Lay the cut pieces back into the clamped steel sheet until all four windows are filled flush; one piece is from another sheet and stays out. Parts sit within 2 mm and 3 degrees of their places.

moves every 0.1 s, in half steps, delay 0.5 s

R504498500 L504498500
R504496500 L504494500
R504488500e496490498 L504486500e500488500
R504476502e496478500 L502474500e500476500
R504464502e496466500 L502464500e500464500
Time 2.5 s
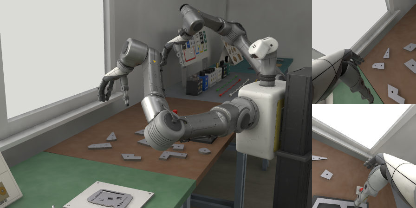C514 R522576739500600500423500564104t509490633i525612635m507613635r489613631e603542782 L463596641500600500577500436104t509510633i525388635m507387635r489387631e509600561

R504456500e496460498 L504456500e500456500
R502446500e498454496 L504446500e500446500
R504442500e498454496 L504442500e500444502
R504448502e498456498 L504446502e500450502
R504454502e496458498 L504454502e500454500
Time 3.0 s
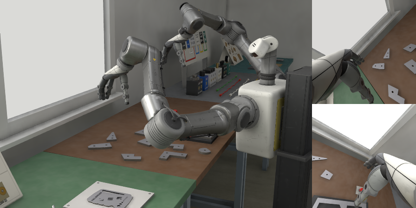C514 R522572739500600500423500564104t509490633i525612635m507613635r489613631e603538782 L463593641500600500577500436104t509510633i525388635m507387635r489387631e509596561

R502456500e496458498 L502454500e500456500
R502456500e496460498 L504456500e500458500
R504458500e496460500 L504458500e500460500
R504456500e496458500 L504456500e500456500
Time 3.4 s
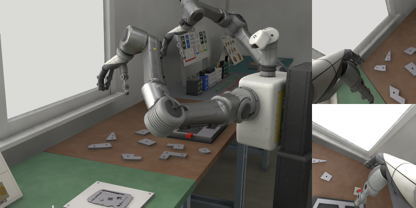C514 R522563739500600500423500564104t509490633i525612635m507613635r489613631e603530782 L463583641500600500577500436104t509510633i525388635m507387635r489387631e509588561

R504454500e496456500 L504452500e500454500
R504450500e498454498 L504450502e500450500
R504452502e498456498 L504450502e500452500
R504456502e496460500 L504456500e500456500
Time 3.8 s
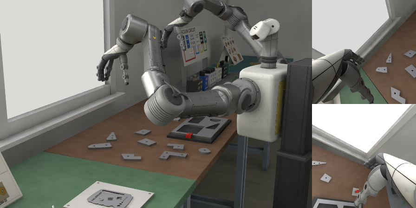C514 R522553739500600500423500564104t509490633i525612635m507613635r489613631e603519782 L463573641500600500577500436104t509510633i525388635m507387635r489387631e509577561

R504456502e496460500 L504456500e500458500
R504456500e496458498 L502454500e500456500
R504456500e496458498 L504454500e500454500
R504456500e496458498 L504454500e500456500
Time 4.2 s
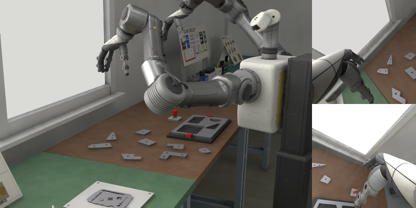C514 R522545739500600500423500564104t509490633i525612635m507613635r489613631e603512782 L463565641500600500577500436104t509510633i525388635m507387635r489387631e509570561

R504456500e496458498 L504456500e500456500
R504460500e496460500 L504460500e500460500
R504472500e494466503 L504470500e500470498
R504484502 L504484502
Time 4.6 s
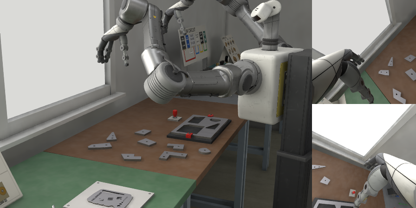C514 R522536739500600500423500564104t509490633i525612635m507613635r489613631e603503782 L463556641500600500577500436104t509510633i525388635m507387635r489387631e509561561

hold
hold
hold
hold
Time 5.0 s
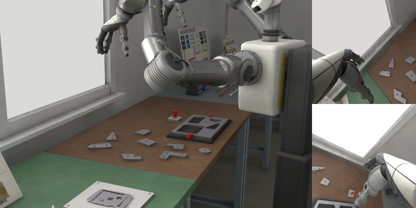C514 R522527739500600500423500564104t509490633i525612635m507613635r489613631e603493782 L463547641500600500577500436104t509510633i525388635m507387635r489387631e509551561

B500501501
B498505507
B494512518
L501498494 B489521532
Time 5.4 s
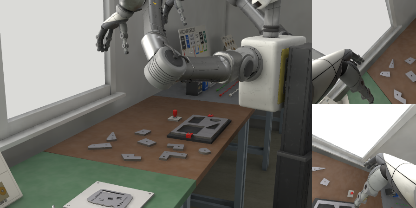C514 R522526739500600500423500564104t509490633i525612635m507613635r489613631e603492782 L463546642500600500577500436104t509510633i525388635m507387635r489387631e509550561

B485530545
B480538557
B476544567
B474548574
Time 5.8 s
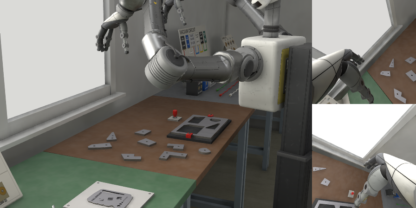C514 R520526736500600499422500562104t509490633i525612635m507613635r489613631e600492779 L463546637500600500578500438104t509510633i525388635m507387635r489387631e510550556

B472551578
B471552580
B471552580
B473550577
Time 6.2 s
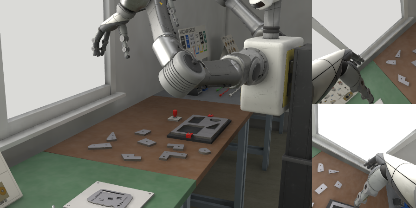C514 R507526701500600500413500550104t509490633i525612635m507613635r489613631e580492757 L466546595500600500587500450104t509510633i525388635m507387635r489387631e525551523

B476546570
B479540562
B482533551
B487526539
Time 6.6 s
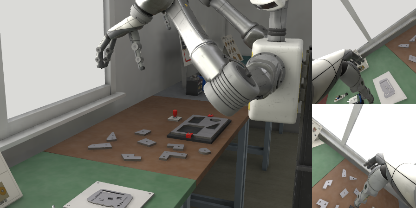C514 R498526656500600500405500532104t509490633i525612635m507613635r489613631e562492731 L479546544500600500595500468104t509510633i525388635m507387635r489387631e546551490

B492517525
hold
hold
hold
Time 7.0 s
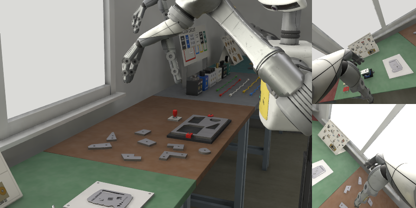C514 R499526606500600501401500512104t509490633i525612635m507613635r489613631e544492689 L503546493500600501599500489104t509510633i525388635m507387635r489387631e585550451

hold
hold
hold
hold
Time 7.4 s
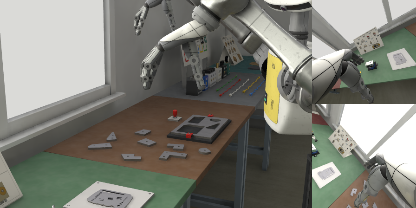C514 R501526596500600501400500507104t509490633i525612635m507613635r489613631e542492680 L510546483500600501600500493104t509510633i525388635m507387635r489387631e594549445

hold
hold
hold
hold
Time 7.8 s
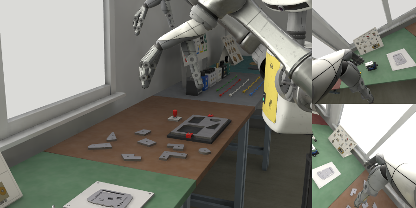C514 R501526597500600500400500507104t509490633i525612635m507613635r489613631e542492680 L510546484500600500600500493104t509510633i525388635m507387635r489387631e594550445

Re506490495
Re522472498
Re536460497
Re542456494
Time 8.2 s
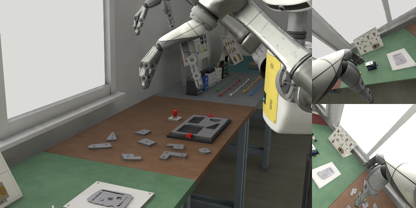C514 R500526598500600500400500507104t509490633i525612635m507613635r489613631e542492680 L509546484500600500600500493104t509510633i525388635m507387635r489387631e594550445

Re541456492
Re530468493
hold
hold
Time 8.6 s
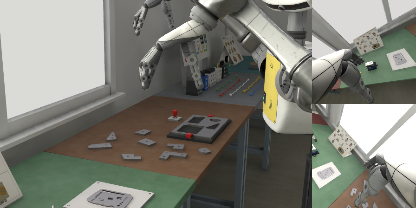C514 R501526597500600501400500507104t509490633i525612635m507613635r489613631e546487680 L509546484500600500600500493104t509510633i525388635m507387635r489387631e594550445

hold
hold
R505504514500504500500m500499500r500499500
R509512529500508500500t501504501i500496501m500496500r500496500
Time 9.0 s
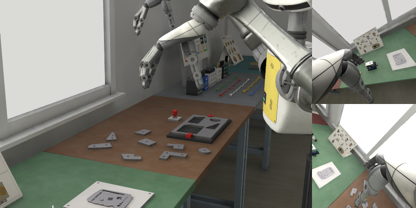C514 R501526597500600500400500507104t509490633i525612635m507613635r489613631e552480679 L510546484500600500600500493104t509510633i525388635m507387635r489387631e594550445

R513528557500514500500t501507501i500493501m500492500r500493500
R515540581500522500500t502510500i500490500m500490500r500490500
R517552603500528500500t502510500i500490499m500490500r500490500e522510564
R520558615500532500500t502510500i500491499m500490500r500489500e526514570
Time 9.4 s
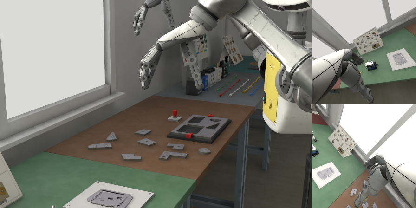C514 R500526597500600500400500507104t509490633i525612635m507613635r489613631e552481679 L509546484500600500600500493104t509510633i525388635m507387635r489387631e594550445

R522562618500534500500t501504500i500496500m500495500r500495500e528518572
R522562618502534500500t501504500i500496500m500495500r500495500
R522562618502534498500t500504500i500496500m500499500
R520562619502534498500t501518499i500488500m500495499
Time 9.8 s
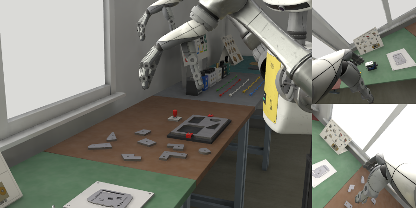C514 R503534612500600500402500522084t510501634i525601636m506602635r489602631e556482691 L509546484500600500600500493104t509510633i525388635m507387635r489387631e594550445

R521562621502534500500t500501500i500499500m500498500e532532565
R521564621502534500500m500499500e536534563
R523562620502534500500e538536563
R523562620502534498500e537540561
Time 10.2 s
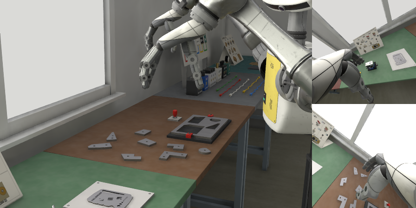C514 R506546633499600500409500541072t511507634i525595635m506595635r489595631e560485702 L510546484500600500600500493104t509510633i525388635m507387635r489387631e594550445

R521562621502534498500e541542559
R521564621500534500500e543546554
R521564621502536500500e545546552
R521562621502536500500e544546548
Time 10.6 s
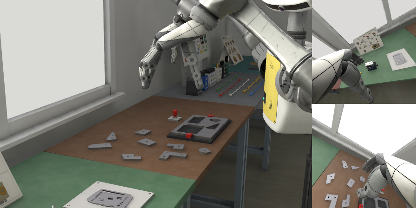C514 R510560660500600500423500564067t512509634i525593635m506593635r489594631e570494721 L510546484500600500600500493104t509510633i525388635m507387635r489387631e594550445

R521562621502534500500e546546544
R521562621502534500500e548542540
R521564621502534500500e545540534
R520564619502534500500
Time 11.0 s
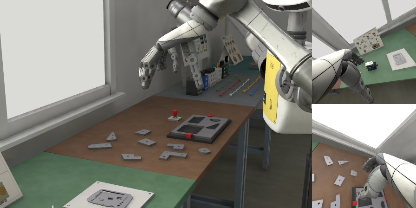C514 R514572681500600499438501579068t512509634i525593635m506593635r489594631e577501730 L509546484500600500600500493104t509510633i525388635m507387635r489387631e594550445

R518562619502534502500
R521562621502534502500
R521562621502534500500
R521564621502534500500
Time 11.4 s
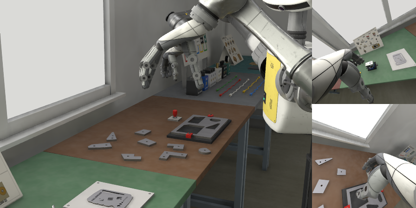C514 R518585705500600499459501591068t512509634i525593635m506593635r489594631e588510740 L510546484500600500600500493104t509510633i525388635m507387635r489387631e594550445

R521562621502534500500
R521562621502534502500
R521562621502534502500e492512503
R518562619502534502500
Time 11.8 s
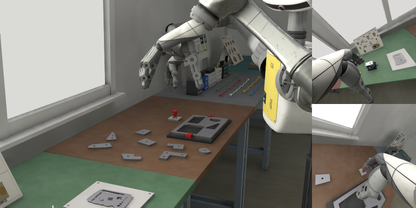C514 R522600732500600499485501599068t512509634i525593635m506593635r489594631e598520746 L510546484500600500600500493104t509510633i525388635m507387635r489387631e594550445

R516554611502532502500
R517550599502528500500
R513538579502522500500
R509528559502516502500
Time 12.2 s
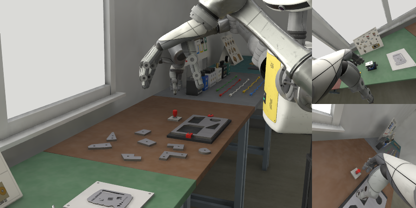C514 R526613756500600499509501600068t512509634i525593635m506593635r489594631e600524748 L510546484500600500600500493104t509510633i525388635m507387635r489387631e594550445

R505516536502510502500
R504508520502506502500
hold
R502498502
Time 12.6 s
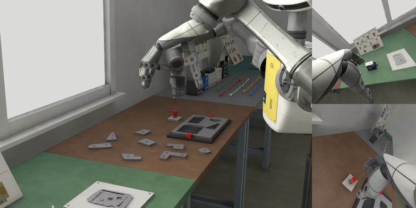C514 R529623775501600499527501596068t512509634i525593635m506593635r489594631e597526748 L510546484500600500600500493104t509510633i525388635m507387635r489387631e593550445

hold
hold
hold
hold
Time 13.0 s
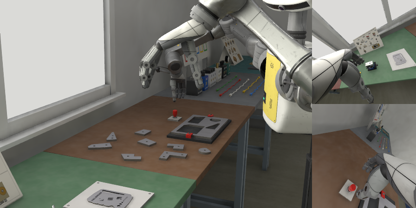C514 R530626782500600499533501594068t512509634i525593635m506593635r489594631e594529748 L510546484500600500600500493104t509510633i525388635m507387635r489387631e594550445

R504498498
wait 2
R502496500
hold
Ri500493500m500493500r500492500
Ri502488501m501489502r500487501
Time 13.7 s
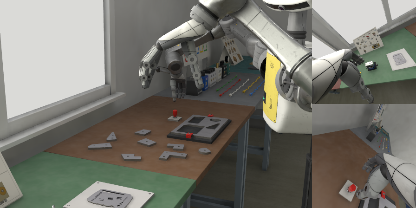C514 R530626782500600500533500594068t512509634i525593635m506593635r489594631e594529748 L510546484500600500600500493104t509510633i525388635m507387635r489387631e594550445

Ri505491502m501492503r499484499
Ri503492502m501492503r498483497
Ri501492501m500489501r498483496
Ri499492501m500487499r499484494
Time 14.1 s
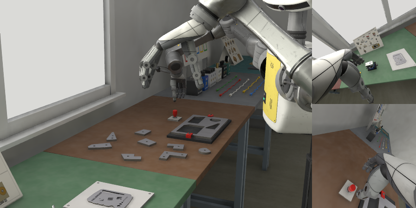C514 R530626782500600500533500594067t512509634i525591635m506592635r489592631e595529748 L510546484500600500600500493104t509510633i525388635m507387635r489387631e594550445

Ri498491500m499486498r501485493
Ri498490499m499487497r501485492
Ri498488498r501486491
Ri498488498r501487491
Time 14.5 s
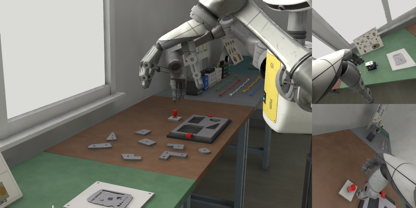C514 R530626782500600500533500594056t512508634i529581637m508581638r487573630e595529748 L510546484500600500600500493104t509510633i525388635m507387635r489387631e594550445

Rr502488490
Rr501489489
Rr501490488
R502502500r501491488
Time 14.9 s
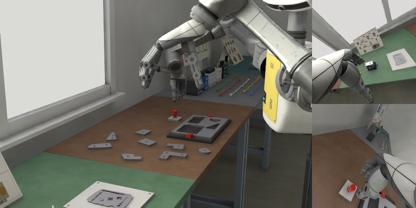C514 R530626782500600500533500594041t512508634i526568637m507564636r487553621e595529748 L510546484500600500600500493104t509510633i525388635m507387635r489387631e594550445

R504524500r501492488
R504544500r501495490
R504544500r501498492
R504530500r500500494
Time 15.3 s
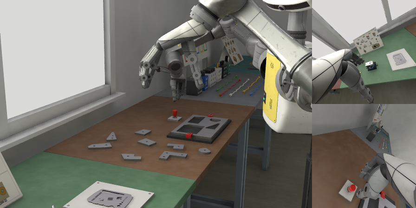C514 R530626782500600500533500594035t512508634i525558635m506561635r489536605e595529748 L510546484500600500600500493104t509510633i525388635m507387635r489387631e594550445

R504514500r500501495
R504506500r500501495
Rr500501495
Rr500502495
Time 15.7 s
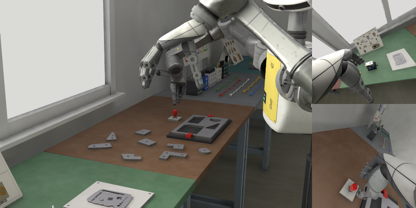C514 R530633782500600500533500594035t512508634i525558635m506561635r491528591e591531748 L510546484500600500600500493104t509510633i525388635m507387635r489387631e594550445

Rr500502495
Rr499502495
Rr499502495
Rr499502496
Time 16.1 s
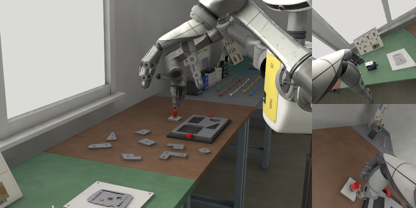C514 R530635782500600500533500594035t512508634i525558635m506561635r491529585e590532748 L510546484500600500600500493104t509510633i525388635m507387635r489387631e594550445

Rr500503496
Rr500503496
R502500498
R500514498
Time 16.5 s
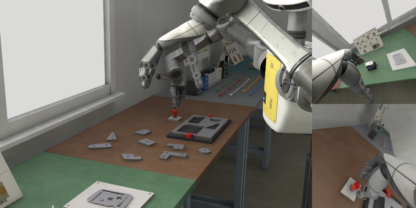C514 R530635782500600500533500594035t512508634i525558635m506561635r490532578e590532748 L510546484500600500600500493104t509510633i525388635m507387635r489387631e594550445

R498528496
R500540498
R502542500
R502538498
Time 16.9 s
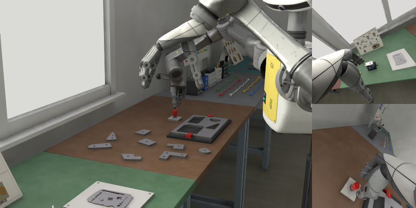C514 R530635782500600500533500594035t512508634i525558635m506561635r490535573e590532748 L510546484500600500600500493104t509510633i525388635m507387635r489387631e594550445

R502530498
R499522494
R499512490
R499504488
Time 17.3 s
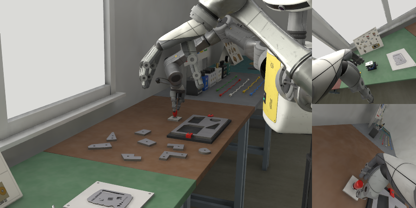C514 R530643781500600500533500594035t512508634i525558635m506561635r489536572e586535748 L509546484500600500600500493104t509510633i525388635m507387635r489387631e594550445

R499500490
hold
hold
hold
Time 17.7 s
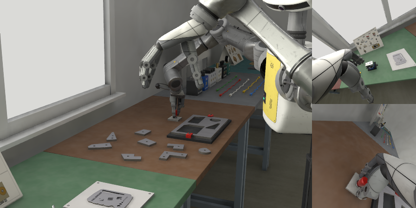C514 R529648781500600500533500594035t512508634i525558635m506561635r489536572e583537747 L510546484500600500600500493104t509510633i525388635m507387635r489387631e594550445

Rt503521500
Rt503520501
Rt503520500
Rt503519499
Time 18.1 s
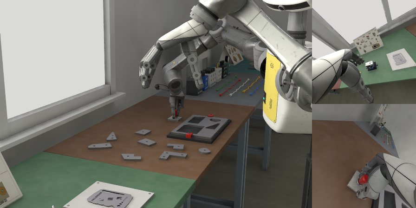C514 R529648779500600500533500594035t512508634i525558635m506561635r489536572e583537747 L510546484500600500600500493104t509510633i525388635m507387635r489387631e594550445

Rt504520497
Rt504522496
Rt505525493i499494498
Rt505526492i498491497m500494498
Rt505523492i498489496m500490496
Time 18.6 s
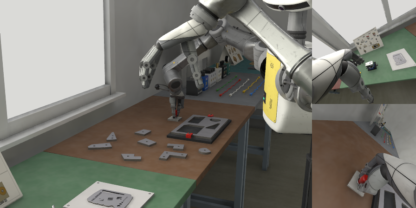C514 R529648779500600500533500594016t515528635i525559636m506561635r489536572e583537747 L510546484500600500600500493104t509510633i525388635m507387635r489387631e594550445

Ri497487495m500488495
hold
hold
R502478500
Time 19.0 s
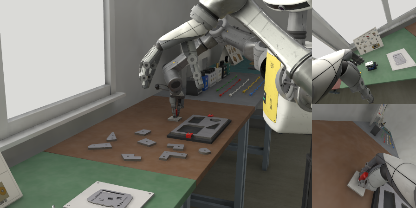C514 R529648779500600500533500594012t516537635i526565637m506566637r489536572e583537747 L510546484500600500600500493104t509510633i525388635m507387635r489387631e594550445

R500456498
R493448489500498500500
R486456475500496500500
R466470453502492500500
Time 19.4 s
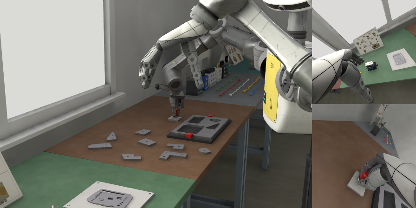C514 R529648779500600500533500594012t516538635i526566637m507566637r489536572e583537747 L510546484500600500600500493104t509510633i525388635m507387635r489387631e594550445

R448482432502488498500
R430492414502486498500
R423496402502484500500
R421498397502482500500
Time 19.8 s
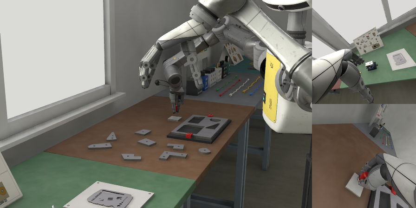C514 R528641778500600500532500595012t516538635i526566637m507566637r489536572e586534747 L510546484500600500600500493104t509510633i525388635m507387635r489387631e594550445

R420498395502482500500e418502459
R421498397500482500500e416504453
R421498399500482500500e417506449
R421498397502482500500
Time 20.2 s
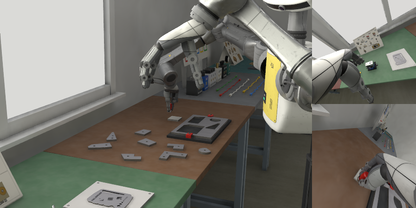C514 R516638764500600501524499597012t516538635i526566637m507566637r489536572e576533744 L509546484500600500600500493104t509510633i525388635m507387635r489387631e594550445

R423498396502482502500
R421498397502482502500
R421496399500482502500
R421498399500482500500
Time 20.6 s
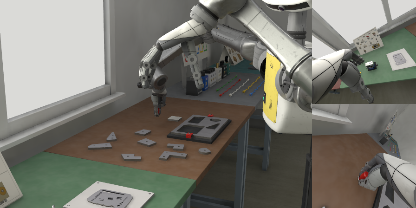C514 R502638745500600502513498599012t516538635i526566637m507566637r489536572e564534737 L510546484500600500600500493104t509510633i525388635m507387635r489387631e594550445

R421498399502482502500
R421498399502482502500
R423498396502480502500
R423498398502480502500
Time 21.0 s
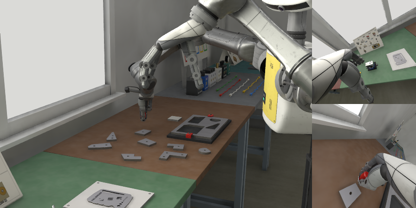C514 R485637724500600504501496600012t516538635i526566637m507566637r489536572e548536726 L509546484500600500600500493104t509510633i525388635m507387635r489387631e594550445

R423498400502482504500
R428498408500484504500
R437500419500484502500
R450502436500488502500
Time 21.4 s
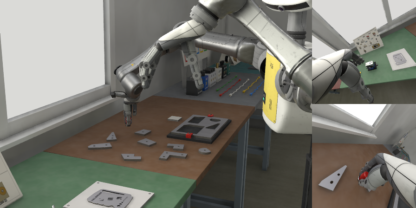C514 R467637700500600505486495599012t516538635i526566637m507566637r489536572e532541707 L509546484500600500600500493104t509510633i525388635m507387635r489387631e594550445

R462508453500490502500
R478514474
R489520487500496504500
R498520498
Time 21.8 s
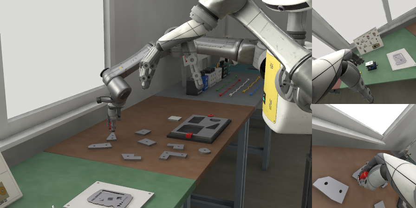C514 R451637680499600506474494596012t516538635i526566637m507566637r489536572e523546690 L509546484500600500600500493104t509510633i525388635m507387635r489387631e594550445

R500518500
R502512502500500500500
hold
hold
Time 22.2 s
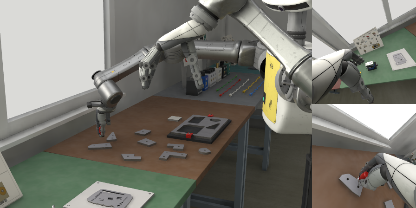C514 R444640671498600506469493595012t516538635i526566637m507566637r489536572e520551682 L509546484500600500600500493104t509510633i525388635m507387635r489387631e594550445

R502498504
hold
hold
hold
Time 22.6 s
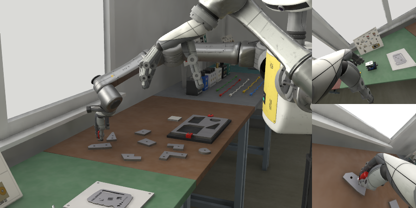C514 R443643670497600507468493595012t516538635i526566637m507566637r489536572e520553681 L510546484500600500600500493104t509510633i525388635m507387635r489387631e594550445

hold
R504498502
R504498504
hold
hold
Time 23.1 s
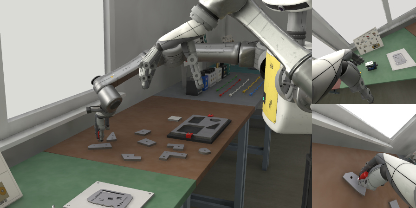C514 R443644670497600507468493595012t516538635i526566637m507566637r489536572e520553681 L509546484500600500600500493104t509510633i525388635m507387635r489387631e594550445

hold
R502508498502500496500
R499516494503500492500
R499520494503502494500
R502516498
R504512502
R504508504500498500500
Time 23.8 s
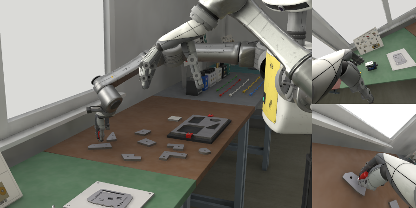C514 R443644671497600507468493595012t516538635i526566637m507566637r489536572e520553681 L509546484500600500600500493104t509510633i525388635m507387635r489387631e594550445

R502504502
hold
R502496502
R502490502
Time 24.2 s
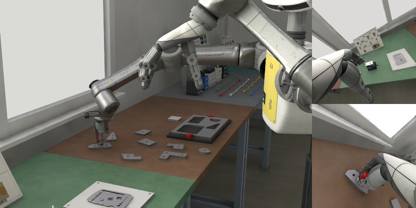C514 R443648670501600509469492595012t516538635i526566637m507566637r489536572e519557677 L509546484500600500600500493104t509510633i525388635m507387635r489387631e594550445

R502480502
R502472502
R504470502
R504474502
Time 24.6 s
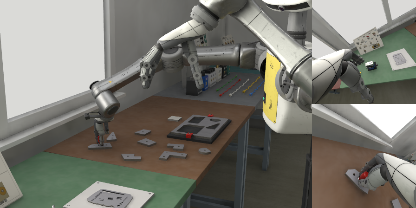C514 R443648670502600509468492594012t516538635i526566637m507566637r489536572e519558676 L510546484500600500600500493104t509510633i525388635m507387635r489387631e594550445

R502480502
hold
hold
hold
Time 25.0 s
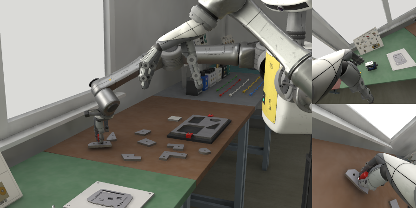C514 R443645670501600509468492594012t516538635i526566637m507566637r489536572e519555678 L509546484500600500600500493104t509510633i525388635m507387635r489387631e594551445

R504480502
R506466501
R515460507500502500500
R527468516500506500500
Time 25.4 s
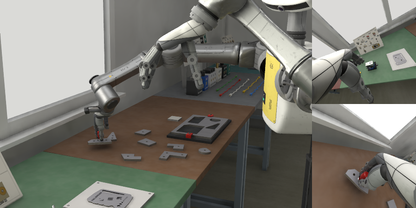C514 R443643670502600509468492594012t516538635i526566637m507566637r489536572e519554678 L509546484500600500600500493104t509510633i525388635m507387635r489387631e594550445

R553478531500510500500
R576484544502514502500e517464551
R597492556502518500500e526460562
R610494561502522500500e530468568
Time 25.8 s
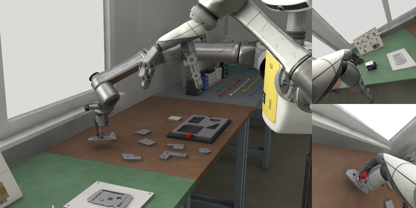C514 R443639670501600509468492594012t516538635i526566637m507566637r489536572e519551679 L509546484500600500600500493104t509510633i525388635m507387635r489387631e594550445

R614496564502522500500e537474573
R614498564502522500500e538478569
R616498566502524498500
R616498564502524498500
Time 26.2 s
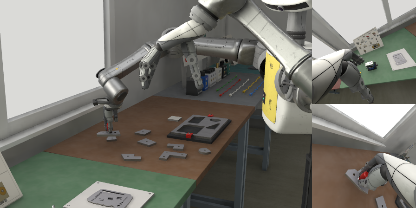C514 R457635678501600510477491597012t516538635i526566637m507566637r489536572e524542691 L509546484500600500600500493104t509510633i525388635m507387635r489387631e594550445

R616498564502522498500
R616498566502522498500
R616496566502524498500
R616498566502524498500
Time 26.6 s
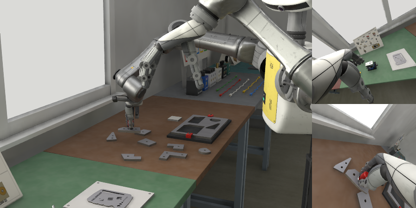C514 R480635691501599511492489599012t516538635i526566637m507566637r489536572e532536706 L509546484500600500600500493104t509510633i525388635m507387635r489387631e594551445

R616498564502522498500
R614498564502522498500e567490556
R614498564502524498500e569490550
R614498564502524500500
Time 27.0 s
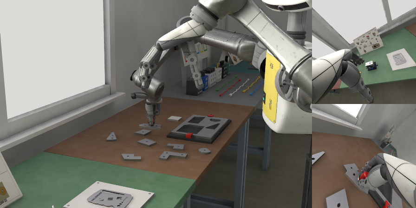C514 R500635702502599511506489599012t516538635i526566637m507566637r489536572e540533717 L509546484500600500600500493104t509510633i525388635m507387635r489387631e594551445

R608498559504520500500
R597500554502518498500
R576502542502514498500
R557506531502512498500
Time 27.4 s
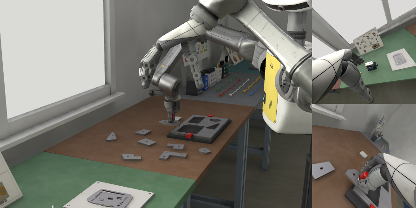C514 R526635717504599512523488597012t516538635i526566637m507566637r489536572e558531733 L510546484500600500600500493104t509510633i525388635m507387635r489387631e594550445

R534510519502508498500
R519514510
R510514503
R506510499
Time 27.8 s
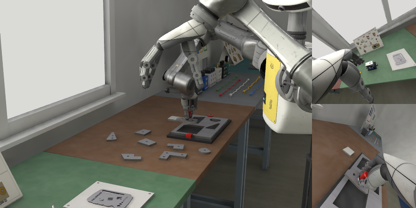C514 R545636728506599512535487593012t516538635i526566637m507566637r489536572e574530742 L510546484500600500600500493104t509510633i525388635m507387635r489387631e594550445

R502504500
R502502500
R502500500
R502500500
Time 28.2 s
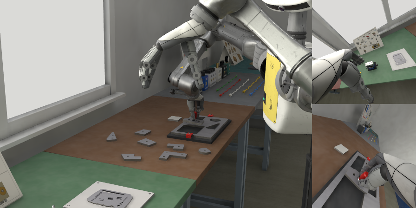C514 R550638730507599512538486591012t516538635i526566637m507566637r489536572e576531743 L509546484500600500600500493104t509510633i525388635m507387635r489387631e594550445

hold
hold
hold
hold
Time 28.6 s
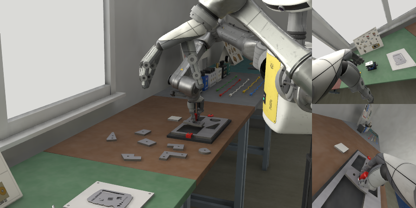C514 R550640730507599513538486591012t516538635i526566637m507566637r489536572e575533743 L510546484500600500600500493104t509510633i525388635m507387635r489387631e593550445

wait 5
R500502496
R497506494502500500500
R498508496
R500506498
R502502500
R504500500
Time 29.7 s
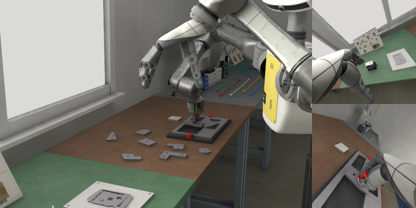C514 R550641730507599513538486591012t516538635i526566637m507566637r489536572e574533743 L510546484500600500600500493104t509510633i525388635m507387635r489387631e594550445

R504500498
R505498493
R505498493
R506498495
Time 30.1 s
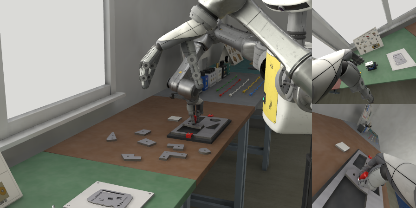C514 R549643730508599513538485591012t516538635i526566637m507566637r489536572e572534742 L509546484500600500600500493104t509510633i525388635m507387635r489387631e594550445

R504498498496500500500e500496498
R502500502492500501500e506490501
R502502504490500499500e512494505
R503502506490500499500
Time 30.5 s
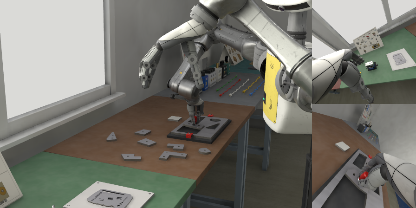C514 R550643729508599513538485591012t516538635i526566637m507566637r489536572e572535742 L510546484500600500600500493104t509510633i525388635m507387635r489387631e594550445

R503504506
R500504504496500500500
R500504502
R500502500
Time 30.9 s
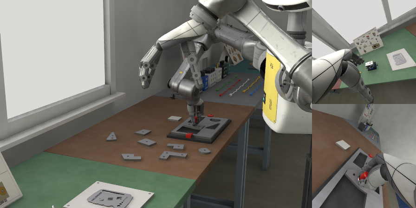C514 R550644729507599510538488592012t516538635i526566637m507566637r489536572e572534742 L509546484500600500600500493104t509510633i525388635m507387635r489387631e594550445

R502502500
hold
hold
R505500506
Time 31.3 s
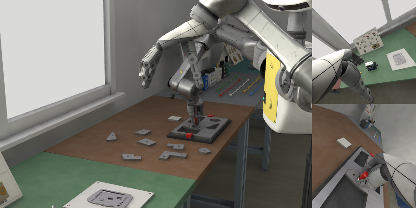C514 R550645729508600505538492592012t516538635i526566637m507566637r489536572e574534743 L510546484500600500600500493104t509510633i525388635m507387635r489387631e594550445

R507498513e517506509
R512494523e533508515
R515490533
R517490535
R515492531
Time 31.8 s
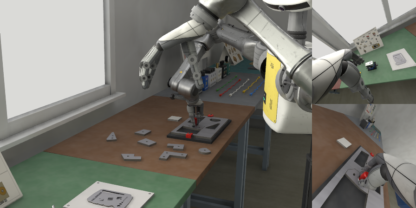C514 R550645730508600506538492592012t516538635i526566637m507566637r489536572e575534743 L510546484500600500600500493104t509510633i525388635m507387635r489387631e594550445

R510494521
R505494512
hold
hold
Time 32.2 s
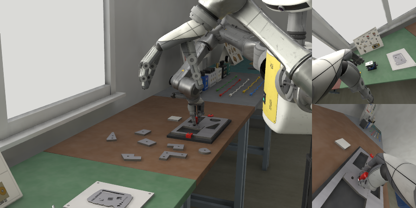C514 R551645734508600505538492592012t516537635i526565637m507565637r489536572e580535745 L509546484500600500600500493104t509510633i525388635m507387635r489387631e594550445

hold
hold
R499486488500498500500
R491474471500494500500
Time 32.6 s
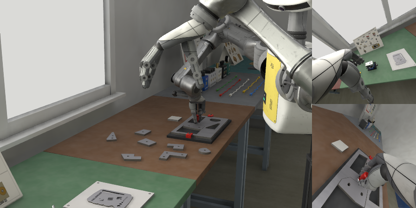C514 R553644738508600505538492592012t516537635i526565637m507565637r489536572e585534747 L510546484500600500600500493104t509510633i525388635m507387635r489387631e593550445

R479470444500486500500
R467476419500480500500
R457484397500474500500
R452490384500472498500e387506446
R451494378500470498500
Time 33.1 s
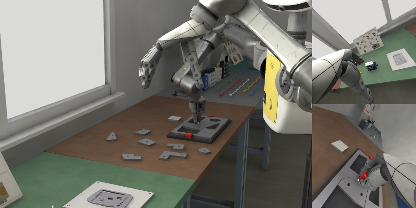C514 R552642736508600506537492593012t516537635i526565637m507565637r489536572e584533747 L510546484500600500600500493104t509510633i525388635m507387635r489387631e594550445

R451496376500470498500
R453500376500470498500
R453500380498470498500
R456500387498472500500
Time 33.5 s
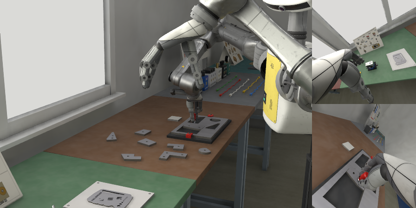C514 R545638719507600507523492597012t516537635i526565637m507565637r489536572e568533740 L510546484500600500600500493104t509510633i525388635m507387635r489387631e594550445

R461500401498474500500e429510418
R471504420498480500500e443506427
R477508442498486500500e461510447
R487514465498490500500
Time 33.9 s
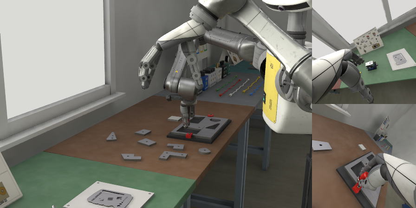C514 R536637696507599509504491599012t516537635i526565637m507565637r489536572e550536728 L509546484500600500600500493104t509510633i525388635m507387635r489387631e594550445

R495520484
R500522496
R500518500
R502512500
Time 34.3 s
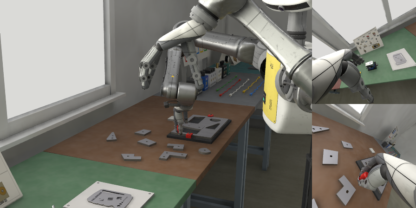C514 R527638674506599510485491598012t516537635i526565637m507565637r489536572e533539708 L509546484500600500600500493104t509510633i525388635m507387635r489387631e594550445

R502506500
R502502502
hold
hold
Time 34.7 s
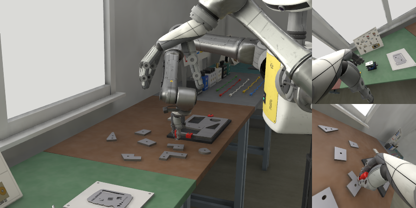C514 R525642670506599510482491598012t516537635i526565637m507565637r489536572e531542706 L510546484500600500600500493104t509510633i525388635m507387635r489387631e594550445

hold
hold
hold
R500508498500498500500
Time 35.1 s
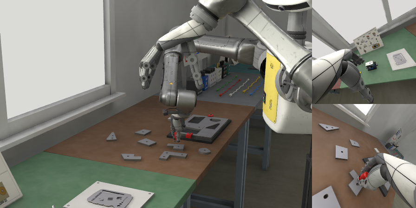C514 R525644670506599510482492598012t516537635i526565637m507565637r489536572e530544705 L510546484500600500600500493104t509510633i525388635m507387635r489387631e594550445

R500516496
R502520498
R502516500
R502512502
R502510502
hold
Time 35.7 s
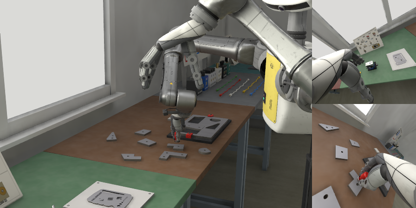C514 R525644670506599510481492598012t516537635i526565637m507565637r489536572e530544705 L510546484500600500600500493104t509510633i525388635m507387635r489387631e594550445

hold
R502496502
R502490502
R502480502
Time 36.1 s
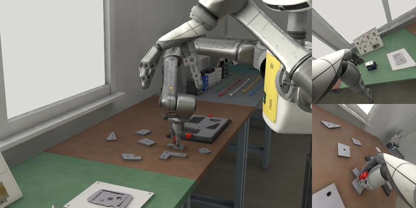C514 R525648669506599510481492598012t516537635i526565637m507565637r489536572e529547704 L509546484500600500600500493104t509510633i525388635m507387635r489387631e594550445

R502474502
R502474502
R502478502
R502484502
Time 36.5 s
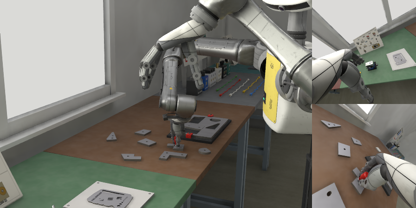C514 R525648669506599510481492598012t516537635i526565637m507565637r489536572e529547704 L509546484500600500600500493104t509510633i525388635m507387635r489387631e594550445

hold
hold
hold
hold
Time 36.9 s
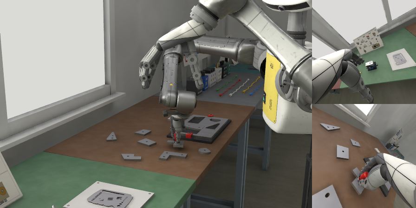C514 R525644669506599510481492598012t516537635i526565637m507565637r489536572e530544705 L510546484500600500600500493104t509510633i525388635m507387635r489387631e594550445

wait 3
R502482502
R502468504
R505464512500506500500
R510470523500514500500
R516478547500528500500
R524486566498540500500
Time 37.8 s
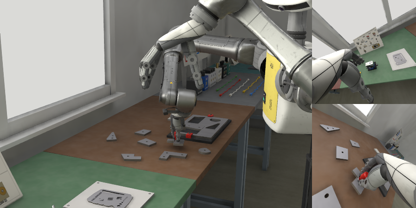C514 R525643669506599510481492598012t516537635i526565637m507565637r489536572e531543705 L509546484500600500600500493104t509510633i525388635m507387635r489387631e594550445

R530494586498552500500
R532496596498558498500
R533498600498562498500e573494572
R535498599498562500500
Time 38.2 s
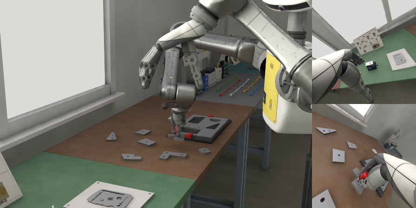C514 R526636672506599509487492599012t516537635i526565637m507565637r489536572e535538711 L510546484500600500600500493104t509510633i525388635m507387635r489387631e594550445

R535496599498562500500
R535496599498562500500
R535498599498562500500
R535498599498562502500
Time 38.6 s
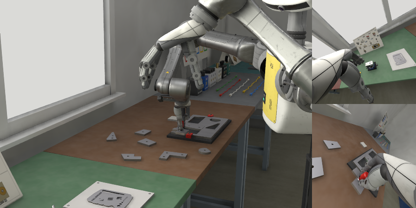C514 R532635690510599504524493597012t516537635i526565637m507565637r489536572e548538726 L509546484500600500600500493104t509510633i525388635m507387635r489387631e594551445

R535498599498560502500
R537496599500560502500e571494530
R535496597500560502500
R534496595500560502500
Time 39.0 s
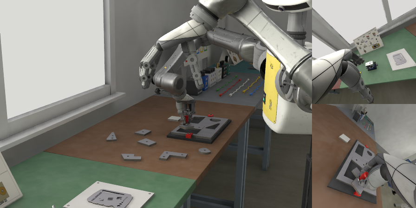C514 R538635707510599499559495580012t516537635i526565637m507565637r489536572e562537737 L510546484500600500600500493104t509510633i525388635m507387635r489387631e594551445

R534498589498556502500
R531498582500550502500
R524500564500540502500
R518504547500530502500
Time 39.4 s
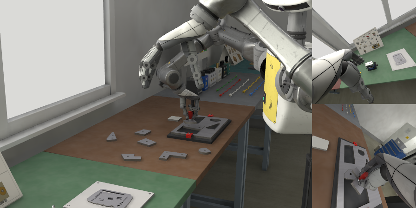C514 R544636727508599493588496548012t516537635i526565637m507565637r489536572e579536745 L510546484500600500600500493104t509510633i525388635m507387635r489387631e594550445

R512510527500518502500
R507514513502510502500
R505512506
R502508500
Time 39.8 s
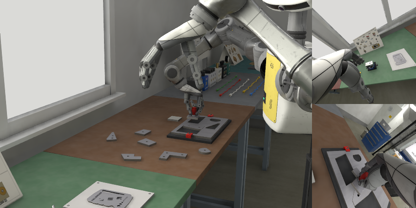C514 R551636747503599490600498506012t516537635i526565637m507565637r489536572e592537750 L510546484500600500600500493104t509510633i525388635m507387635r489387631e594550445

R502506498500500500500
R502504498
hold
R502498500
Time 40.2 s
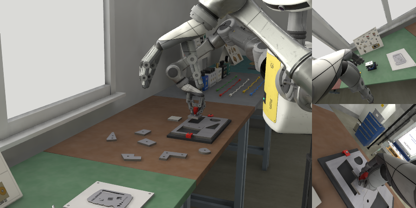C514 R553639753501600490600499493012t516537635i526565637m507565637r489536572e593538750 L510546484500600500600500493104t509510633i525388635m507387635r489387631e594550445

hold
R502498498
hold
hold
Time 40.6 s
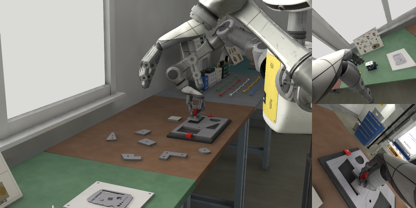C514 R553640753501600490600498493012t516537635i526565637m507565637r489536572e592539750 L510546484500600500600500493104t509510633i525388635m507387635r489387631e594550445

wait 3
R502494498
hold
hold
R502496498
hold
R502498498
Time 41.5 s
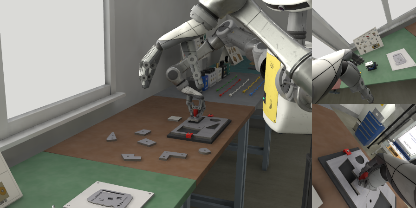C514 R553641753501600490600499493012t516537635i526565637m507565637r489536572e592539750 L510546484500600500600500493104t509510633i525388635m507387635r489387631e594550445

R500502496498502500500
R499506494
R500508496
R502506498
R502502500
R504500500
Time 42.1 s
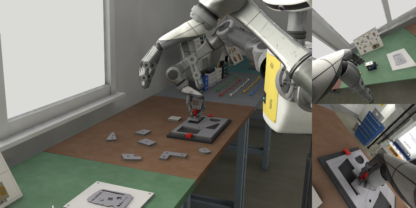C514 R553640752501600490600499493012t516537635i526565637m507565637r489536572e592539750 L510546484500600500600500493104t509510633i525388635m507387635r489387631e594550445

R506500499
R508498499
R508498501
R508498501500500498500
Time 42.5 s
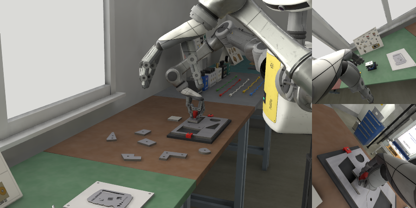C514 R552643752501599489600498492012t516537635i526565637m507565637r489536572e591540750 L509546484500600500600500493104t509510633i525388635m507387635r489387631e594550445

R506498499502500496500
R502500498503500494500
R500502496503500492500
R500504496503500492500
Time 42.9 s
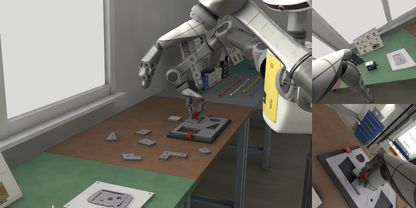C514 R553643752501599489600498492012t516537635i526565637m507565637r489536572e591540750 L510546484500600500600500493104t509510633i525388635m507387635r489387631e594550445

R500506496501500494500
R500506498502500496500
R502504498
R502502498
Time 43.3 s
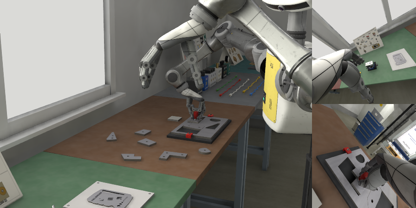C514 R553644752503599491600496492012t516537635i526565637m507565637r489536572e589541750 L509546484500600500600500493104t509510633i525388635m507387635r489387631e594550445

R502502498
hold
hold
R498500498e484500495
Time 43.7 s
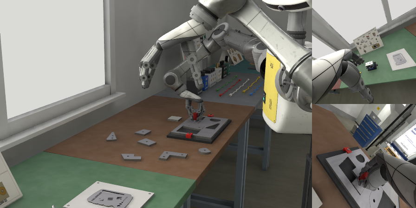C514 R553645752507599492599492493012t516537635i526565637m507565637r489536572e586543749 L509546484500600500600500493104t509510633i525388635m507387635r489387631e593550445

R490498499
R482498502
R474498500
R468494501
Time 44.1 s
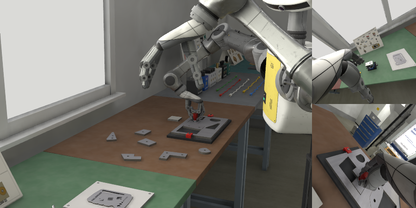C514 R553645752508599492599492492012t516537635i526565637m507565637r489536572e586543749 L510546484500600500600500493104t509510633i525388635m507387635r489387631e593550445

R468490501
R470490503
R472492502
R478492502
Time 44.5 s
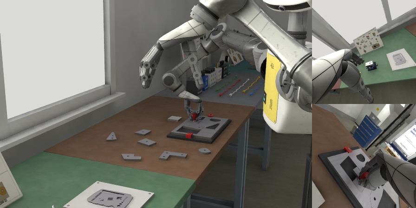C514 R550645752508599492599491492012t516538635i526566637m507566637r489536572e583543748 L510546484500600500600500493104t509510633i525388635m507387635r489387631e593550445

R484490499
hold
hold
hold
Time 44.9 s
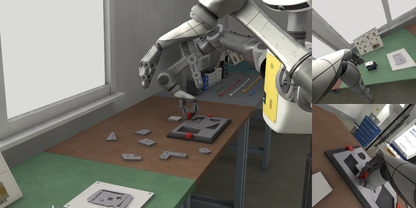C514 R544645753508599492599491492011t517539635i526567637m507567637r489536572e579545747 L510546484500600500600500493104t509510633i525388635m507387635r489387631e594550445

hold
R502500500
hold
R502502500
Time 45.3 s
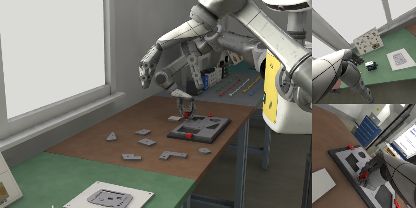C514 R542644753508599492599492492011t517539635i526566637m507566637r489536572e578545746 L509546484500600500600500493104t509510633i525388635m507387635r489387631e594550445

hold
hold
hold
R502484500
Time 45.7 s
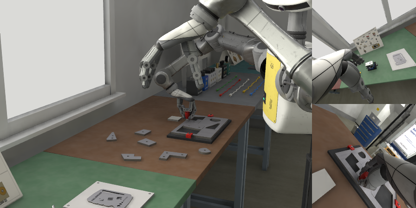C514 R542644753508599492599492492011t517539635i526566637m507566637r489536572e578545746 L510546484500600500600500493104t509510633i525388635m507387635r489387631e594550445

R500472500
R492468495500496500500
R479474484500488500500
R453482470500478500500
R432490458500468498500
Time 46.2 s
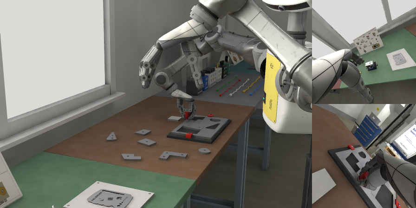C514 R542644753508599492599492492011t517539635i526566637m507566637r489536572e578544746 L510546484500600500600500493104t509510633i525388635m507387635r489387631e594550445

R411494448500458498500
R400496440500452500500
R396498435500450500500e406504440
R398498435502450500500
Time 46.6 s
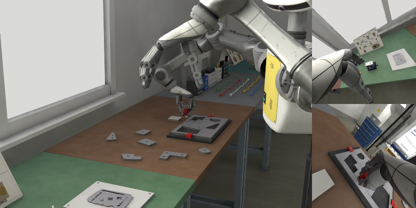C514 R539639751508599492600492498011t517539635i526566637m507566637r489536572e576542745 L510546484500600500600500493104t509510633i525388635m507387635r489387631e594550445

R398498435502450500500
R398498437502450500500
R396498437500450502500
R396498437500450502500
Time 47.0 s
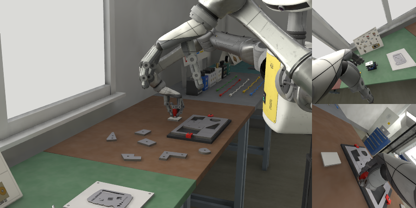C514 R520638741511599494596491527011t517539635i526566637m507566637r489536572e559544736 L509546484500600500600500493104t509510633i525388635m507387635r489387631e593550445

R398498439500450502500
R398498439502450502500
R396498437502450502500
R398500439502450502500
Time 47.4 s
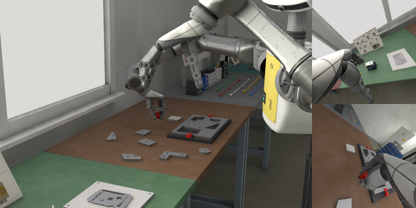C514 R502638729513599498583490555011t517539635i526566637m507566637r489536572e546546725 L509546484500600500600500493104t509510633i525388635m507387635r489387631e594550445

R407500444500454502500
R417500451500458502500
R434504462500466502500
R451508472500474504500
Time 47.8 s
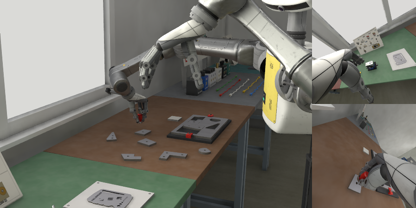C514 R480638716513599503559490580011t517539635i526566637m507566637r489536572e532548709 L509546484500600500600500493104t509510633i525388635m507387635r489387631e594550445

R471516485500484504500
R485520493500492502500
R496522500500496502500
R500518504
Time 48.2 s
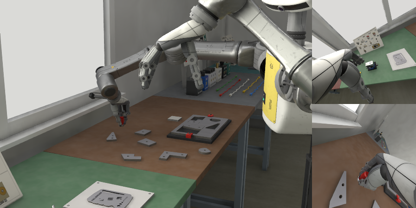C514 R459638703512599507527490596011t517539635i526566637m507566637r489536572e522554689 L509546484500600500600500493104t509510633i525388635m507387635r489387631e594551445

R504512504
R504506502
hold
hold
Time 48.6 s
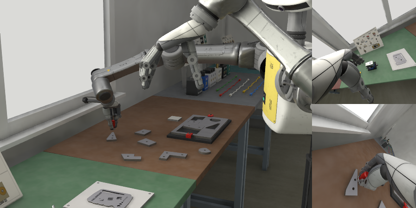C514 R453641700511599508517490598011t517539635i526566637m507566637r489536572e521557685 L510546484500600500600500493104t509510633i525388635m507387635r489387631e594551445

hold
hold
hold
hold
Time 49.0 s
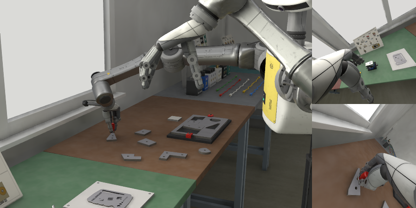C514 R452644700510599509517490598011t517539635i526566637m507566637r489536572e521559684 L510546484500600500600500493104t509510633i525388635m507387635r489387631e594551445

hold
R504496504
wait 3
R502508498
R500516496
R502520496
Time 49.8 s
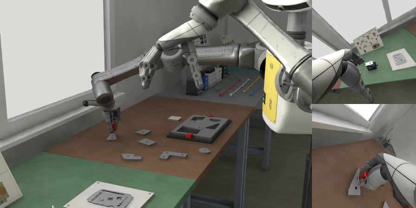C514 R452644700510599509517490598011t517539635i526566637m507566637r489536572e521559685 L509546484500600500600500493104t509510633i525388635m507387635r489387631e594551445

R502514500
R504512502
R504508502
R504504502
hold
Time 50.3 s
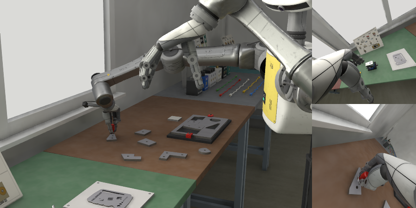C514 R452646699510599509517490598011t517539635i526566637m507566637r489536572e521561683 L510546484500600500600500493104t509510633i525388635m507387635r489387631e594551445

R502496502
R502488502
R502480502
R504472502
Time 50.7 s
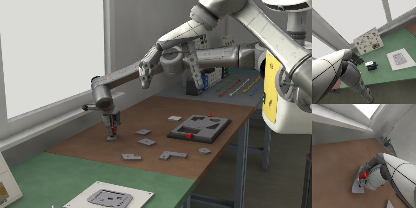C514 R452648699510599509517490598011t517539635i526566637m507566637r489536572e521563682 L510546484500600500600500493104t509510633i525388635m507387635r489387631e594551445

R504472502
R504476502
R504484502
hold
hold
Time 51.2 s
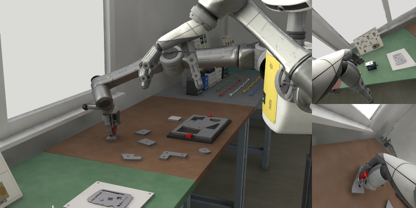C514 R452647699510599509517490598011t517539635i526566637m507566637r489536572e521561683 L509546484500600500600500493104t509510633i525388635m507387635r489387631e594551445

hold
R504480500
R506466501
R514460505500502500500
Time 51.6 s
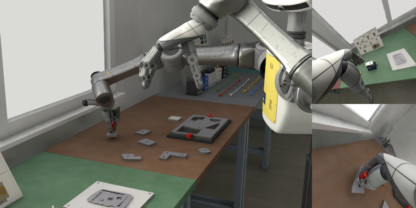C514 R452643699510599509517490598011t517539635i526566637m507566637r489536572e521559684 L510546484500600500600500493104t509510633i525388635m507387635r489387631e594551445

R533470509500504500500
R560478517500508500500
R586486525500512500500
R609492531500516502500e541450579
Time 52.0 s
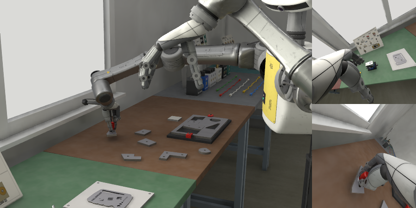C514 R452641699510599509517490598011t517539635i526566637m507566637r489536572e521558684 L509546484500600500600500493104t509510633i525388635m507387635r489387631e594551445

R623494533500520502500e545452576
R632496535500522500500
R632498535500520500500
R632498535500520500500
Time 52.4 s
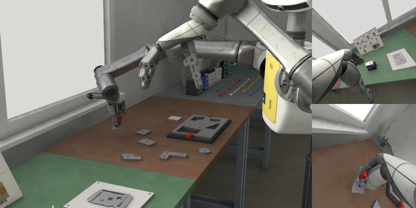C514 R460636701510599509520489597011t517539635i526566637m507566637r489536572e523550692 L509546484500600500600500493104t509510633i525388635m507387635r489387631e594551445

R632498535500520500500
R632498535500522500500
R632498535500522500500
R632498535500520498500
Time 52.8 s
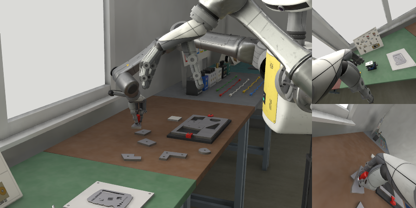C514 R484635707508599508533490594011t517539635i526566637m507566637r489536572e533539709 L510546484500600500600500493104t509510633i525388635m507387635r489387631e594551445

R632498535500520498500e571486552
R632498535502520500500
R629498533502522500500
R631500533502522500500
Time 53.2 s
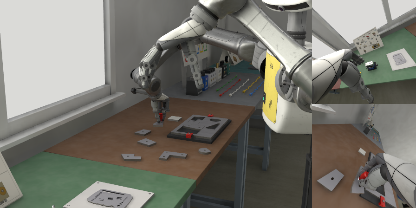C514 R514635715507599508547490588011t517539635i526566637m507566637r489536572e550533727 L510546484500600500600500493104t509510633i525388635m507387635r489387631e594551445

R629500533500520500500e601508549
R621498532502518500500e600508543
R609498529502516500500
R586502521502514500500
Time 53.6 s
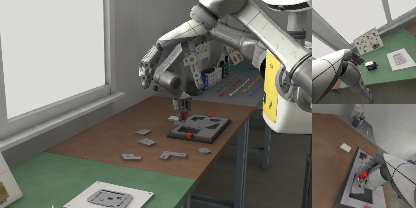C514 R536635721507600507557490582011t517539635i526566637m507566637r489536572e562531736 L510546484500600500600500493104t509510633i525388635m507387635r489387631e594550445

R564506515500510498500
R541510508500506498500
R523514506500504500500
R510514503502502500500
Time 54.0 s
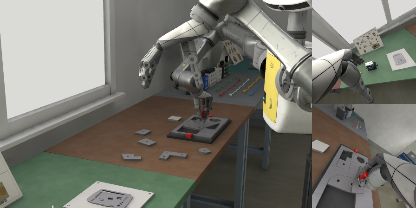C514 R564635728506600507568490572011t517539635i526566637m507566637r489536572e587531747 L510546484500600500600500493104t509510633i525388635m507387635r489387631e594550445

R504510502e492514501
R502506500
R502504500
hold
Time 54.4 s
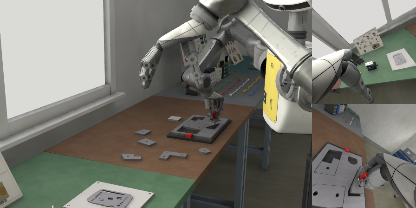C514 R573638731507600507572490569011t517539635i526566637m507566637r489536572e594532749 L510546484500600500600500493104t509510633i525388635m507387635r489387631e594550445

R502500500
hold
hold
hold
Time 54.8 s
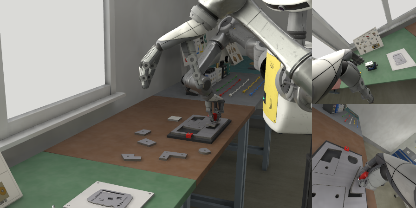C514 R573640731507599508572489568011t517539635i526566637m507566637r489536572e593534749 L509546484500600500600500493104t509510633i525388635m507387635r489387631e593550445

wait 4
R502498498
hold
R500498498
hold
hold
hold
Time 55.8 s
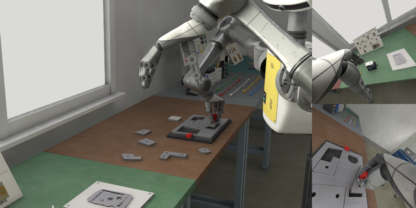C514 R573641731507599508572489568011t517539635i526566637m507566637r489536572e593534749 L510546484500600500600500493104t509510633i525388635m507387635r489387631e594550445

R502502498
R502506496498498500500
R500508498
R500506500
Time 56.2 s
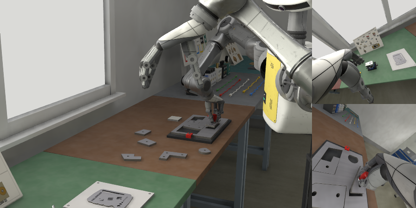C514 R573641731507599508572489568011t517539635i526566637m507566637r489536572e593534749 L510546484500600500600500493104t509510633i525388635m507387635r489387631e594550445

R502504500
hold
R504500496
R503498494
R503498494
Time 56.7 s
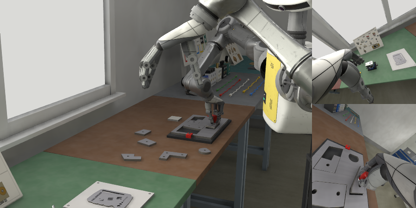C514 R573642730507599507572490569011t517539635i526566637m507566637r489536572e591535749 L510546484500600500600500493104t509510633i525388635m507387635r489387631e594550445

R504498496
R502500498498500498500
R500500500494500497500
R500502502491500493500
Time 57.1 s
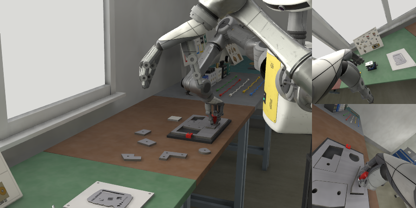C514 R573643730507599507572490569011t517539635i526566637m507566637r489536572e591535749 L510546484500600500600500493104t509510633i525388635m507387635r489387631e594550445

R498504502491500493500
R498506502
R500506502498500498500
R502504502
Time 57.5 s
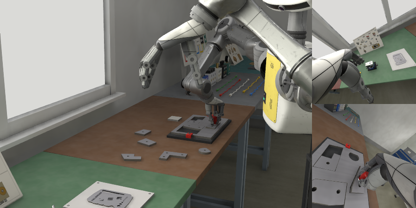C514 R573644729508599506572490569011t517539635i526566637m507566637r489536572e590535749 L510546484500600500600500493104t509510633i525388635m507387635r489387631e594550445

R502504502
hold
hold
R502502500498500500500
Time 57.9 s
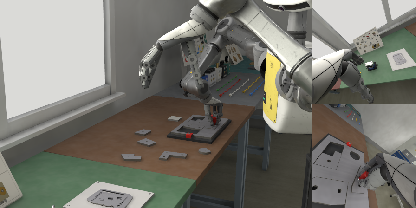C514 R573645730512599502571490570011t517539635i526566637m507566637r489536572e590536749 L510546484500600500600500493104t509510633i525388635m507387635r489387631e594550445

hold
hold
R498500496
R493500493
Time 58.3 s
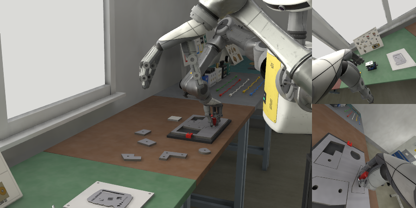C514 R573645730512599501571490570011t517539635i526566637m507566637r489536572e590536749 L510546484500600500600500493104t509510633i525388635m507387635r489387631e594550445

R487500485
R480500480
R478498478
R478498478
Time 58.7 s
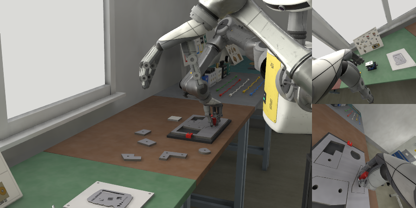C514 R573645730513599501571490570011t517539635i526567637m507567637r489536572e590536749 L510546484500600500600500493104t509510633i525388635m507387635r489387631e594550445

R480494478
R480492480
R480492480
R480492478
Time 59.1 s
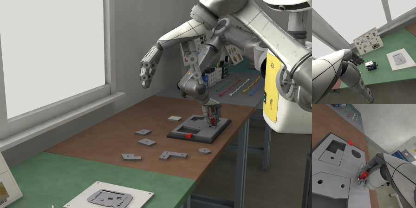C514 R570645727513599501571490570011t517539635i526567637m507567637r489536572e587537748 L510546484500600500600500493104t509510633i525388635m507387635r489387631e593550445

R484492481
R491492491
R500496498
hold
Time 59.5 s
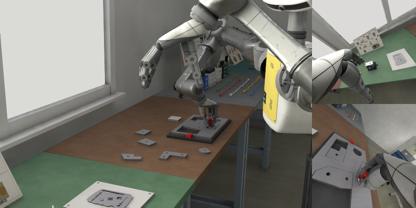C514 R566645723513599501571490570011t517539635i526567637m507567637r489536572e581538747 L510546484500600500600500493104t509510633i525388635m507387635r489387631e594550445

hold
hold
R495486490500494500500
R488472477500484500500
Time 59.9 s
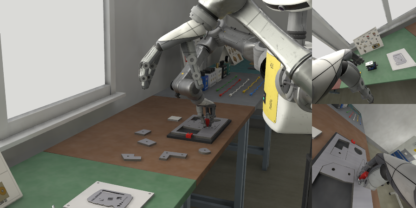C514 R563644720513599501571490570011t517539635i526567637m507566637r489536572e578538746 L509546484500600500600500493104t509510633i525388635m507387635r489387631e594550445

R476470456500470500500e454490476
R464476435500456500500
R452484416502444500500
R446490406502436500500
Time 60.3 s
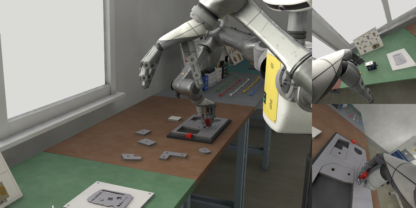C514 R563643720512599501570491571011t517539635i526567637m507566637r489536572e578538746 L510546484500600500600500493104t509510633i525388635m507387635r489387631e594550445

R445496402500432500500
R445498400500432500500e390508411
R447498400500432500500e397502405
R445498402500432500500
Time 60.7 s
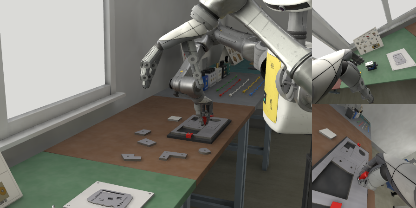C514 R556638708512599504547490588011t517539635i526567637m507566637r489536572e566537739 L510546484500600500600500493104t509510633i525388635m507387635r489387631e594550445

R445498402498432500500
R445500404498432500500
R445500404498432500500
R448500406500434500500
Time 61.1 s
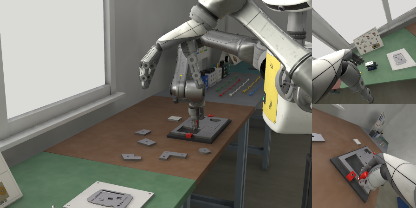C514 R544638688509599510501489599011t517539635i526567637m507566637r489536572e543539721 L509546484500600500600500493104t509510633i525388635m507387635r489387631e594550445

R450498412500438502500
R455498422498444502500
R465502439498454500500
R474508456498466500500
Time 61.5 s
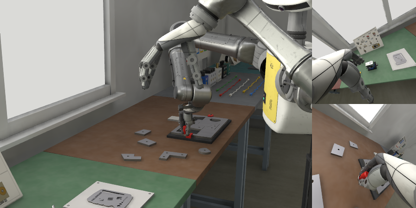C514 R534638670505599513460490591011t517539635i526567637m507566637r489536572e532539707 L509546484500600500600500493104t509510633i525388635m507387635r489387631e594550445

R484516475498480502500
R493520489498490502500
R500522496
R500518500498498500500
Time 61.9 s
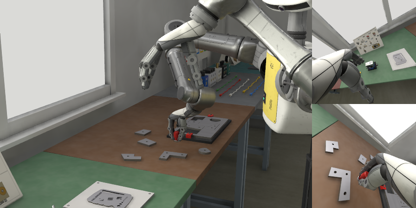C514 R523638651499599514424490564011t517539635i526567637m507566637r489536572e524536689 L509546484500600500600500493104t509510633i525388635m507387635r489387631e594550445

R500512504
R502506504
R502502502
hold
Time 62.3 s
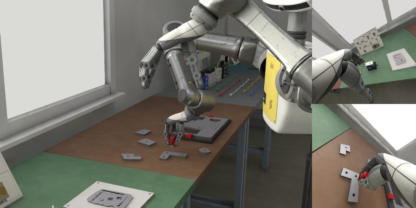C514 R520641647497599514418490556011t517539635i526567637m507566637r489536572e523538686 L510546484500600500600500493104t509510633i525388635m507387635r489387631e594550445

hold
hold
hold
hold
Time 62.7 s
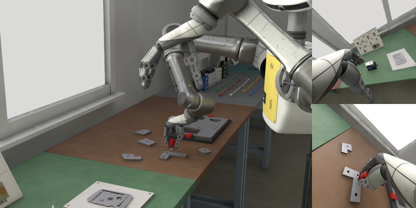C514 R520644647497599513417490555011t517539635i526567637m507566637r489536572e522540686 L510546484500600500600500493104t509510633i525388635m507387635r489387631e594550445

hold
R502498504
hold
R502500504
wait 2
R504506498
R503514494e494514482
R504518496e494516482
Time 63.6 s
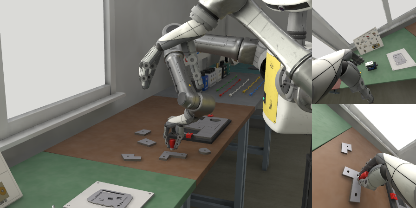C514 R520644647497599513417490555011t517539635i526567637m507566637r489536572e522540686 L510546484500600500600500493104t509510633i525388635m507387635r489387631e594550445

R502516498
R502512502
R502510502
hold
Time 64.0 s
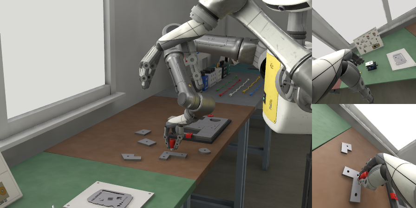C514 R520645647497599513417490555011t517539635i526567637m507566637r489536572e522542685 L510546484500600500600500493104t509510633i525388635m507387635r489387631e594550445

hold
R502496502
R502490502
R502482502
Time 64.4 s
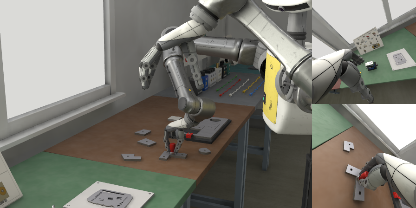C514 R520648646497599513417490555011t517539635i526567637m507566637r489536572e521543684 L509546484500600500600500493104t509510633i525388635m507387635r489387631e593550445

R502474502
R502472502
R502476502
R502482500
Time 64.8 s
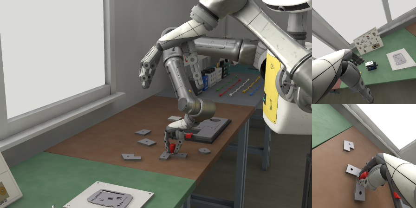C514 R520648646497599513417490555011t517539635i526566637m507566637r489536572e521543684 L509546484500600500600500493104t509510633i525388635m507387635r489387631e593550445

hold
hold
hold
R502480502
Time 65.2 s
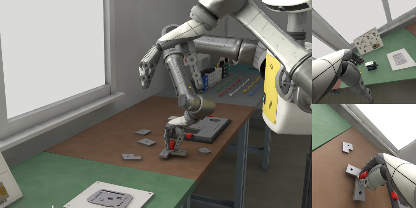C514 R520645646497599513417490555011t517539635i526566637m507566637r489536572e522540685 L510546484500600500600500493104t509510633i525388635m507387635r489387631e593550445

R504466502
R505462506500506502500
R505472512500514500500
R508480521500528500500
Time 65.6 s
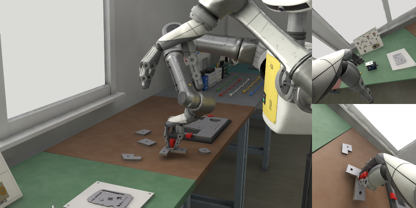C514 R520643646497599513417490555011t517539635i526566637m507566637r489536572e522539685 L509546484500600500600500493104t509510633i525388635m507387635r489387631e594550445

R511486531498540500500
R514492541498554500500
R514496545498560500500
R514498547498564500500
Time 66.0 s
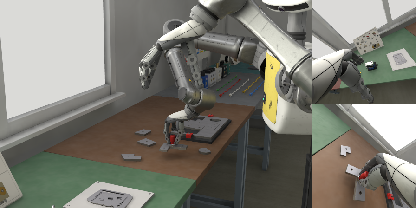C514 R520638646497599513419489558011t517539635i526566637m507566637r489536572e524535686 L510546484500600500600500493104t509510633i525388635m507387635r489387631e593550445

R514496547498564500500
R516496549500564500500
R516496547500564500500
R516498547500564502500
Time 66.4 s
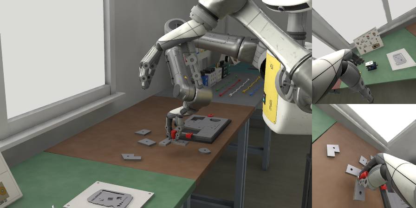C514 R522636652500599513436490576011t517539635i526566637m507566637r489536572e525536690 L509546484500600500600500493104t509510633i525388635m507387635r489387631e593550445

R516498549498564502500e526508548
R516498549498562502500
R516496549498562502500
R516498547500562500500
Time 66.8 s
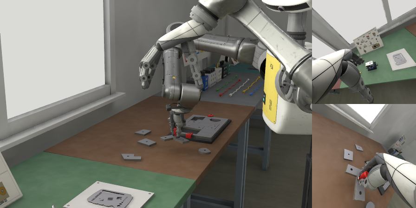C514 R525635662506599510481491598011t517539635i526567637m507566637r489536572e529541702 L509546484500600500600500493104t509510633i525388635m507387635r489387631e594550445

R516496549500564500500
R516496549500564502500
R516496549498564502500
R516498547498564502500
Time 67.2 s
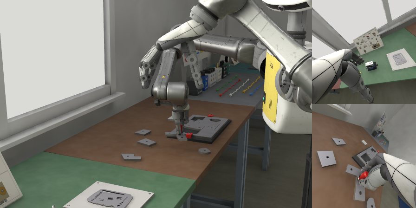C514 R528636671508599506526492596011t517539635i526566637m507566637r489536572e535542712 L509546484500600500600500493104t509510633i525388635m507387635r489387631e594551445

R518498547500562502500
R518496549500562502500e552498544
R518496549500564502500e554496541
R516496549500564502500
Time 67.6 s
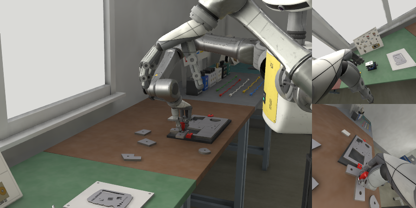C514 R531636681509600502566493575011t517539635i526566637m507566637r489536572e544544724 L509546484500600500600500493104t509510633i525388635m507387635r489387631e594551445

R516496547500562502500
R518496547500564502500
R518496547500564502500
R518496547502564502500
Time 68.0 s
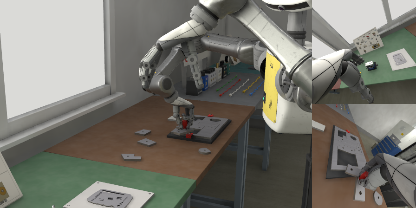C514 R534636690508600497592494538011t517539635i526567637m507566637r489536572e556544734 L509546484500600500600500493104t509510633i525388635m507387635r489387631e594551445

R518496545502562502500
R516496541500558502500
R515498537500552500500
R513500531500540500500
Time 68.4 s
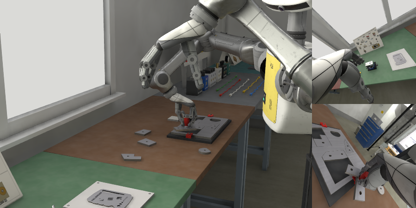C514 R537636699505600495600495493011t517539635i526567637m507566637r489536572e569544742 L509546484500600500600500493104t509510633i525388635m507387635r489387631e593551445

R510504523502530500500
R507510513502520502500
R505514506500512502500
R504512502
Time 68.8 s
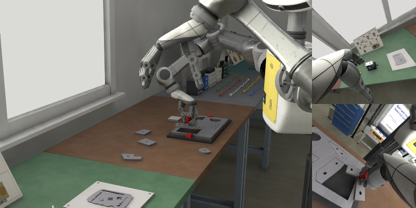C514 R540636708501600494588496452011t517539635i526566637m507566637r489536572e582543748 L510546484500600500600500493104t509510633i525388635m507387635r489387631e594550445

R502508500500500500500
R502504500e490500497
R502502500e490500497
R502500500e490502497
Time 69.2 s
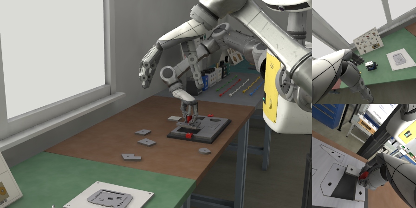C514 R541638713500600495576497436011t517539635i526566637m507566637r489536572e586543749 L510546484500600500600500493104t509510633i525388635m507387635r489387631e594550445

hold
hold
R502496498
hold
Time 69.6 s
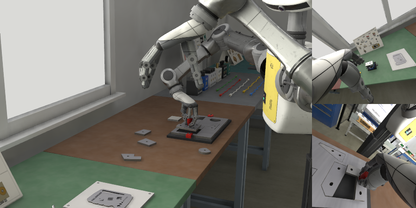C514 R541640713500600494576496435011t517539635i526567637m507566637r489536572e586543749 L509546484500600500600500493104t509510633i525388635m507387635r489387631e594550445

hold
hold
hold
hold
R502496498
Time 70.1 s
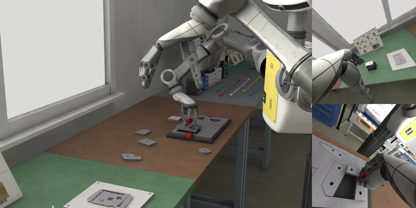C514 R541641713500600495576496435011t517539635i526567637m507566637r489536572e585543749 L510546484500600500600500493104t509510633i525388635m507387635r489387631e594550445

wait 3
R502500496
R501504494500500498500
R501504494
R502504498
R502502500
R504500500
R504498496
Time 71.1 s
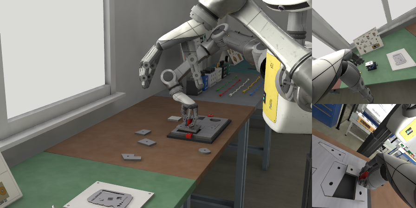C514 R541641712500600495576496435011t517539635i526567637m507566637r489536572e584544749 L510546484500600500600500493104t509510633i525388635m507387635r489387631e594550445

R503498494
R503496494
R504496496
R504498496498500500500
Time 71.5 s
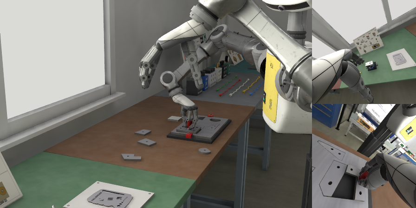C514 R541643712501600494576496435011t517539635i526567637m507566637r489536572e584545749 L509546484500600500600500493104t509510633i525388635m507387635r489387631e594550445

R502498498494500499500
R502500502492500497500
R500504502492500497500
R500506502494500499500
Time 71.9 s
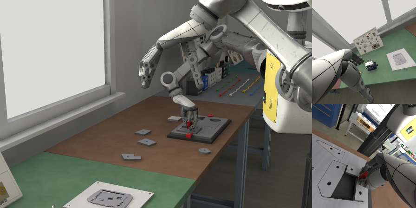C514 R541643711501600495576496435011t517539635i526566637m507566637r489536572e584545749 L509546484500600500600500493104t509510633i525388635m507387635r489387631e593550445

R500506502496500498500
R502504500
R502502500
R502500500
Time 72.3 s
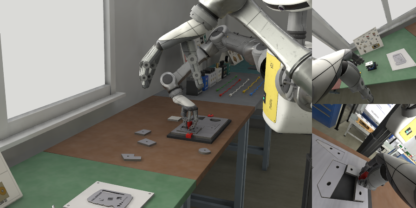C514 R541644711502600491576492435011t517538635i526566637m507566637r489536572e583546749 L510546484500600500600500493104t509510633i525388635m507387635r489387631e594550445

hold
hold
hold
R506498495
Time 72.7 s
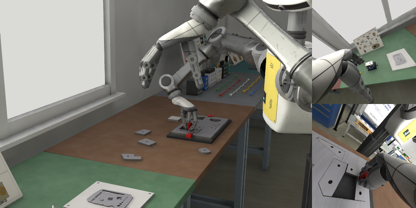C514 R541645711503599488576490436011t517539635i526566637m507566637r489536572e582547748 L510546484500600500600500493104t509510633i525388635m507387635r489387631e594550445

R511498491
R517496486
R525496482
R526496480
R528494479
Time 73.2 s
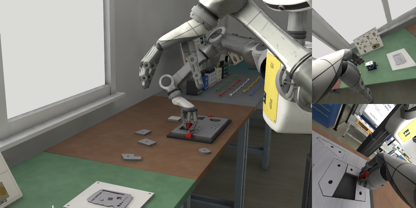C514 R541645711503599488576490436011t517539635i526566637m507566637r489536572e582547748 L510546484500600500600500493104t509510633i525388635m507387635r489387631e594550445

R526492480
R526490480
R526490480
R525490482i498489496
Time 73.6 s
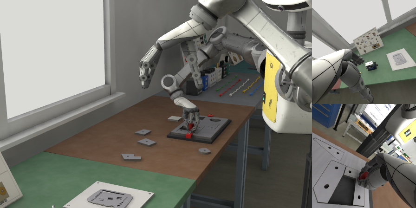C514 R544645709503599488576490436011t516537635i526565637m507565637r489536572e584547749 L509546484500600500600500493104t509510633i525388635m507387635r489387631e594550445

R521490484
R513490489
hold
R502500500
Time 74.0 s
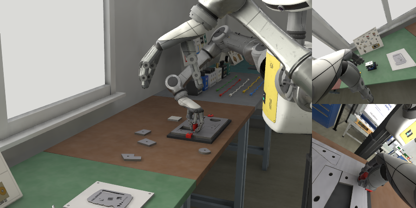C514 R548645705503599489576490436012t516536635i525564636m507564637r489536572e587546750 L509546484500600500600500493104t509510633i525388635m507387635r489387631e594550445

hold
hold
R503486488500504500500
R503474470500508500500
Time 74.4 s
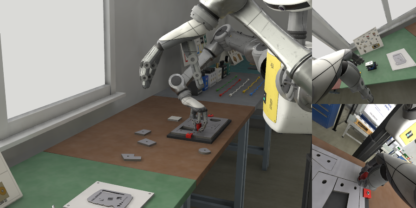C514 R552643703503599488576490436012t516537635i526565636m507565637r489536572e589544750 L510546484500600500600500493104t509510633i525388635m507387635r489387631e594550445

R503470442500518502500
R505476415500528502500
R504482391500536502500e492496497
R505488379500540502500e479498494
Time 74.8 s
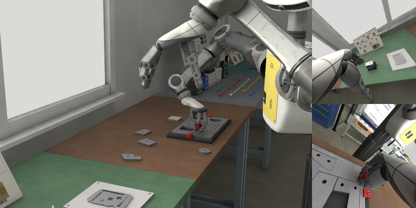C514 R552643702503599488575490435012t516537635i526565636m507565637r489536572e589544750 L509546484500600500600500493104t509510633i525388635m507387635r489387631e594550445

R506494381500538502500
R507498393498536502500
R505502415498528502500
R504506435498522500500
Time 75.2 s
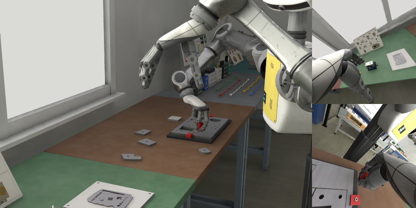C514 R552638689501599489566491425012t516537635i526565636m507565637r489536572e590543750 L510546484500600500600500493104t509510633i525388635m507387635r489387631e594550445

R504514459498514500500
R504520478
R503522492498504502500
R502520498
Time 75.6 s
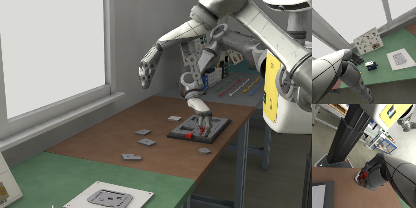C514 R553638666497600490544493411012t516537635i526565636m507565637r489536572e584544749 L509546484500600500600500493104t509510633i525388635m507387635r489387631e594550445

R502514502
hold
R502502500
hold
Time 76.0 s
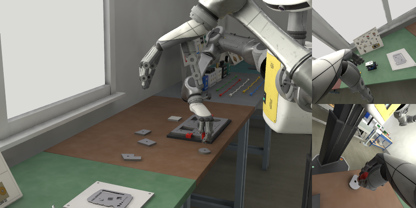C514 R553642659497599490536492407012t516537635i526565636m507565637r489536572e579548747 L509546484500600500600500493104t509510633i525388635m507387635r489387631e593550445

hold
hold
hold
R502506500500498500500
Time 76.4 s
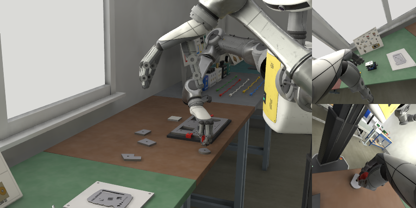C514 R553644659496599490536492407012t516537635i526565636m507565637r489536572e578549747 L510546484500600500600500493104t509510633i525388635m507387635r489387631e594550445

R504514498
R504516500
R502514500
R502512502
R502510502
R502506500
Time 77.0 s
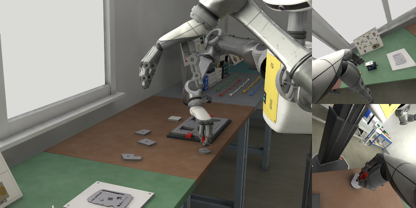C514 R553645658496599490537492407012t516537635i526565636m507565637r489536572e577550747 L510546484500600500600500493104t509510633i525388635m507387635r489387631e594550445

hold
R502494500
R500488500
R500480500
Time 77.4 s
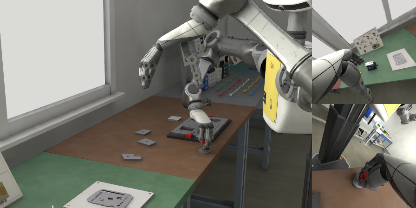C514 R553648658496599490537492407012t516537635i526565637m507565637r489536572e577552747 L510546484500600500600500493104t509510633i525388635m507387635r489387631e593550445

R502476500
R504476502
R502478502
R502484500
hold
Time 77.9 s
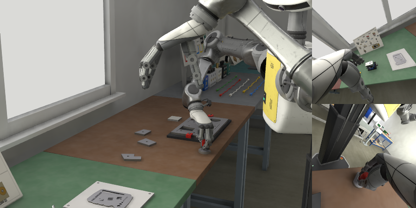C514 R553647658496599490537492407012t516537635i526565636m507565637r489536572e577551747 L509546484500600500600500493104t509510633i525388635m507387635r489387631e594550445

hold
hold
hold
R502482502
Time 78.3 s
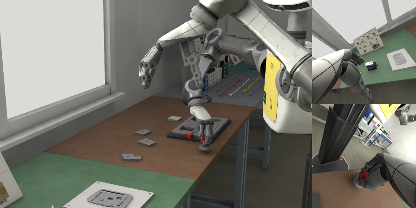C514 R553643658496599490537492407012t516537635i526565636m507565637r489536572e578548747 L510546484500600500600500493104t509510633i525388635m507387635r489387631e594550445

R502468504
R505464512498496500500
R508472525498492500500
R515482553498488502500
R523488578498484502500
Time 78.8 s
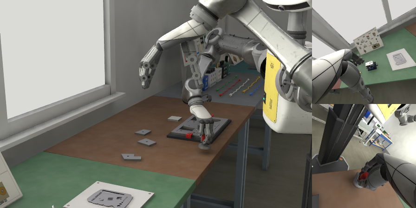C514 R553642658496599490537492407012t516537635i526565636m507565637r489536572e579548747 L509546484500600500600500493104t509510633i525388635m507387635r489387631e594550445

R529494602498478502500
R532498614496474502500
R533500620496472502500
R533500620498472500500
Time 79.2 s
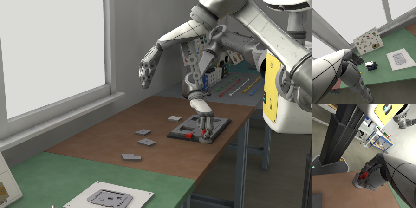C514 R554636662496599489540491409012t516537635i526565636m507565637r489536572e583545748 L510546484500600500600500493104t509510633i525388635m507387635r489387631e593550445

R531500620498472500500
R531500620498472500500
R533498620498472502500
R533500620500472500500
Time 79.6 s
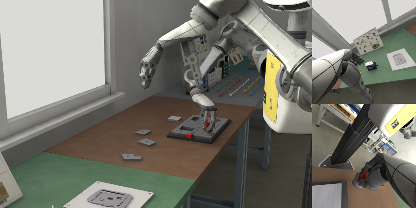C514 R560635685496599485556490418012t516537635i526565636m507565637r489536572e601539752 L510546484500600500600500493104t509510633i525388635m507387635r489387631e594550445

R533500620500472500500
R533500620498472500500
R533500620498472500500
R533500620498472498500
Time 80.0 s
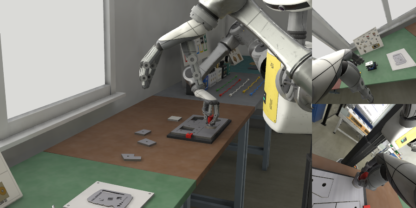C514 R565635706498598482569488429012t516537635i526565636m507565637r489536572e608537752 L510546484500600500600500493104t509510633i525388635m507387635r489387631e594550445

R530500610500474498500e488500499
R525500598500476500500
R519502579500480500500
R517506559500486498500
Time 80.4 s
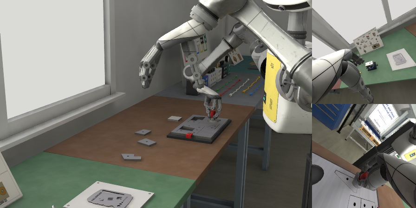C514 R573635734501598478583487446012t516537635i526565636m507565637r489536572e613535752 L510546484500600500600500493104t509510633i525388635m507387635r489387631e593550445

R511512535502492500500
R508516519502494500500
R505514508
R502510502
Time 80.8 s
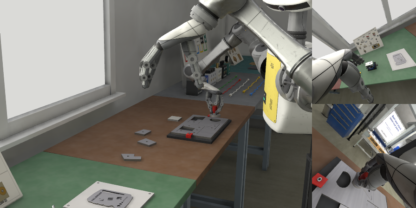C514 R578636754504597476591486460012t516537635i526565636m507565637r489536572e611536752 L510546484500600500600500493104t509510633i525388635m507387635r489387631e593550445

R502506500
R502504500502500500500
hold
hold
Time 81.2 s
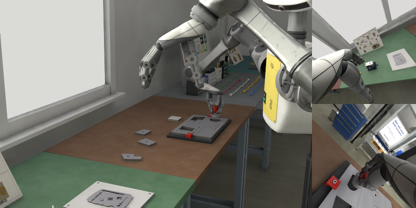C514 R579639759506597476592486464012t516537635i526565636m507565637r489536572e608538752 L510546484500600500600500493104t509510633i525388635m507387635r489387631e593550445

R502498498
hold
hold
hold
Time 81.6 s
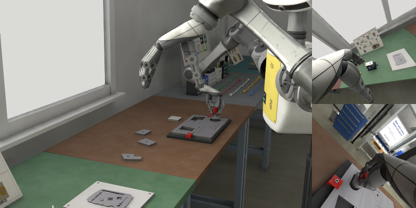C514 R579640759506597477592486464012t516537635i526565636m507565637r489536572e608538752 L510546484500600500600500493104t509510633i525388635m507387635r489387631e593550445

hold
R502502498500498500500
R500506496498494500500
R500508496
R500506498
R502504500
R502502500
R502500502
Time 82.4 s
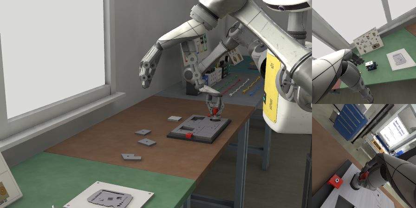C514 R579641759507597477593486466012t516537635i526565636m507565637r489536572e607539752 L510546484500600500600500493104t509510633i525388635m507387635r489387631e594550445

R500500504
R498498504
R498498502502500502500
R500498500508500501500
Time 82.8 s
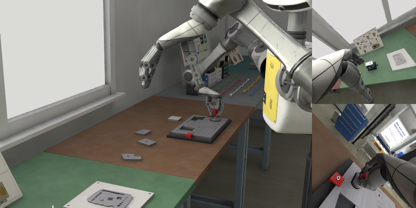C514 R579643759507597476593485467012t516537635i526565636m507565637r489536572e606540752 L510546484500600500600500493104t509510633i525388635m507387635r489387631e593550445

R502500496514500503500
R503504494516500503500
R503506492516500503500
R503506494512500501500
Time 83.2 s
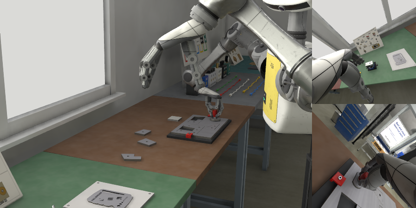C514 R578643760507597477593486467012t516537635i526565637m507565637r489536572e605540752 L510546484500600500600500493104t509510633i525388635m507387635r489387631e593550445

R503506494
R502504496502500500500
R502504498
hold
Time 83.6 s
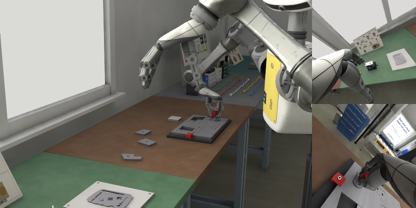C514 R578645759505599487593491465012t516538635i526565637m507565637r489536572e607538752 L510546484500600500600500493104t509510633i525388635m507387635r489387631e594550445

hold
hold
R498502500
R492500503
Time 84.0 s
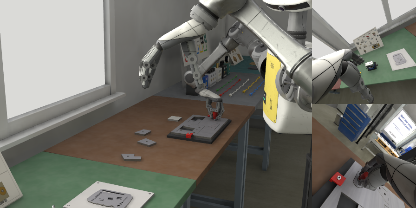C514 R579646759505599490593492465011t516538635i526565637m507565637r489536572e607538752 L510546484500600500600500493104t509510633i525388635m507387635r489387631e593550445

R486498505
R479496508
R475494508
R475492508
R475492508
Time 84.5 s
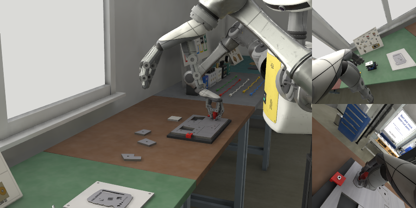C514 R578645759505599490593491465012t516538635i526566637m507566637r489536572e607539752 L510546484500600500600500493104t509510633i525388635m507387635r489387631e593550445

R473492508
R478492506
R486490503
hold
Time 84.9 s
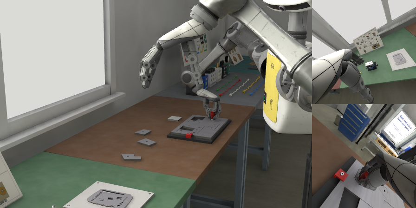C514 R574645760506599489593491465011t517539635i526567637m507567637r489536572e604540752 L510546484500600500600500493104t509510633i525388635m507387635r489387631e593550445

hold
hold
hold
R492486495500494500500
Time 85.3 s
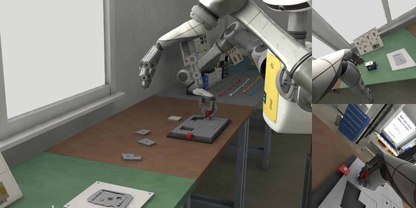C514 R570644762505599489593491465011t517539635i526567637m507566637r489536572e601541752 L509546484500600500600500493104t509510633i525388635m507387635r489387631e594550445

R477474486500488500500
R451470472500476500500
R428476460500464500500
R407484448500454500500
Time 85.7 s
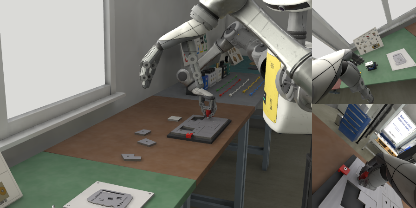C514 R570644762505599490593492465011t517539635i526567637m507566637r489536572e602541752 L510546484500600500600500493104t509510633i525388635m507387635r489387631e594550445

R397490443500450498500e408514480
R392494439500446498500e397516473
R390496439500444500500e395512465
R392498439500446500500e396514459
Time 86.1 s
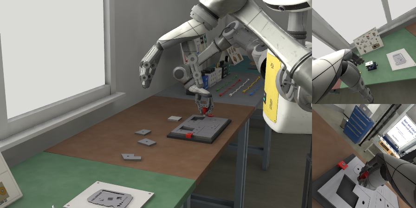C514 R561639757506599490598492481011t517539635i526567637m507566637r489536572e597541751 L510546484500600500600500493104t509510633i525388635m507387635r489387631e594550445

R392498439500446500500e397516453
R392498439502446500500
R392498439502444500500
R392498439500444500500
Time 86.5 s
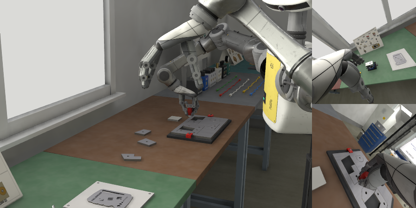C514 R542638747510599493599491513011t517539635i526567637m507566637r489536572e583543748 L509546484500600500600500493104t509510633i525388635m507387635r489387631e594550445

R394498441500446500500
R401498446502450502500
R411500452502456502500
R432504462500464502500
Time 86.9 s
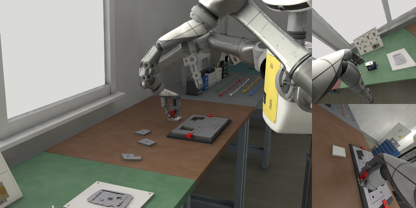C514 R519638735513599497587490549011t517539635i526567637m507566637r489536572e563545739 L509546484500600500600500493104t509510633i525388635m507387635r489387631e594550445

R451510472500474502500
R471516485500482502500
R483522493500490502500
R496522500
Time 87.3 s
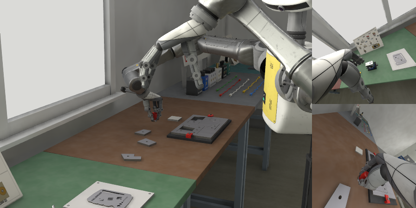C514 R496637722514599503560489579011t517539635i526567637m507566637r489536572e544548723 L509546484500600500600500493104t509510633i525388635m507387635r489387631e593550445

R502520500
R502512502
hold
R502500502
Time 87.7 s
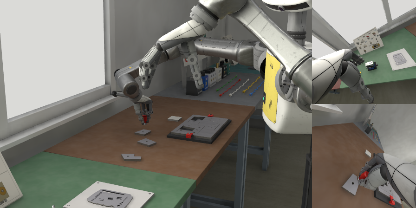C514 R488641718513599505548489587011t517539635i526567637m507566637r489536572e538550718 L510546484500600500600500493104t509510633i525388635m507387635r489387631e594551445

hold
hold
hold
hold
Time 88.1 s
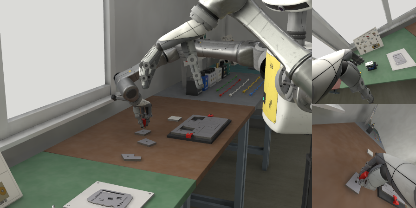C514 R488644718513599505548489587011t517539635i526567637m507566637r489536572e538552717 L510546484500600500600500493104t509510633i525388635m507387635r489387631e594551445

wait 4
R502508500
R500516498
R500518498
R500516500
R502512502500498500500
R502510502
hold
R502500500
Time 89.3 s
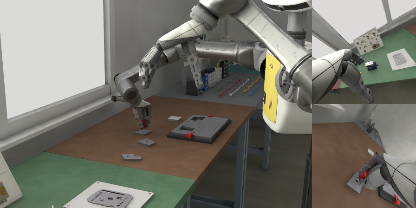C514 R487646717513599505548489587011t517539635i526567637m507566637r489536572e537554716 L510546484500600500600500493104t509510633i525388635m507387635r489387631e594551445

R502496500
R502488500
R502480502
R502474502
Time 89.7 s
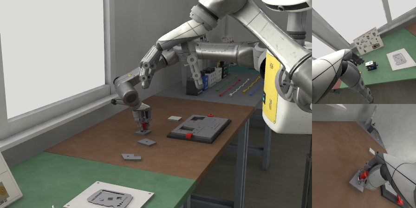C514 R487648717513599505547489587011t517539635i526567637m507566637r489536572e537555716 L510546484500600500600500493104t509510633i525388635m507387635r489387631e593551445

R502474500
R502476500
R502482500
hold
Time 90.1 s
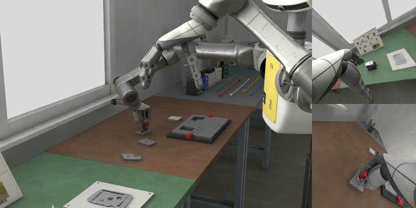C514 R487648717513599505547489587011t517539635i526567637m507566637r489536572e537555716 L509546484500600500600500493104t509510633i525388635m507387635r489387631e594551445

R502496502
hold
hold
R504482500
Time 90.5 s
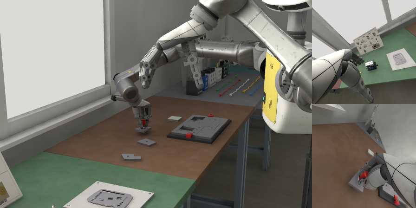C514 R487643717513599505547489587011t517539635i526567637m507566637r489536572e538551717 L510546484500600500600500493104t509510633i525388635m507387635r489387631e594551445

R504466500500502500500
R510462501500508500500
R520470502500514500500
R539480505500528500500
R555486509502542500500
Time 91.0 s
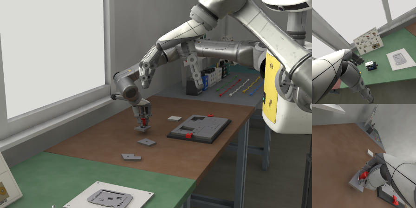C514 R487643717513599505547489587011t517539635i526567637m507566637r489536572e538551717 L509546484500600500600500493104t509510633i525388635m507387635r489387631e594551445

R569494510504554500500
R579496511504562500500e529506532
R583498511504564500500
R583498511502566498500
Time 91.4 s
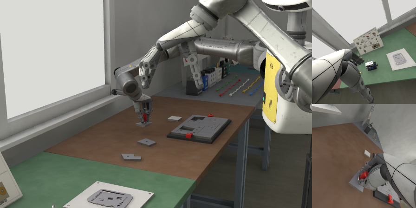C514 R489637717513599505552489585011t517539635i526567637m507566637r489536572e539548719 L510546484500600500600500493104t509510633i525388635m507387635r489387631e594551445

R583498511502566498500
R583498511502566498500
R583498511502566496500
R583498511502566496500
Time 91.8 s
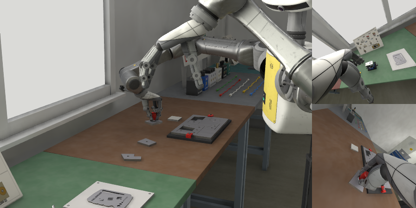C514 R504635719514599502581488557011t517539635i526567637m507566637r489536572e547548727 L509546484500600500600500493104t509510633i525388635m507387635r489387631e594551445

R577498509502560496500
R569498508500554496500
R557502507500544496500
R543506506500534498500
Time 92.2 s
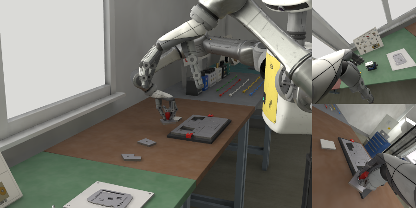C514 R518635721514599498597487521011t517539635i526567637m507566637r489536572e556549735 L509546484500600500600500493104t509510633i525388635m507387635r489387631e594551445

R528512504500522498500
R516514501500512500500
R508514499
R504510500
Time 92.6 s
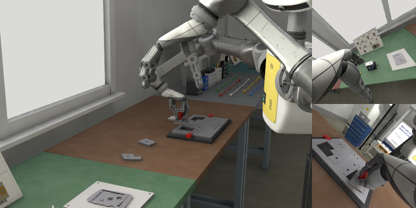C514 R534636723515599493596484475011t517539635i526567637m507566637r489536572e573548745 L510546484500600500600500493104t509510633i525388635m507387635r489387631e594550445

R502506500
R502502500
R502500500
hold
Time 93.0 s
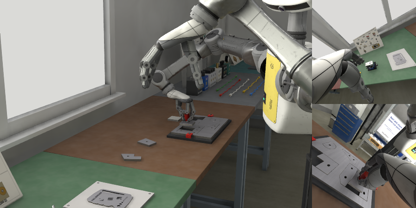C514 R539639723514599492591484462011t517539635i526567637m507566637r489536572e577549747 L510546484500600500600500493104t509510633i525388635m507387635r489387631e594550445

hold
R502498498
hold
hold
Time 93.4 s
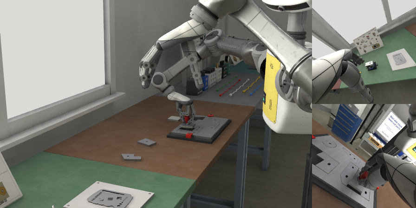C514 R539640723514599492591484462011t517539635i526567637m507566637r489536572e577550746 L509546484500600500600500493104t509510633i525388635m507387635r489387631e593550445

hold
hold
hold
hold
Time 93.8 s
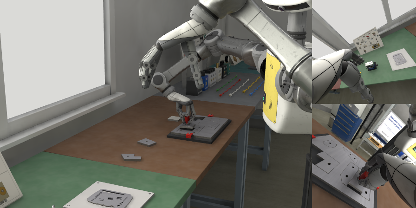C514 R539641723514599492591484462011t517539635i526567637m507566637r489536572e576550746 L510546484500600500600500493104t509510633i525388635m507387635r489387631e593550445

hold
R502500498498502498500
R502504496
R502506496
R502506498
R502504500
R500502500
R498500498
R496498496
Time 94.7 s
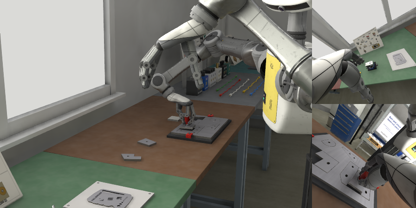C514 R539642723515598491591483462011t517539635i526567637m507566637r489536572e576551746 L509546484500600500600500493104t509510633i525388635m507387635r489387631e594550445

R496496496
R496496498e490494495
R500498500498500504500
R504500500497500508500
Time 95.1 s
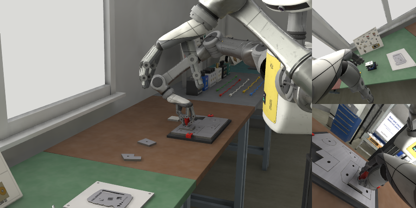C514 R539643722515598491591483462011t517539635i526567637m507566637r489536572e575552746 L510546484500600500600500493104t509510633i525388635m507387635r489387631e594550445

R506502501497500510500
R508504501497500510500
R506506501497500508500
R506506501
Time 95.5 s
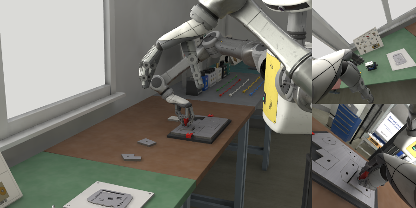C514 R538643722514599490591483462011t517539635i526567637m507566637r489536572e574551745 L510546484500600500600500493104t509510633i525388635m507387635r489387631e593550445

R504504502498500502500
R504502500
hold
hold
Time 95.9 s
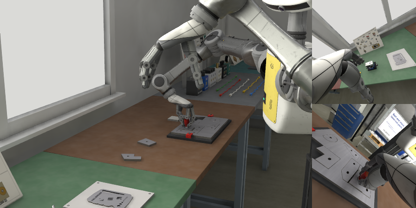C514 R539645722508599488592488462011t517539635i526567637m507566637r489536572e578550747 L510546484500600500600500493104t509510633i525388635m507387635r489387631e594550445

hold
R496500502
R490498505
R483496508
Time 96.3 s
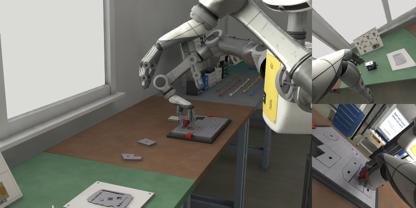C514 R539646722507599487592489462011t517539635i526567637m507566637r489536572e578551747 L510546484500600500600500493104t509510633i525388635m507387635r489387631e594550445

R477496512
R471494513
R471490513
R473490512
R475492512
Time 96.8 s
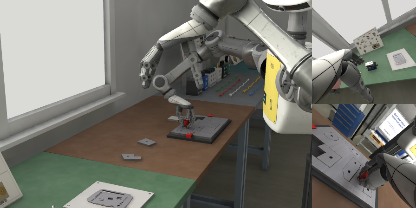C514 R538645723507599487592488462011t517539634i526567637m507567637r489536572e578551747 L510546484500600500600500493104t509510633i525388635m507387635r489387631e593550445

R481490510
R488490505
R498494502
R502498500
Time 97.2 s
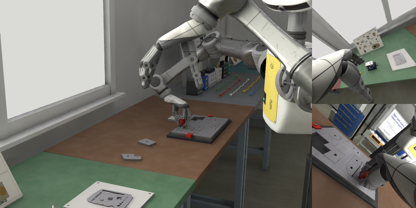C514 R532645726507599487592488462011t517540634i526567637m507567637r489536572e574553745 L509546484500600500600500493104t509510633i525388635m507387635r489387631e593550445

hold
hold
R495486490500494500500
R488474477500486500500
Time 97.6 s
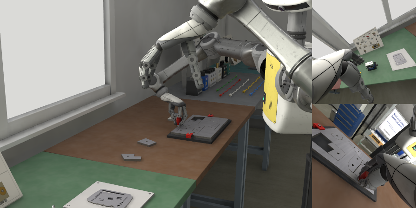C514 R529644727507599487592489462011t517539634i526567637m507566637r489536572e572553744 L509546484500600500600500493104t509510633i525388635m507387635r489387631e594550445

R474470452500474500500
R462476431500462500500
R448482410500450500500
R441488399500444500500
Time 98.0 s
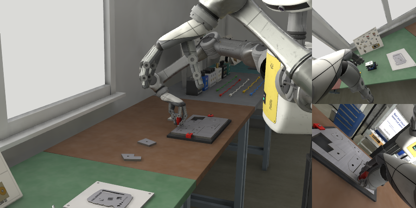C514 R529643726507599487592489464011t517539634i526567637m507566637r489536572e572553744 L510546484500600500600500493104t509510633i525388635m507387635r489387631e594550445

R438494393500442500500e401506426
R438496393500440500500e402504416
R439498395500440500500e406502408
R441498395500442500500e411504399
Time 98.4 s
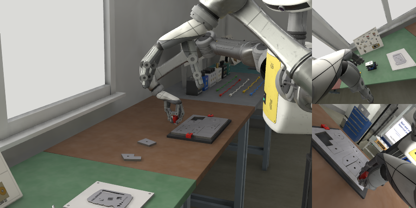C514 R523638716509599489598489483011t517539634i526567637m507566637r489536572e566552741 L510546484500600500600500493104t509510633i525388635m507387635r489387631e594550445

R441498395500442502500e414490387
R441500395500440502500e424490384
R441498397500440502500e431484376
R441498397500442500500e440482369
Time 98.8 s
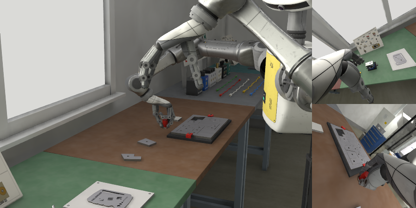C514 R509638692514599494595489529011t517539634i526567637m507566637r489536572e542553722 L509546484500600500600500493104t509510633i525388635m507387635r489387631e594551445

R441496397500442502500
R441496399500442502500
R448498406498446502500
R452500416498452502500
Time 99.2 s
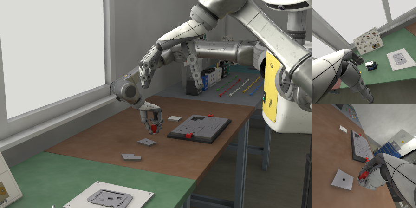C514 R498638673515599499578489562011t517539634i526567637m507566637r489536572e530551706 L509546484500600500600500493104t509510633i525388635m507387635r489387631e594550445

R464504435498460502500
R474510452500470502500
R483516471500482502500
R491520485498490502500
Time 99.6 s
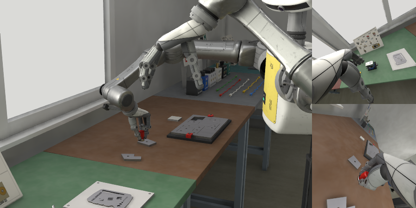C514 R485637652515599506547488588011t517539634i526567637m507566637r489536572e520549680 L509546484500600500600500493104t509510633i525388635m507387635r489387631e594550445

R498520496498496502500
R500518502
R504512502
R504506502
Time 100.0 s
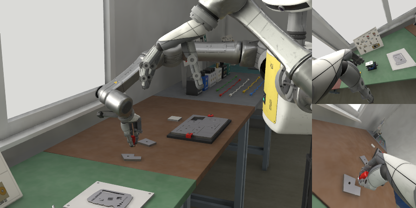C514 R478639639513599509523488597011t517539634i526567637m507566637r489536572e517550664 L510546484500600500600500493104t509510633i525388635m507387635r489387631e593550445

hold
R502500502
hold
hold
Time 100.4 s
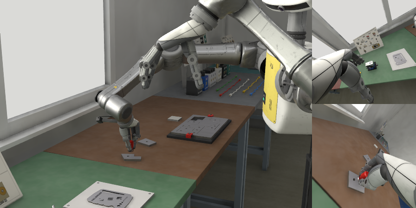C514 R477643638512599509520489597011t517539634i526567637m507566637r489536572e517553661 L509546484500600500600500493104t509510633i525388635m507387635r489387631e594550445

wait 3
R504498504
hold
R502498504
hold
hold
R502506500
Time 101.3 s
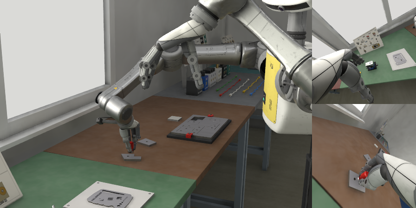C514 R477644638512599509520489597011t517539634i526567637m507566637r489536572e517554661 L509546484500600500600500493104t509510633i525388635m507387635r489387631e594550445

R500514498
R500516498
R500514500
R502510502
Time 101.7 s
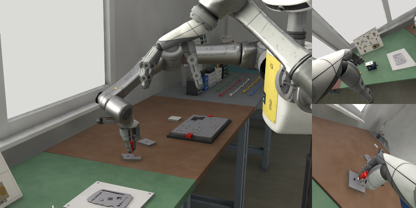C514 R477644638512599509520489597011t517539634i526567637m507566637r489536572e517554661 L509546484500600500600500493104t509510633i525388635m507387635r489387631e594550445

R502510502
hold
hold
R502494502
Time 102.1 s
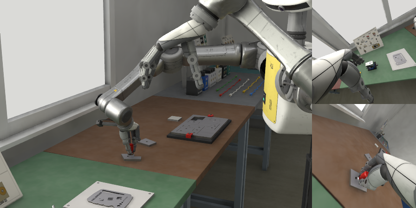C514 R476647638512599509520489597011t517539634i526567637m507566637r489536572e517556660 L509546484500600500600500493104t509510633i525388635m507387635r489387631e594550445

R502488502
R502478502
R504472502
R504472502
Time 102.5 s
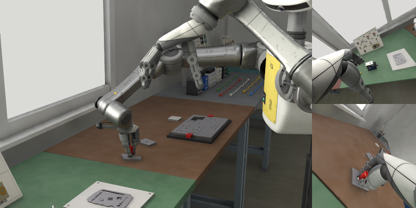C514 R476648638512599509520489597011t517539634i526567637m507566637r489536572e517557660 L510546484500600500600500493104t509510633i525388635m507387635r489387631e594550445

R502476502
R502484502
hold
hold
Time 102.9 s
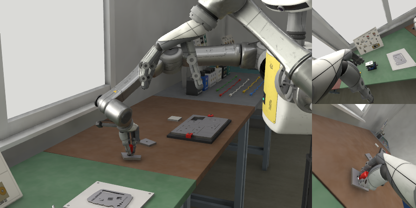C514 R476646638512599509520489597011t517539635i526567637m507566637r489536572e517555661 L509546484500600500600500493104t509510633i525388635m507387635r489387631e594550445

hold
R504480502
R504466504
R509462513500504500500
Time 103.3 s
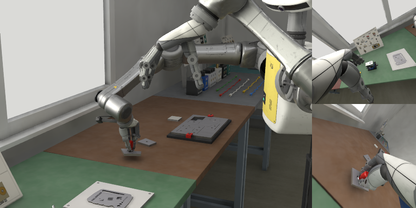C514 R476643638512599509520489597011t517539635i526567637m507566637r489536572e517553661 L509546484500600500600500493104t509510633i525388635m507387635r489387631e594550445

R516470527500510500500
R533480551500522500500
R547486576500532498500
R561492597502540498500
R568496608502546498500
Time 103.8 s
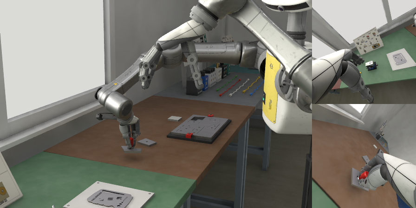C514 R477639638512599509520489597011t517539635i526567637m507566637r489536572e517551662 L509546484500600500600500493104t509510633i525388635m507387635r489387631e594550445

R572496614502550498500e531496606
R574496614502550496500e540498607
R572496614502550496500e547500606
R572498616500550496500e553498602
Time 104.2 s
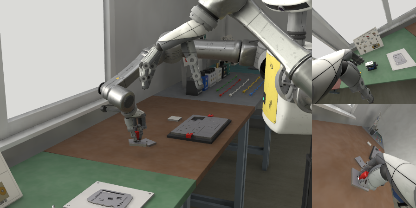C514 R485636652514599506540489591011t517539635i526567637m507566637r489536572e519547678 L509546484500600500600500493104t509510633i525388635m507387635r489387631e593550445

R574498616500550496500
R572498616500550496500
R574498616502550496500
R574498616502550496500
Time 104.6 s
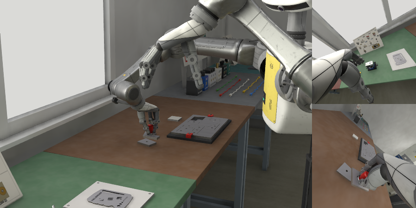C514 R499635674516599502568487572011t517539635i526567637m507566637r489536572e528545701 L509546484500600500600500493104t509510633i525388635m507387635r489387631e594551445

R572498614500550496500
R572496614500550496500
R572496614500548496500
R574498614500548498500e583496553
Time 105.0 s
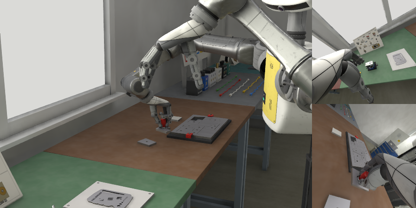C514 R512636694517598497586486548011t517539635i526567637m507566637r489536572e538544717 L509546484500600500600500493104t509510633i525388635m507387635r489387631e594551445

R574498612500548498500e580496545
R572496612500550498500e574500538
R572496610500548498500e569504532
R572498610500548498500e565508526
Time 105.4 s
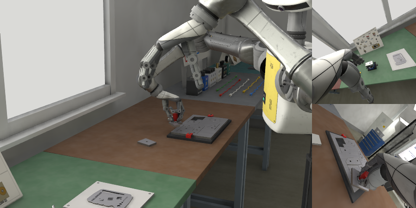C514 R526635717518598491597484515011t517539635i526567637m507566637r489536572e556544734 L510546484500600500600500493104t509510633i525388635m507387635r489387631e594551445

R569498602500544498500e552508520
R562498591500540498500
R548500570500530500500
R535504553500522500500
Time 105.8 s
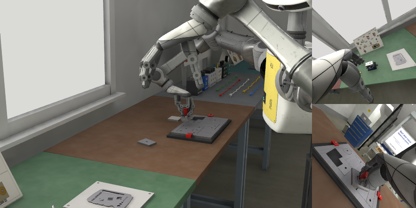C514 R542635743514598483596482477011t517539635i526567637m507566637r489536572e578543746 L510546484500600500600500493104t509510633i525388635m507387635r489387631e593551445

R521510532500514500500
R514512517502508500500
R507512505
R504510500
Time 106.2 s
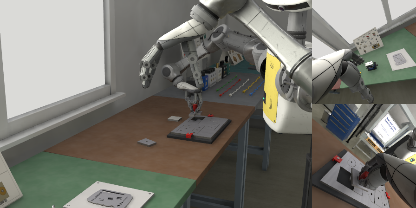C514 R554636762510597479585481451011t517539635i526567637m507566637r489536572e587545750 L510546484500600500600500493104t509510633i525388635m507387635r489387631e593550445

R502506498500500500500
R502502498
R500500498
hold
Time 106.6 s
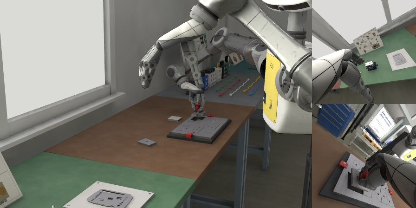C514 R557639767509597478581480445011t517539635i526567637m507566637r489536572e588548750 L509546484500600500600500493104t509510633i525388635m507387635r489387631e593550445

hold
hold
hold
hold
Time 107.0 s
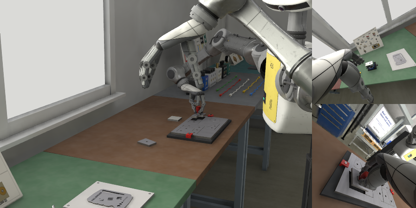C514 R557640767509597478581480445011t517539635i526567637m507566637r489536572e587549750 L510546484500600500600500493104t509510633i525388635m507387635r489387631e593550445

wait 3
R502496496
hold
R502496496
hold
hold
R502500498
R500504498
R500506498
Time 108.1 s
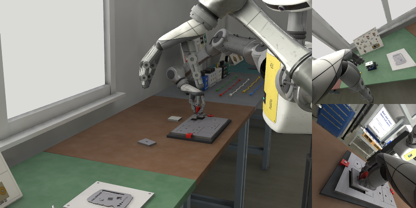C514 R557641766509597478581480445011t517539635i526567637m507566637r489536572e587549750 L510546484500600500600500493104t509510633i525388635m507387635r489387631e594550445

R502504500
R504502500
R502500498500500502500
R500500500
R498498502
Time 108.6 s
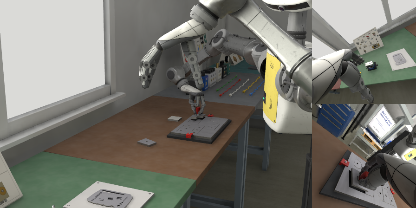C514 R557642766509597478581480445011t517539635i526567637m507566637r489536572e586550750 L510546484500600500600500493104t509510633i525388635m507387635r489387631e594550445

R498496504
R498496502
R502498500504500502500
R504500498508500505500
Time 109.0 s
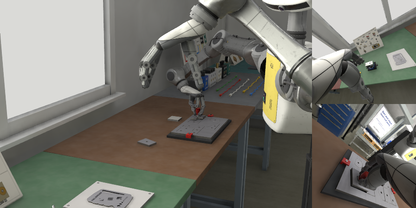C514 R557643766508597478581481445011t517539635i526567637m507566637r489536572e586551750 L510546484500600500600500493104t509510633i525388635m507387635r489387631e594550445

R504500496511500507500
R506502495511500509500
R506504495
R504504496504500504500
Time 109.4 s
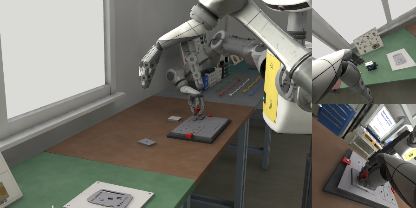C514 R556643767508597478581481445011t517539634i526567637m507566637r489536572e586551750 L510546484500600500600500493104t509510633i525388635m507387635r489387631e593550445

R504504496
R502502498
hold
hold
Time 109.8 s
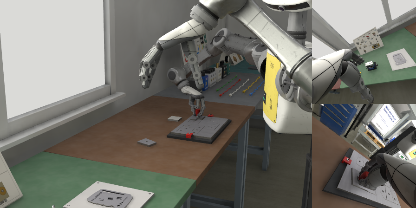C514 R557644766503599485582489444011t517539635i526567637m507566637r489536572e590548751 L510546484500600500600500493104t509510633i525388635m507387635r489387631e594550445

hold
R498498502
R494498505
R489496509
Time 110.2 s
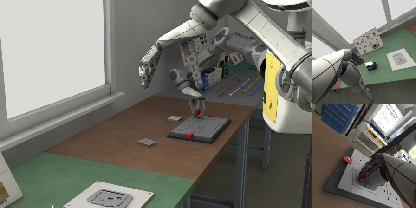C514 R557645766503599486582490444011t517539635i526567637m507566637r489536572e590548751 L509546484500600500600500493104t509510633i525388635m507387635r489387631e594550445

R483494514
R479492514
R479490514
R479490514
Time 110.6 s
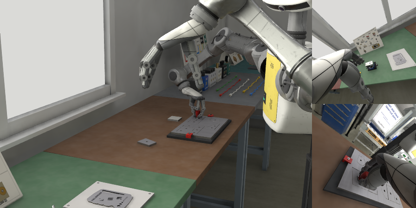C514 R557645766503599486582490444011t517539634i526567637m507567637r489536572e590548751 L510546484500600500600500493104t509510633i525388635m507387635r489387631e593550445

R479492514
R483492512
R489490507
R496492502
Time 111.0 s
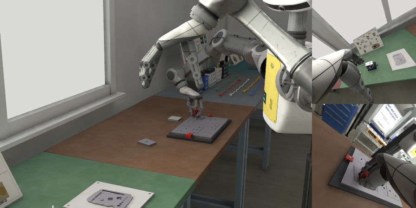C514 R553645769503599486582489444011t517540634i526568637m507567638r489536572e586551750 L510546484500600500600500493104t509510633i525388635m507387635r489387631e593550445

R502496500
hold
hold
R496486500500494500500
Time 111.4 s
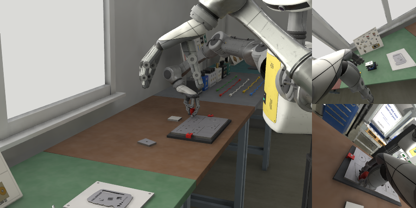C514 R549644772503599486582490444011t517540634i526567637m507566637r489536572e583552749 L509546484500600500600500493104t509510633i525388635m507387635r489387631e594550445

R486474503500486500500
R472470504500470500500
R459474508500456500500
R447482511500444500500
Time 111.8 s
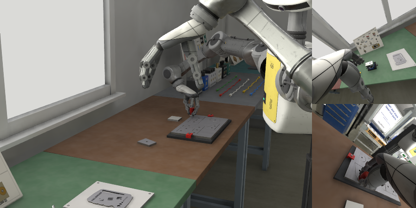C514 R549643772503599486582490444011t517540634i526567637m507566637r489536572e583552749 L510546484500600500600500493104t509510633i525388635m507387635r489387631e594550445

R441490513500438498500e431500466
R443494513502438498500
R449496511502444500500
R461502509502454500500
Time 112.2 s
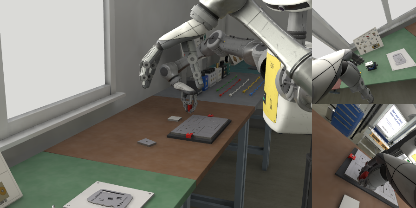C514 R545639773504599486590490457011t517540634i526567637m507566637r489536572e581551748 L510546484500600500600500493104t509510633i525388635m507387635r489387631e594550445

R470508507502466500500
R482518506502478500500
R490524501502488500500
R498526500
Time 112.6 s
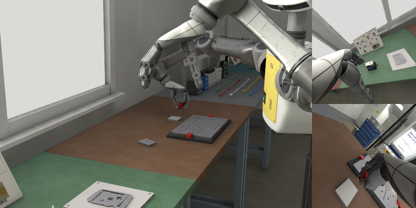C514 R534638776510599489599489497011t517540634i526567637m507566637r489536572e568551743 L509546484500600500600500493104t509510633i525388635m507387635r489387631e594550445

R500524500
R502514500500500502500
R504504500
hold
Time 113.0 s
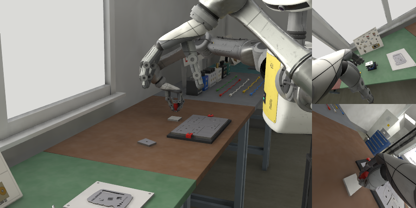C514 R528641777513599492598489518011t517540634i526567637m507566637r489536572e562553739 L510546484500600500600500493104t509510633i525388635m507387635r489387631e593550445

hold
R500506498
R500516498
R500518500
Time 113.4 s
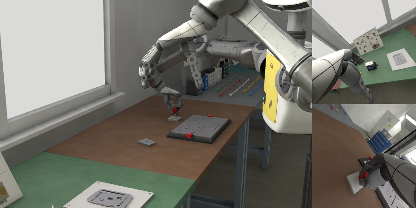C514 R528645777512599492598489519011t517540634i526567637m507566637r489536572e561555738 L509546484500600500600500493104t509510633i525388635m507387635r489387631e594550445

R500512500
R502506500
R504504500
hold
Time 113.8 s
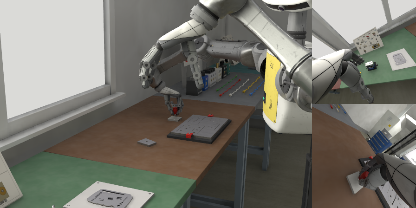C514 R528646777512599492598489519011t517540634i526567637m507566637r489536572e561556738 L510546484500600500600500493104t509510633i525388635m507387635r489387631e594550445

R502498498
hold
hold
Rt500499499i500506500m500508500
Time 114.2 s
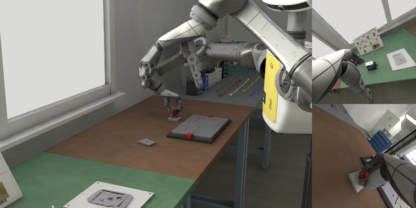C514 R528648777512599492598489519011t517539634i526567637m507566637r489536572e560559738 L510546484500600500600500493104t509510633i525388635m507387635r489387631e593550445

Rt497484500m500507499
Rt496477501i499506500
Rt496474501i499508500m500508500
Rt496477499m500506500
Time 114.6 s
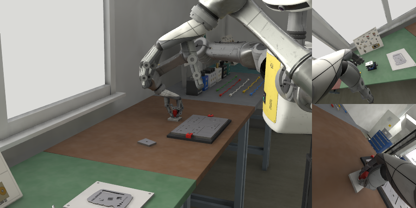C514 R528648777512599492598489519011t517539634i526567637m507566637r489536572e560559738 L510546484500600500600500493104t509510633i525388635m507387635r489387631e593550445

Rt498488498i500504499
Rt499496499m499501499
Ri500500499
hold
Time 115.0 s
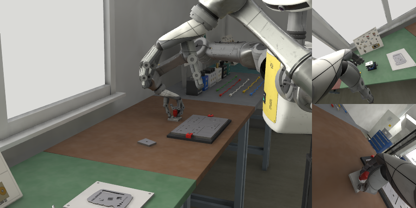C514 R528649777512599492598489519040t513518635i525575637m507574637r489536572e560559738 L510546484500600500600500493104t509510633i525388635m507387635r489387631e593550445

hold
hold
R502486500
R502470500
R502450500
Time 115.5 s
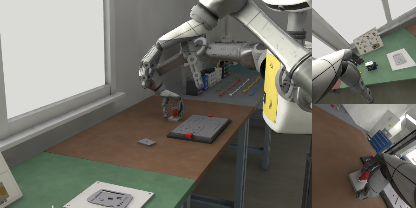C514 R528648777512599492598489519055t512508634i525579636m506579636r489536572e560559738 L510546484500600500600500493104t509510633i525388635m507387635r489387631e593550445

R504432498
R504412498
R502402498
R502404498
R502416500500500498500
R502438500
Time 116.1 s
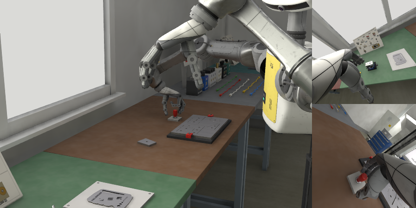C514 R527643777512599492598490519055t512508634i525579636m506579636r489536572e561555739 L509546484500600500600500493104t509510633i525388635m507387635r489387631e593550445

R502460498
R502480500
hold
hold
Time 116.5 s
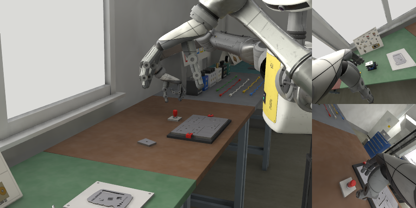C514 R527625777512599492598490519055t512508634i525579636m506579636r489536572e566543740 L510546484500600500600500493104t509510633i525388635m507387635r489387631e594550445

hold
hold
hold
hold
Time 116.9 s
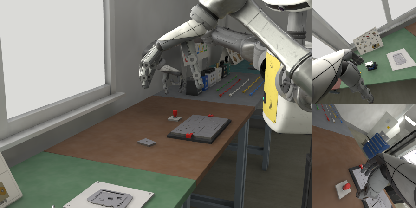C514 R528616777512599492598489519055t512508634i525579636m506579636r489536572e568538741 L510546484500600500600500493104t509510633i525388635m507387635r489387631e593550445

hold
hold
hold
hold
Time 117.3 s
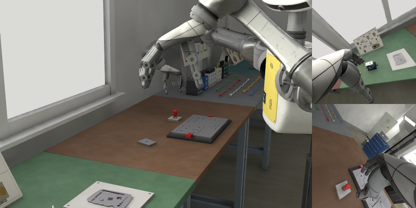C514 R528616777513599492598489519055t512508634i525579636m506579636r489536572e567538740 L510546484500600500600500493104t509510633i525388635m507387635r489387631e593550445

hold
hold
hold
hold
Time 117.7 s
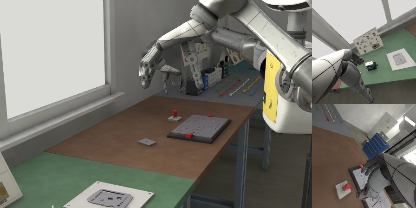C514 R528616777513599492598489519055t512508634i525579636m506579636r489536572e567538740 L510546484500600500600500493104t509510633i525388635m507387635r489387631e593550445

done
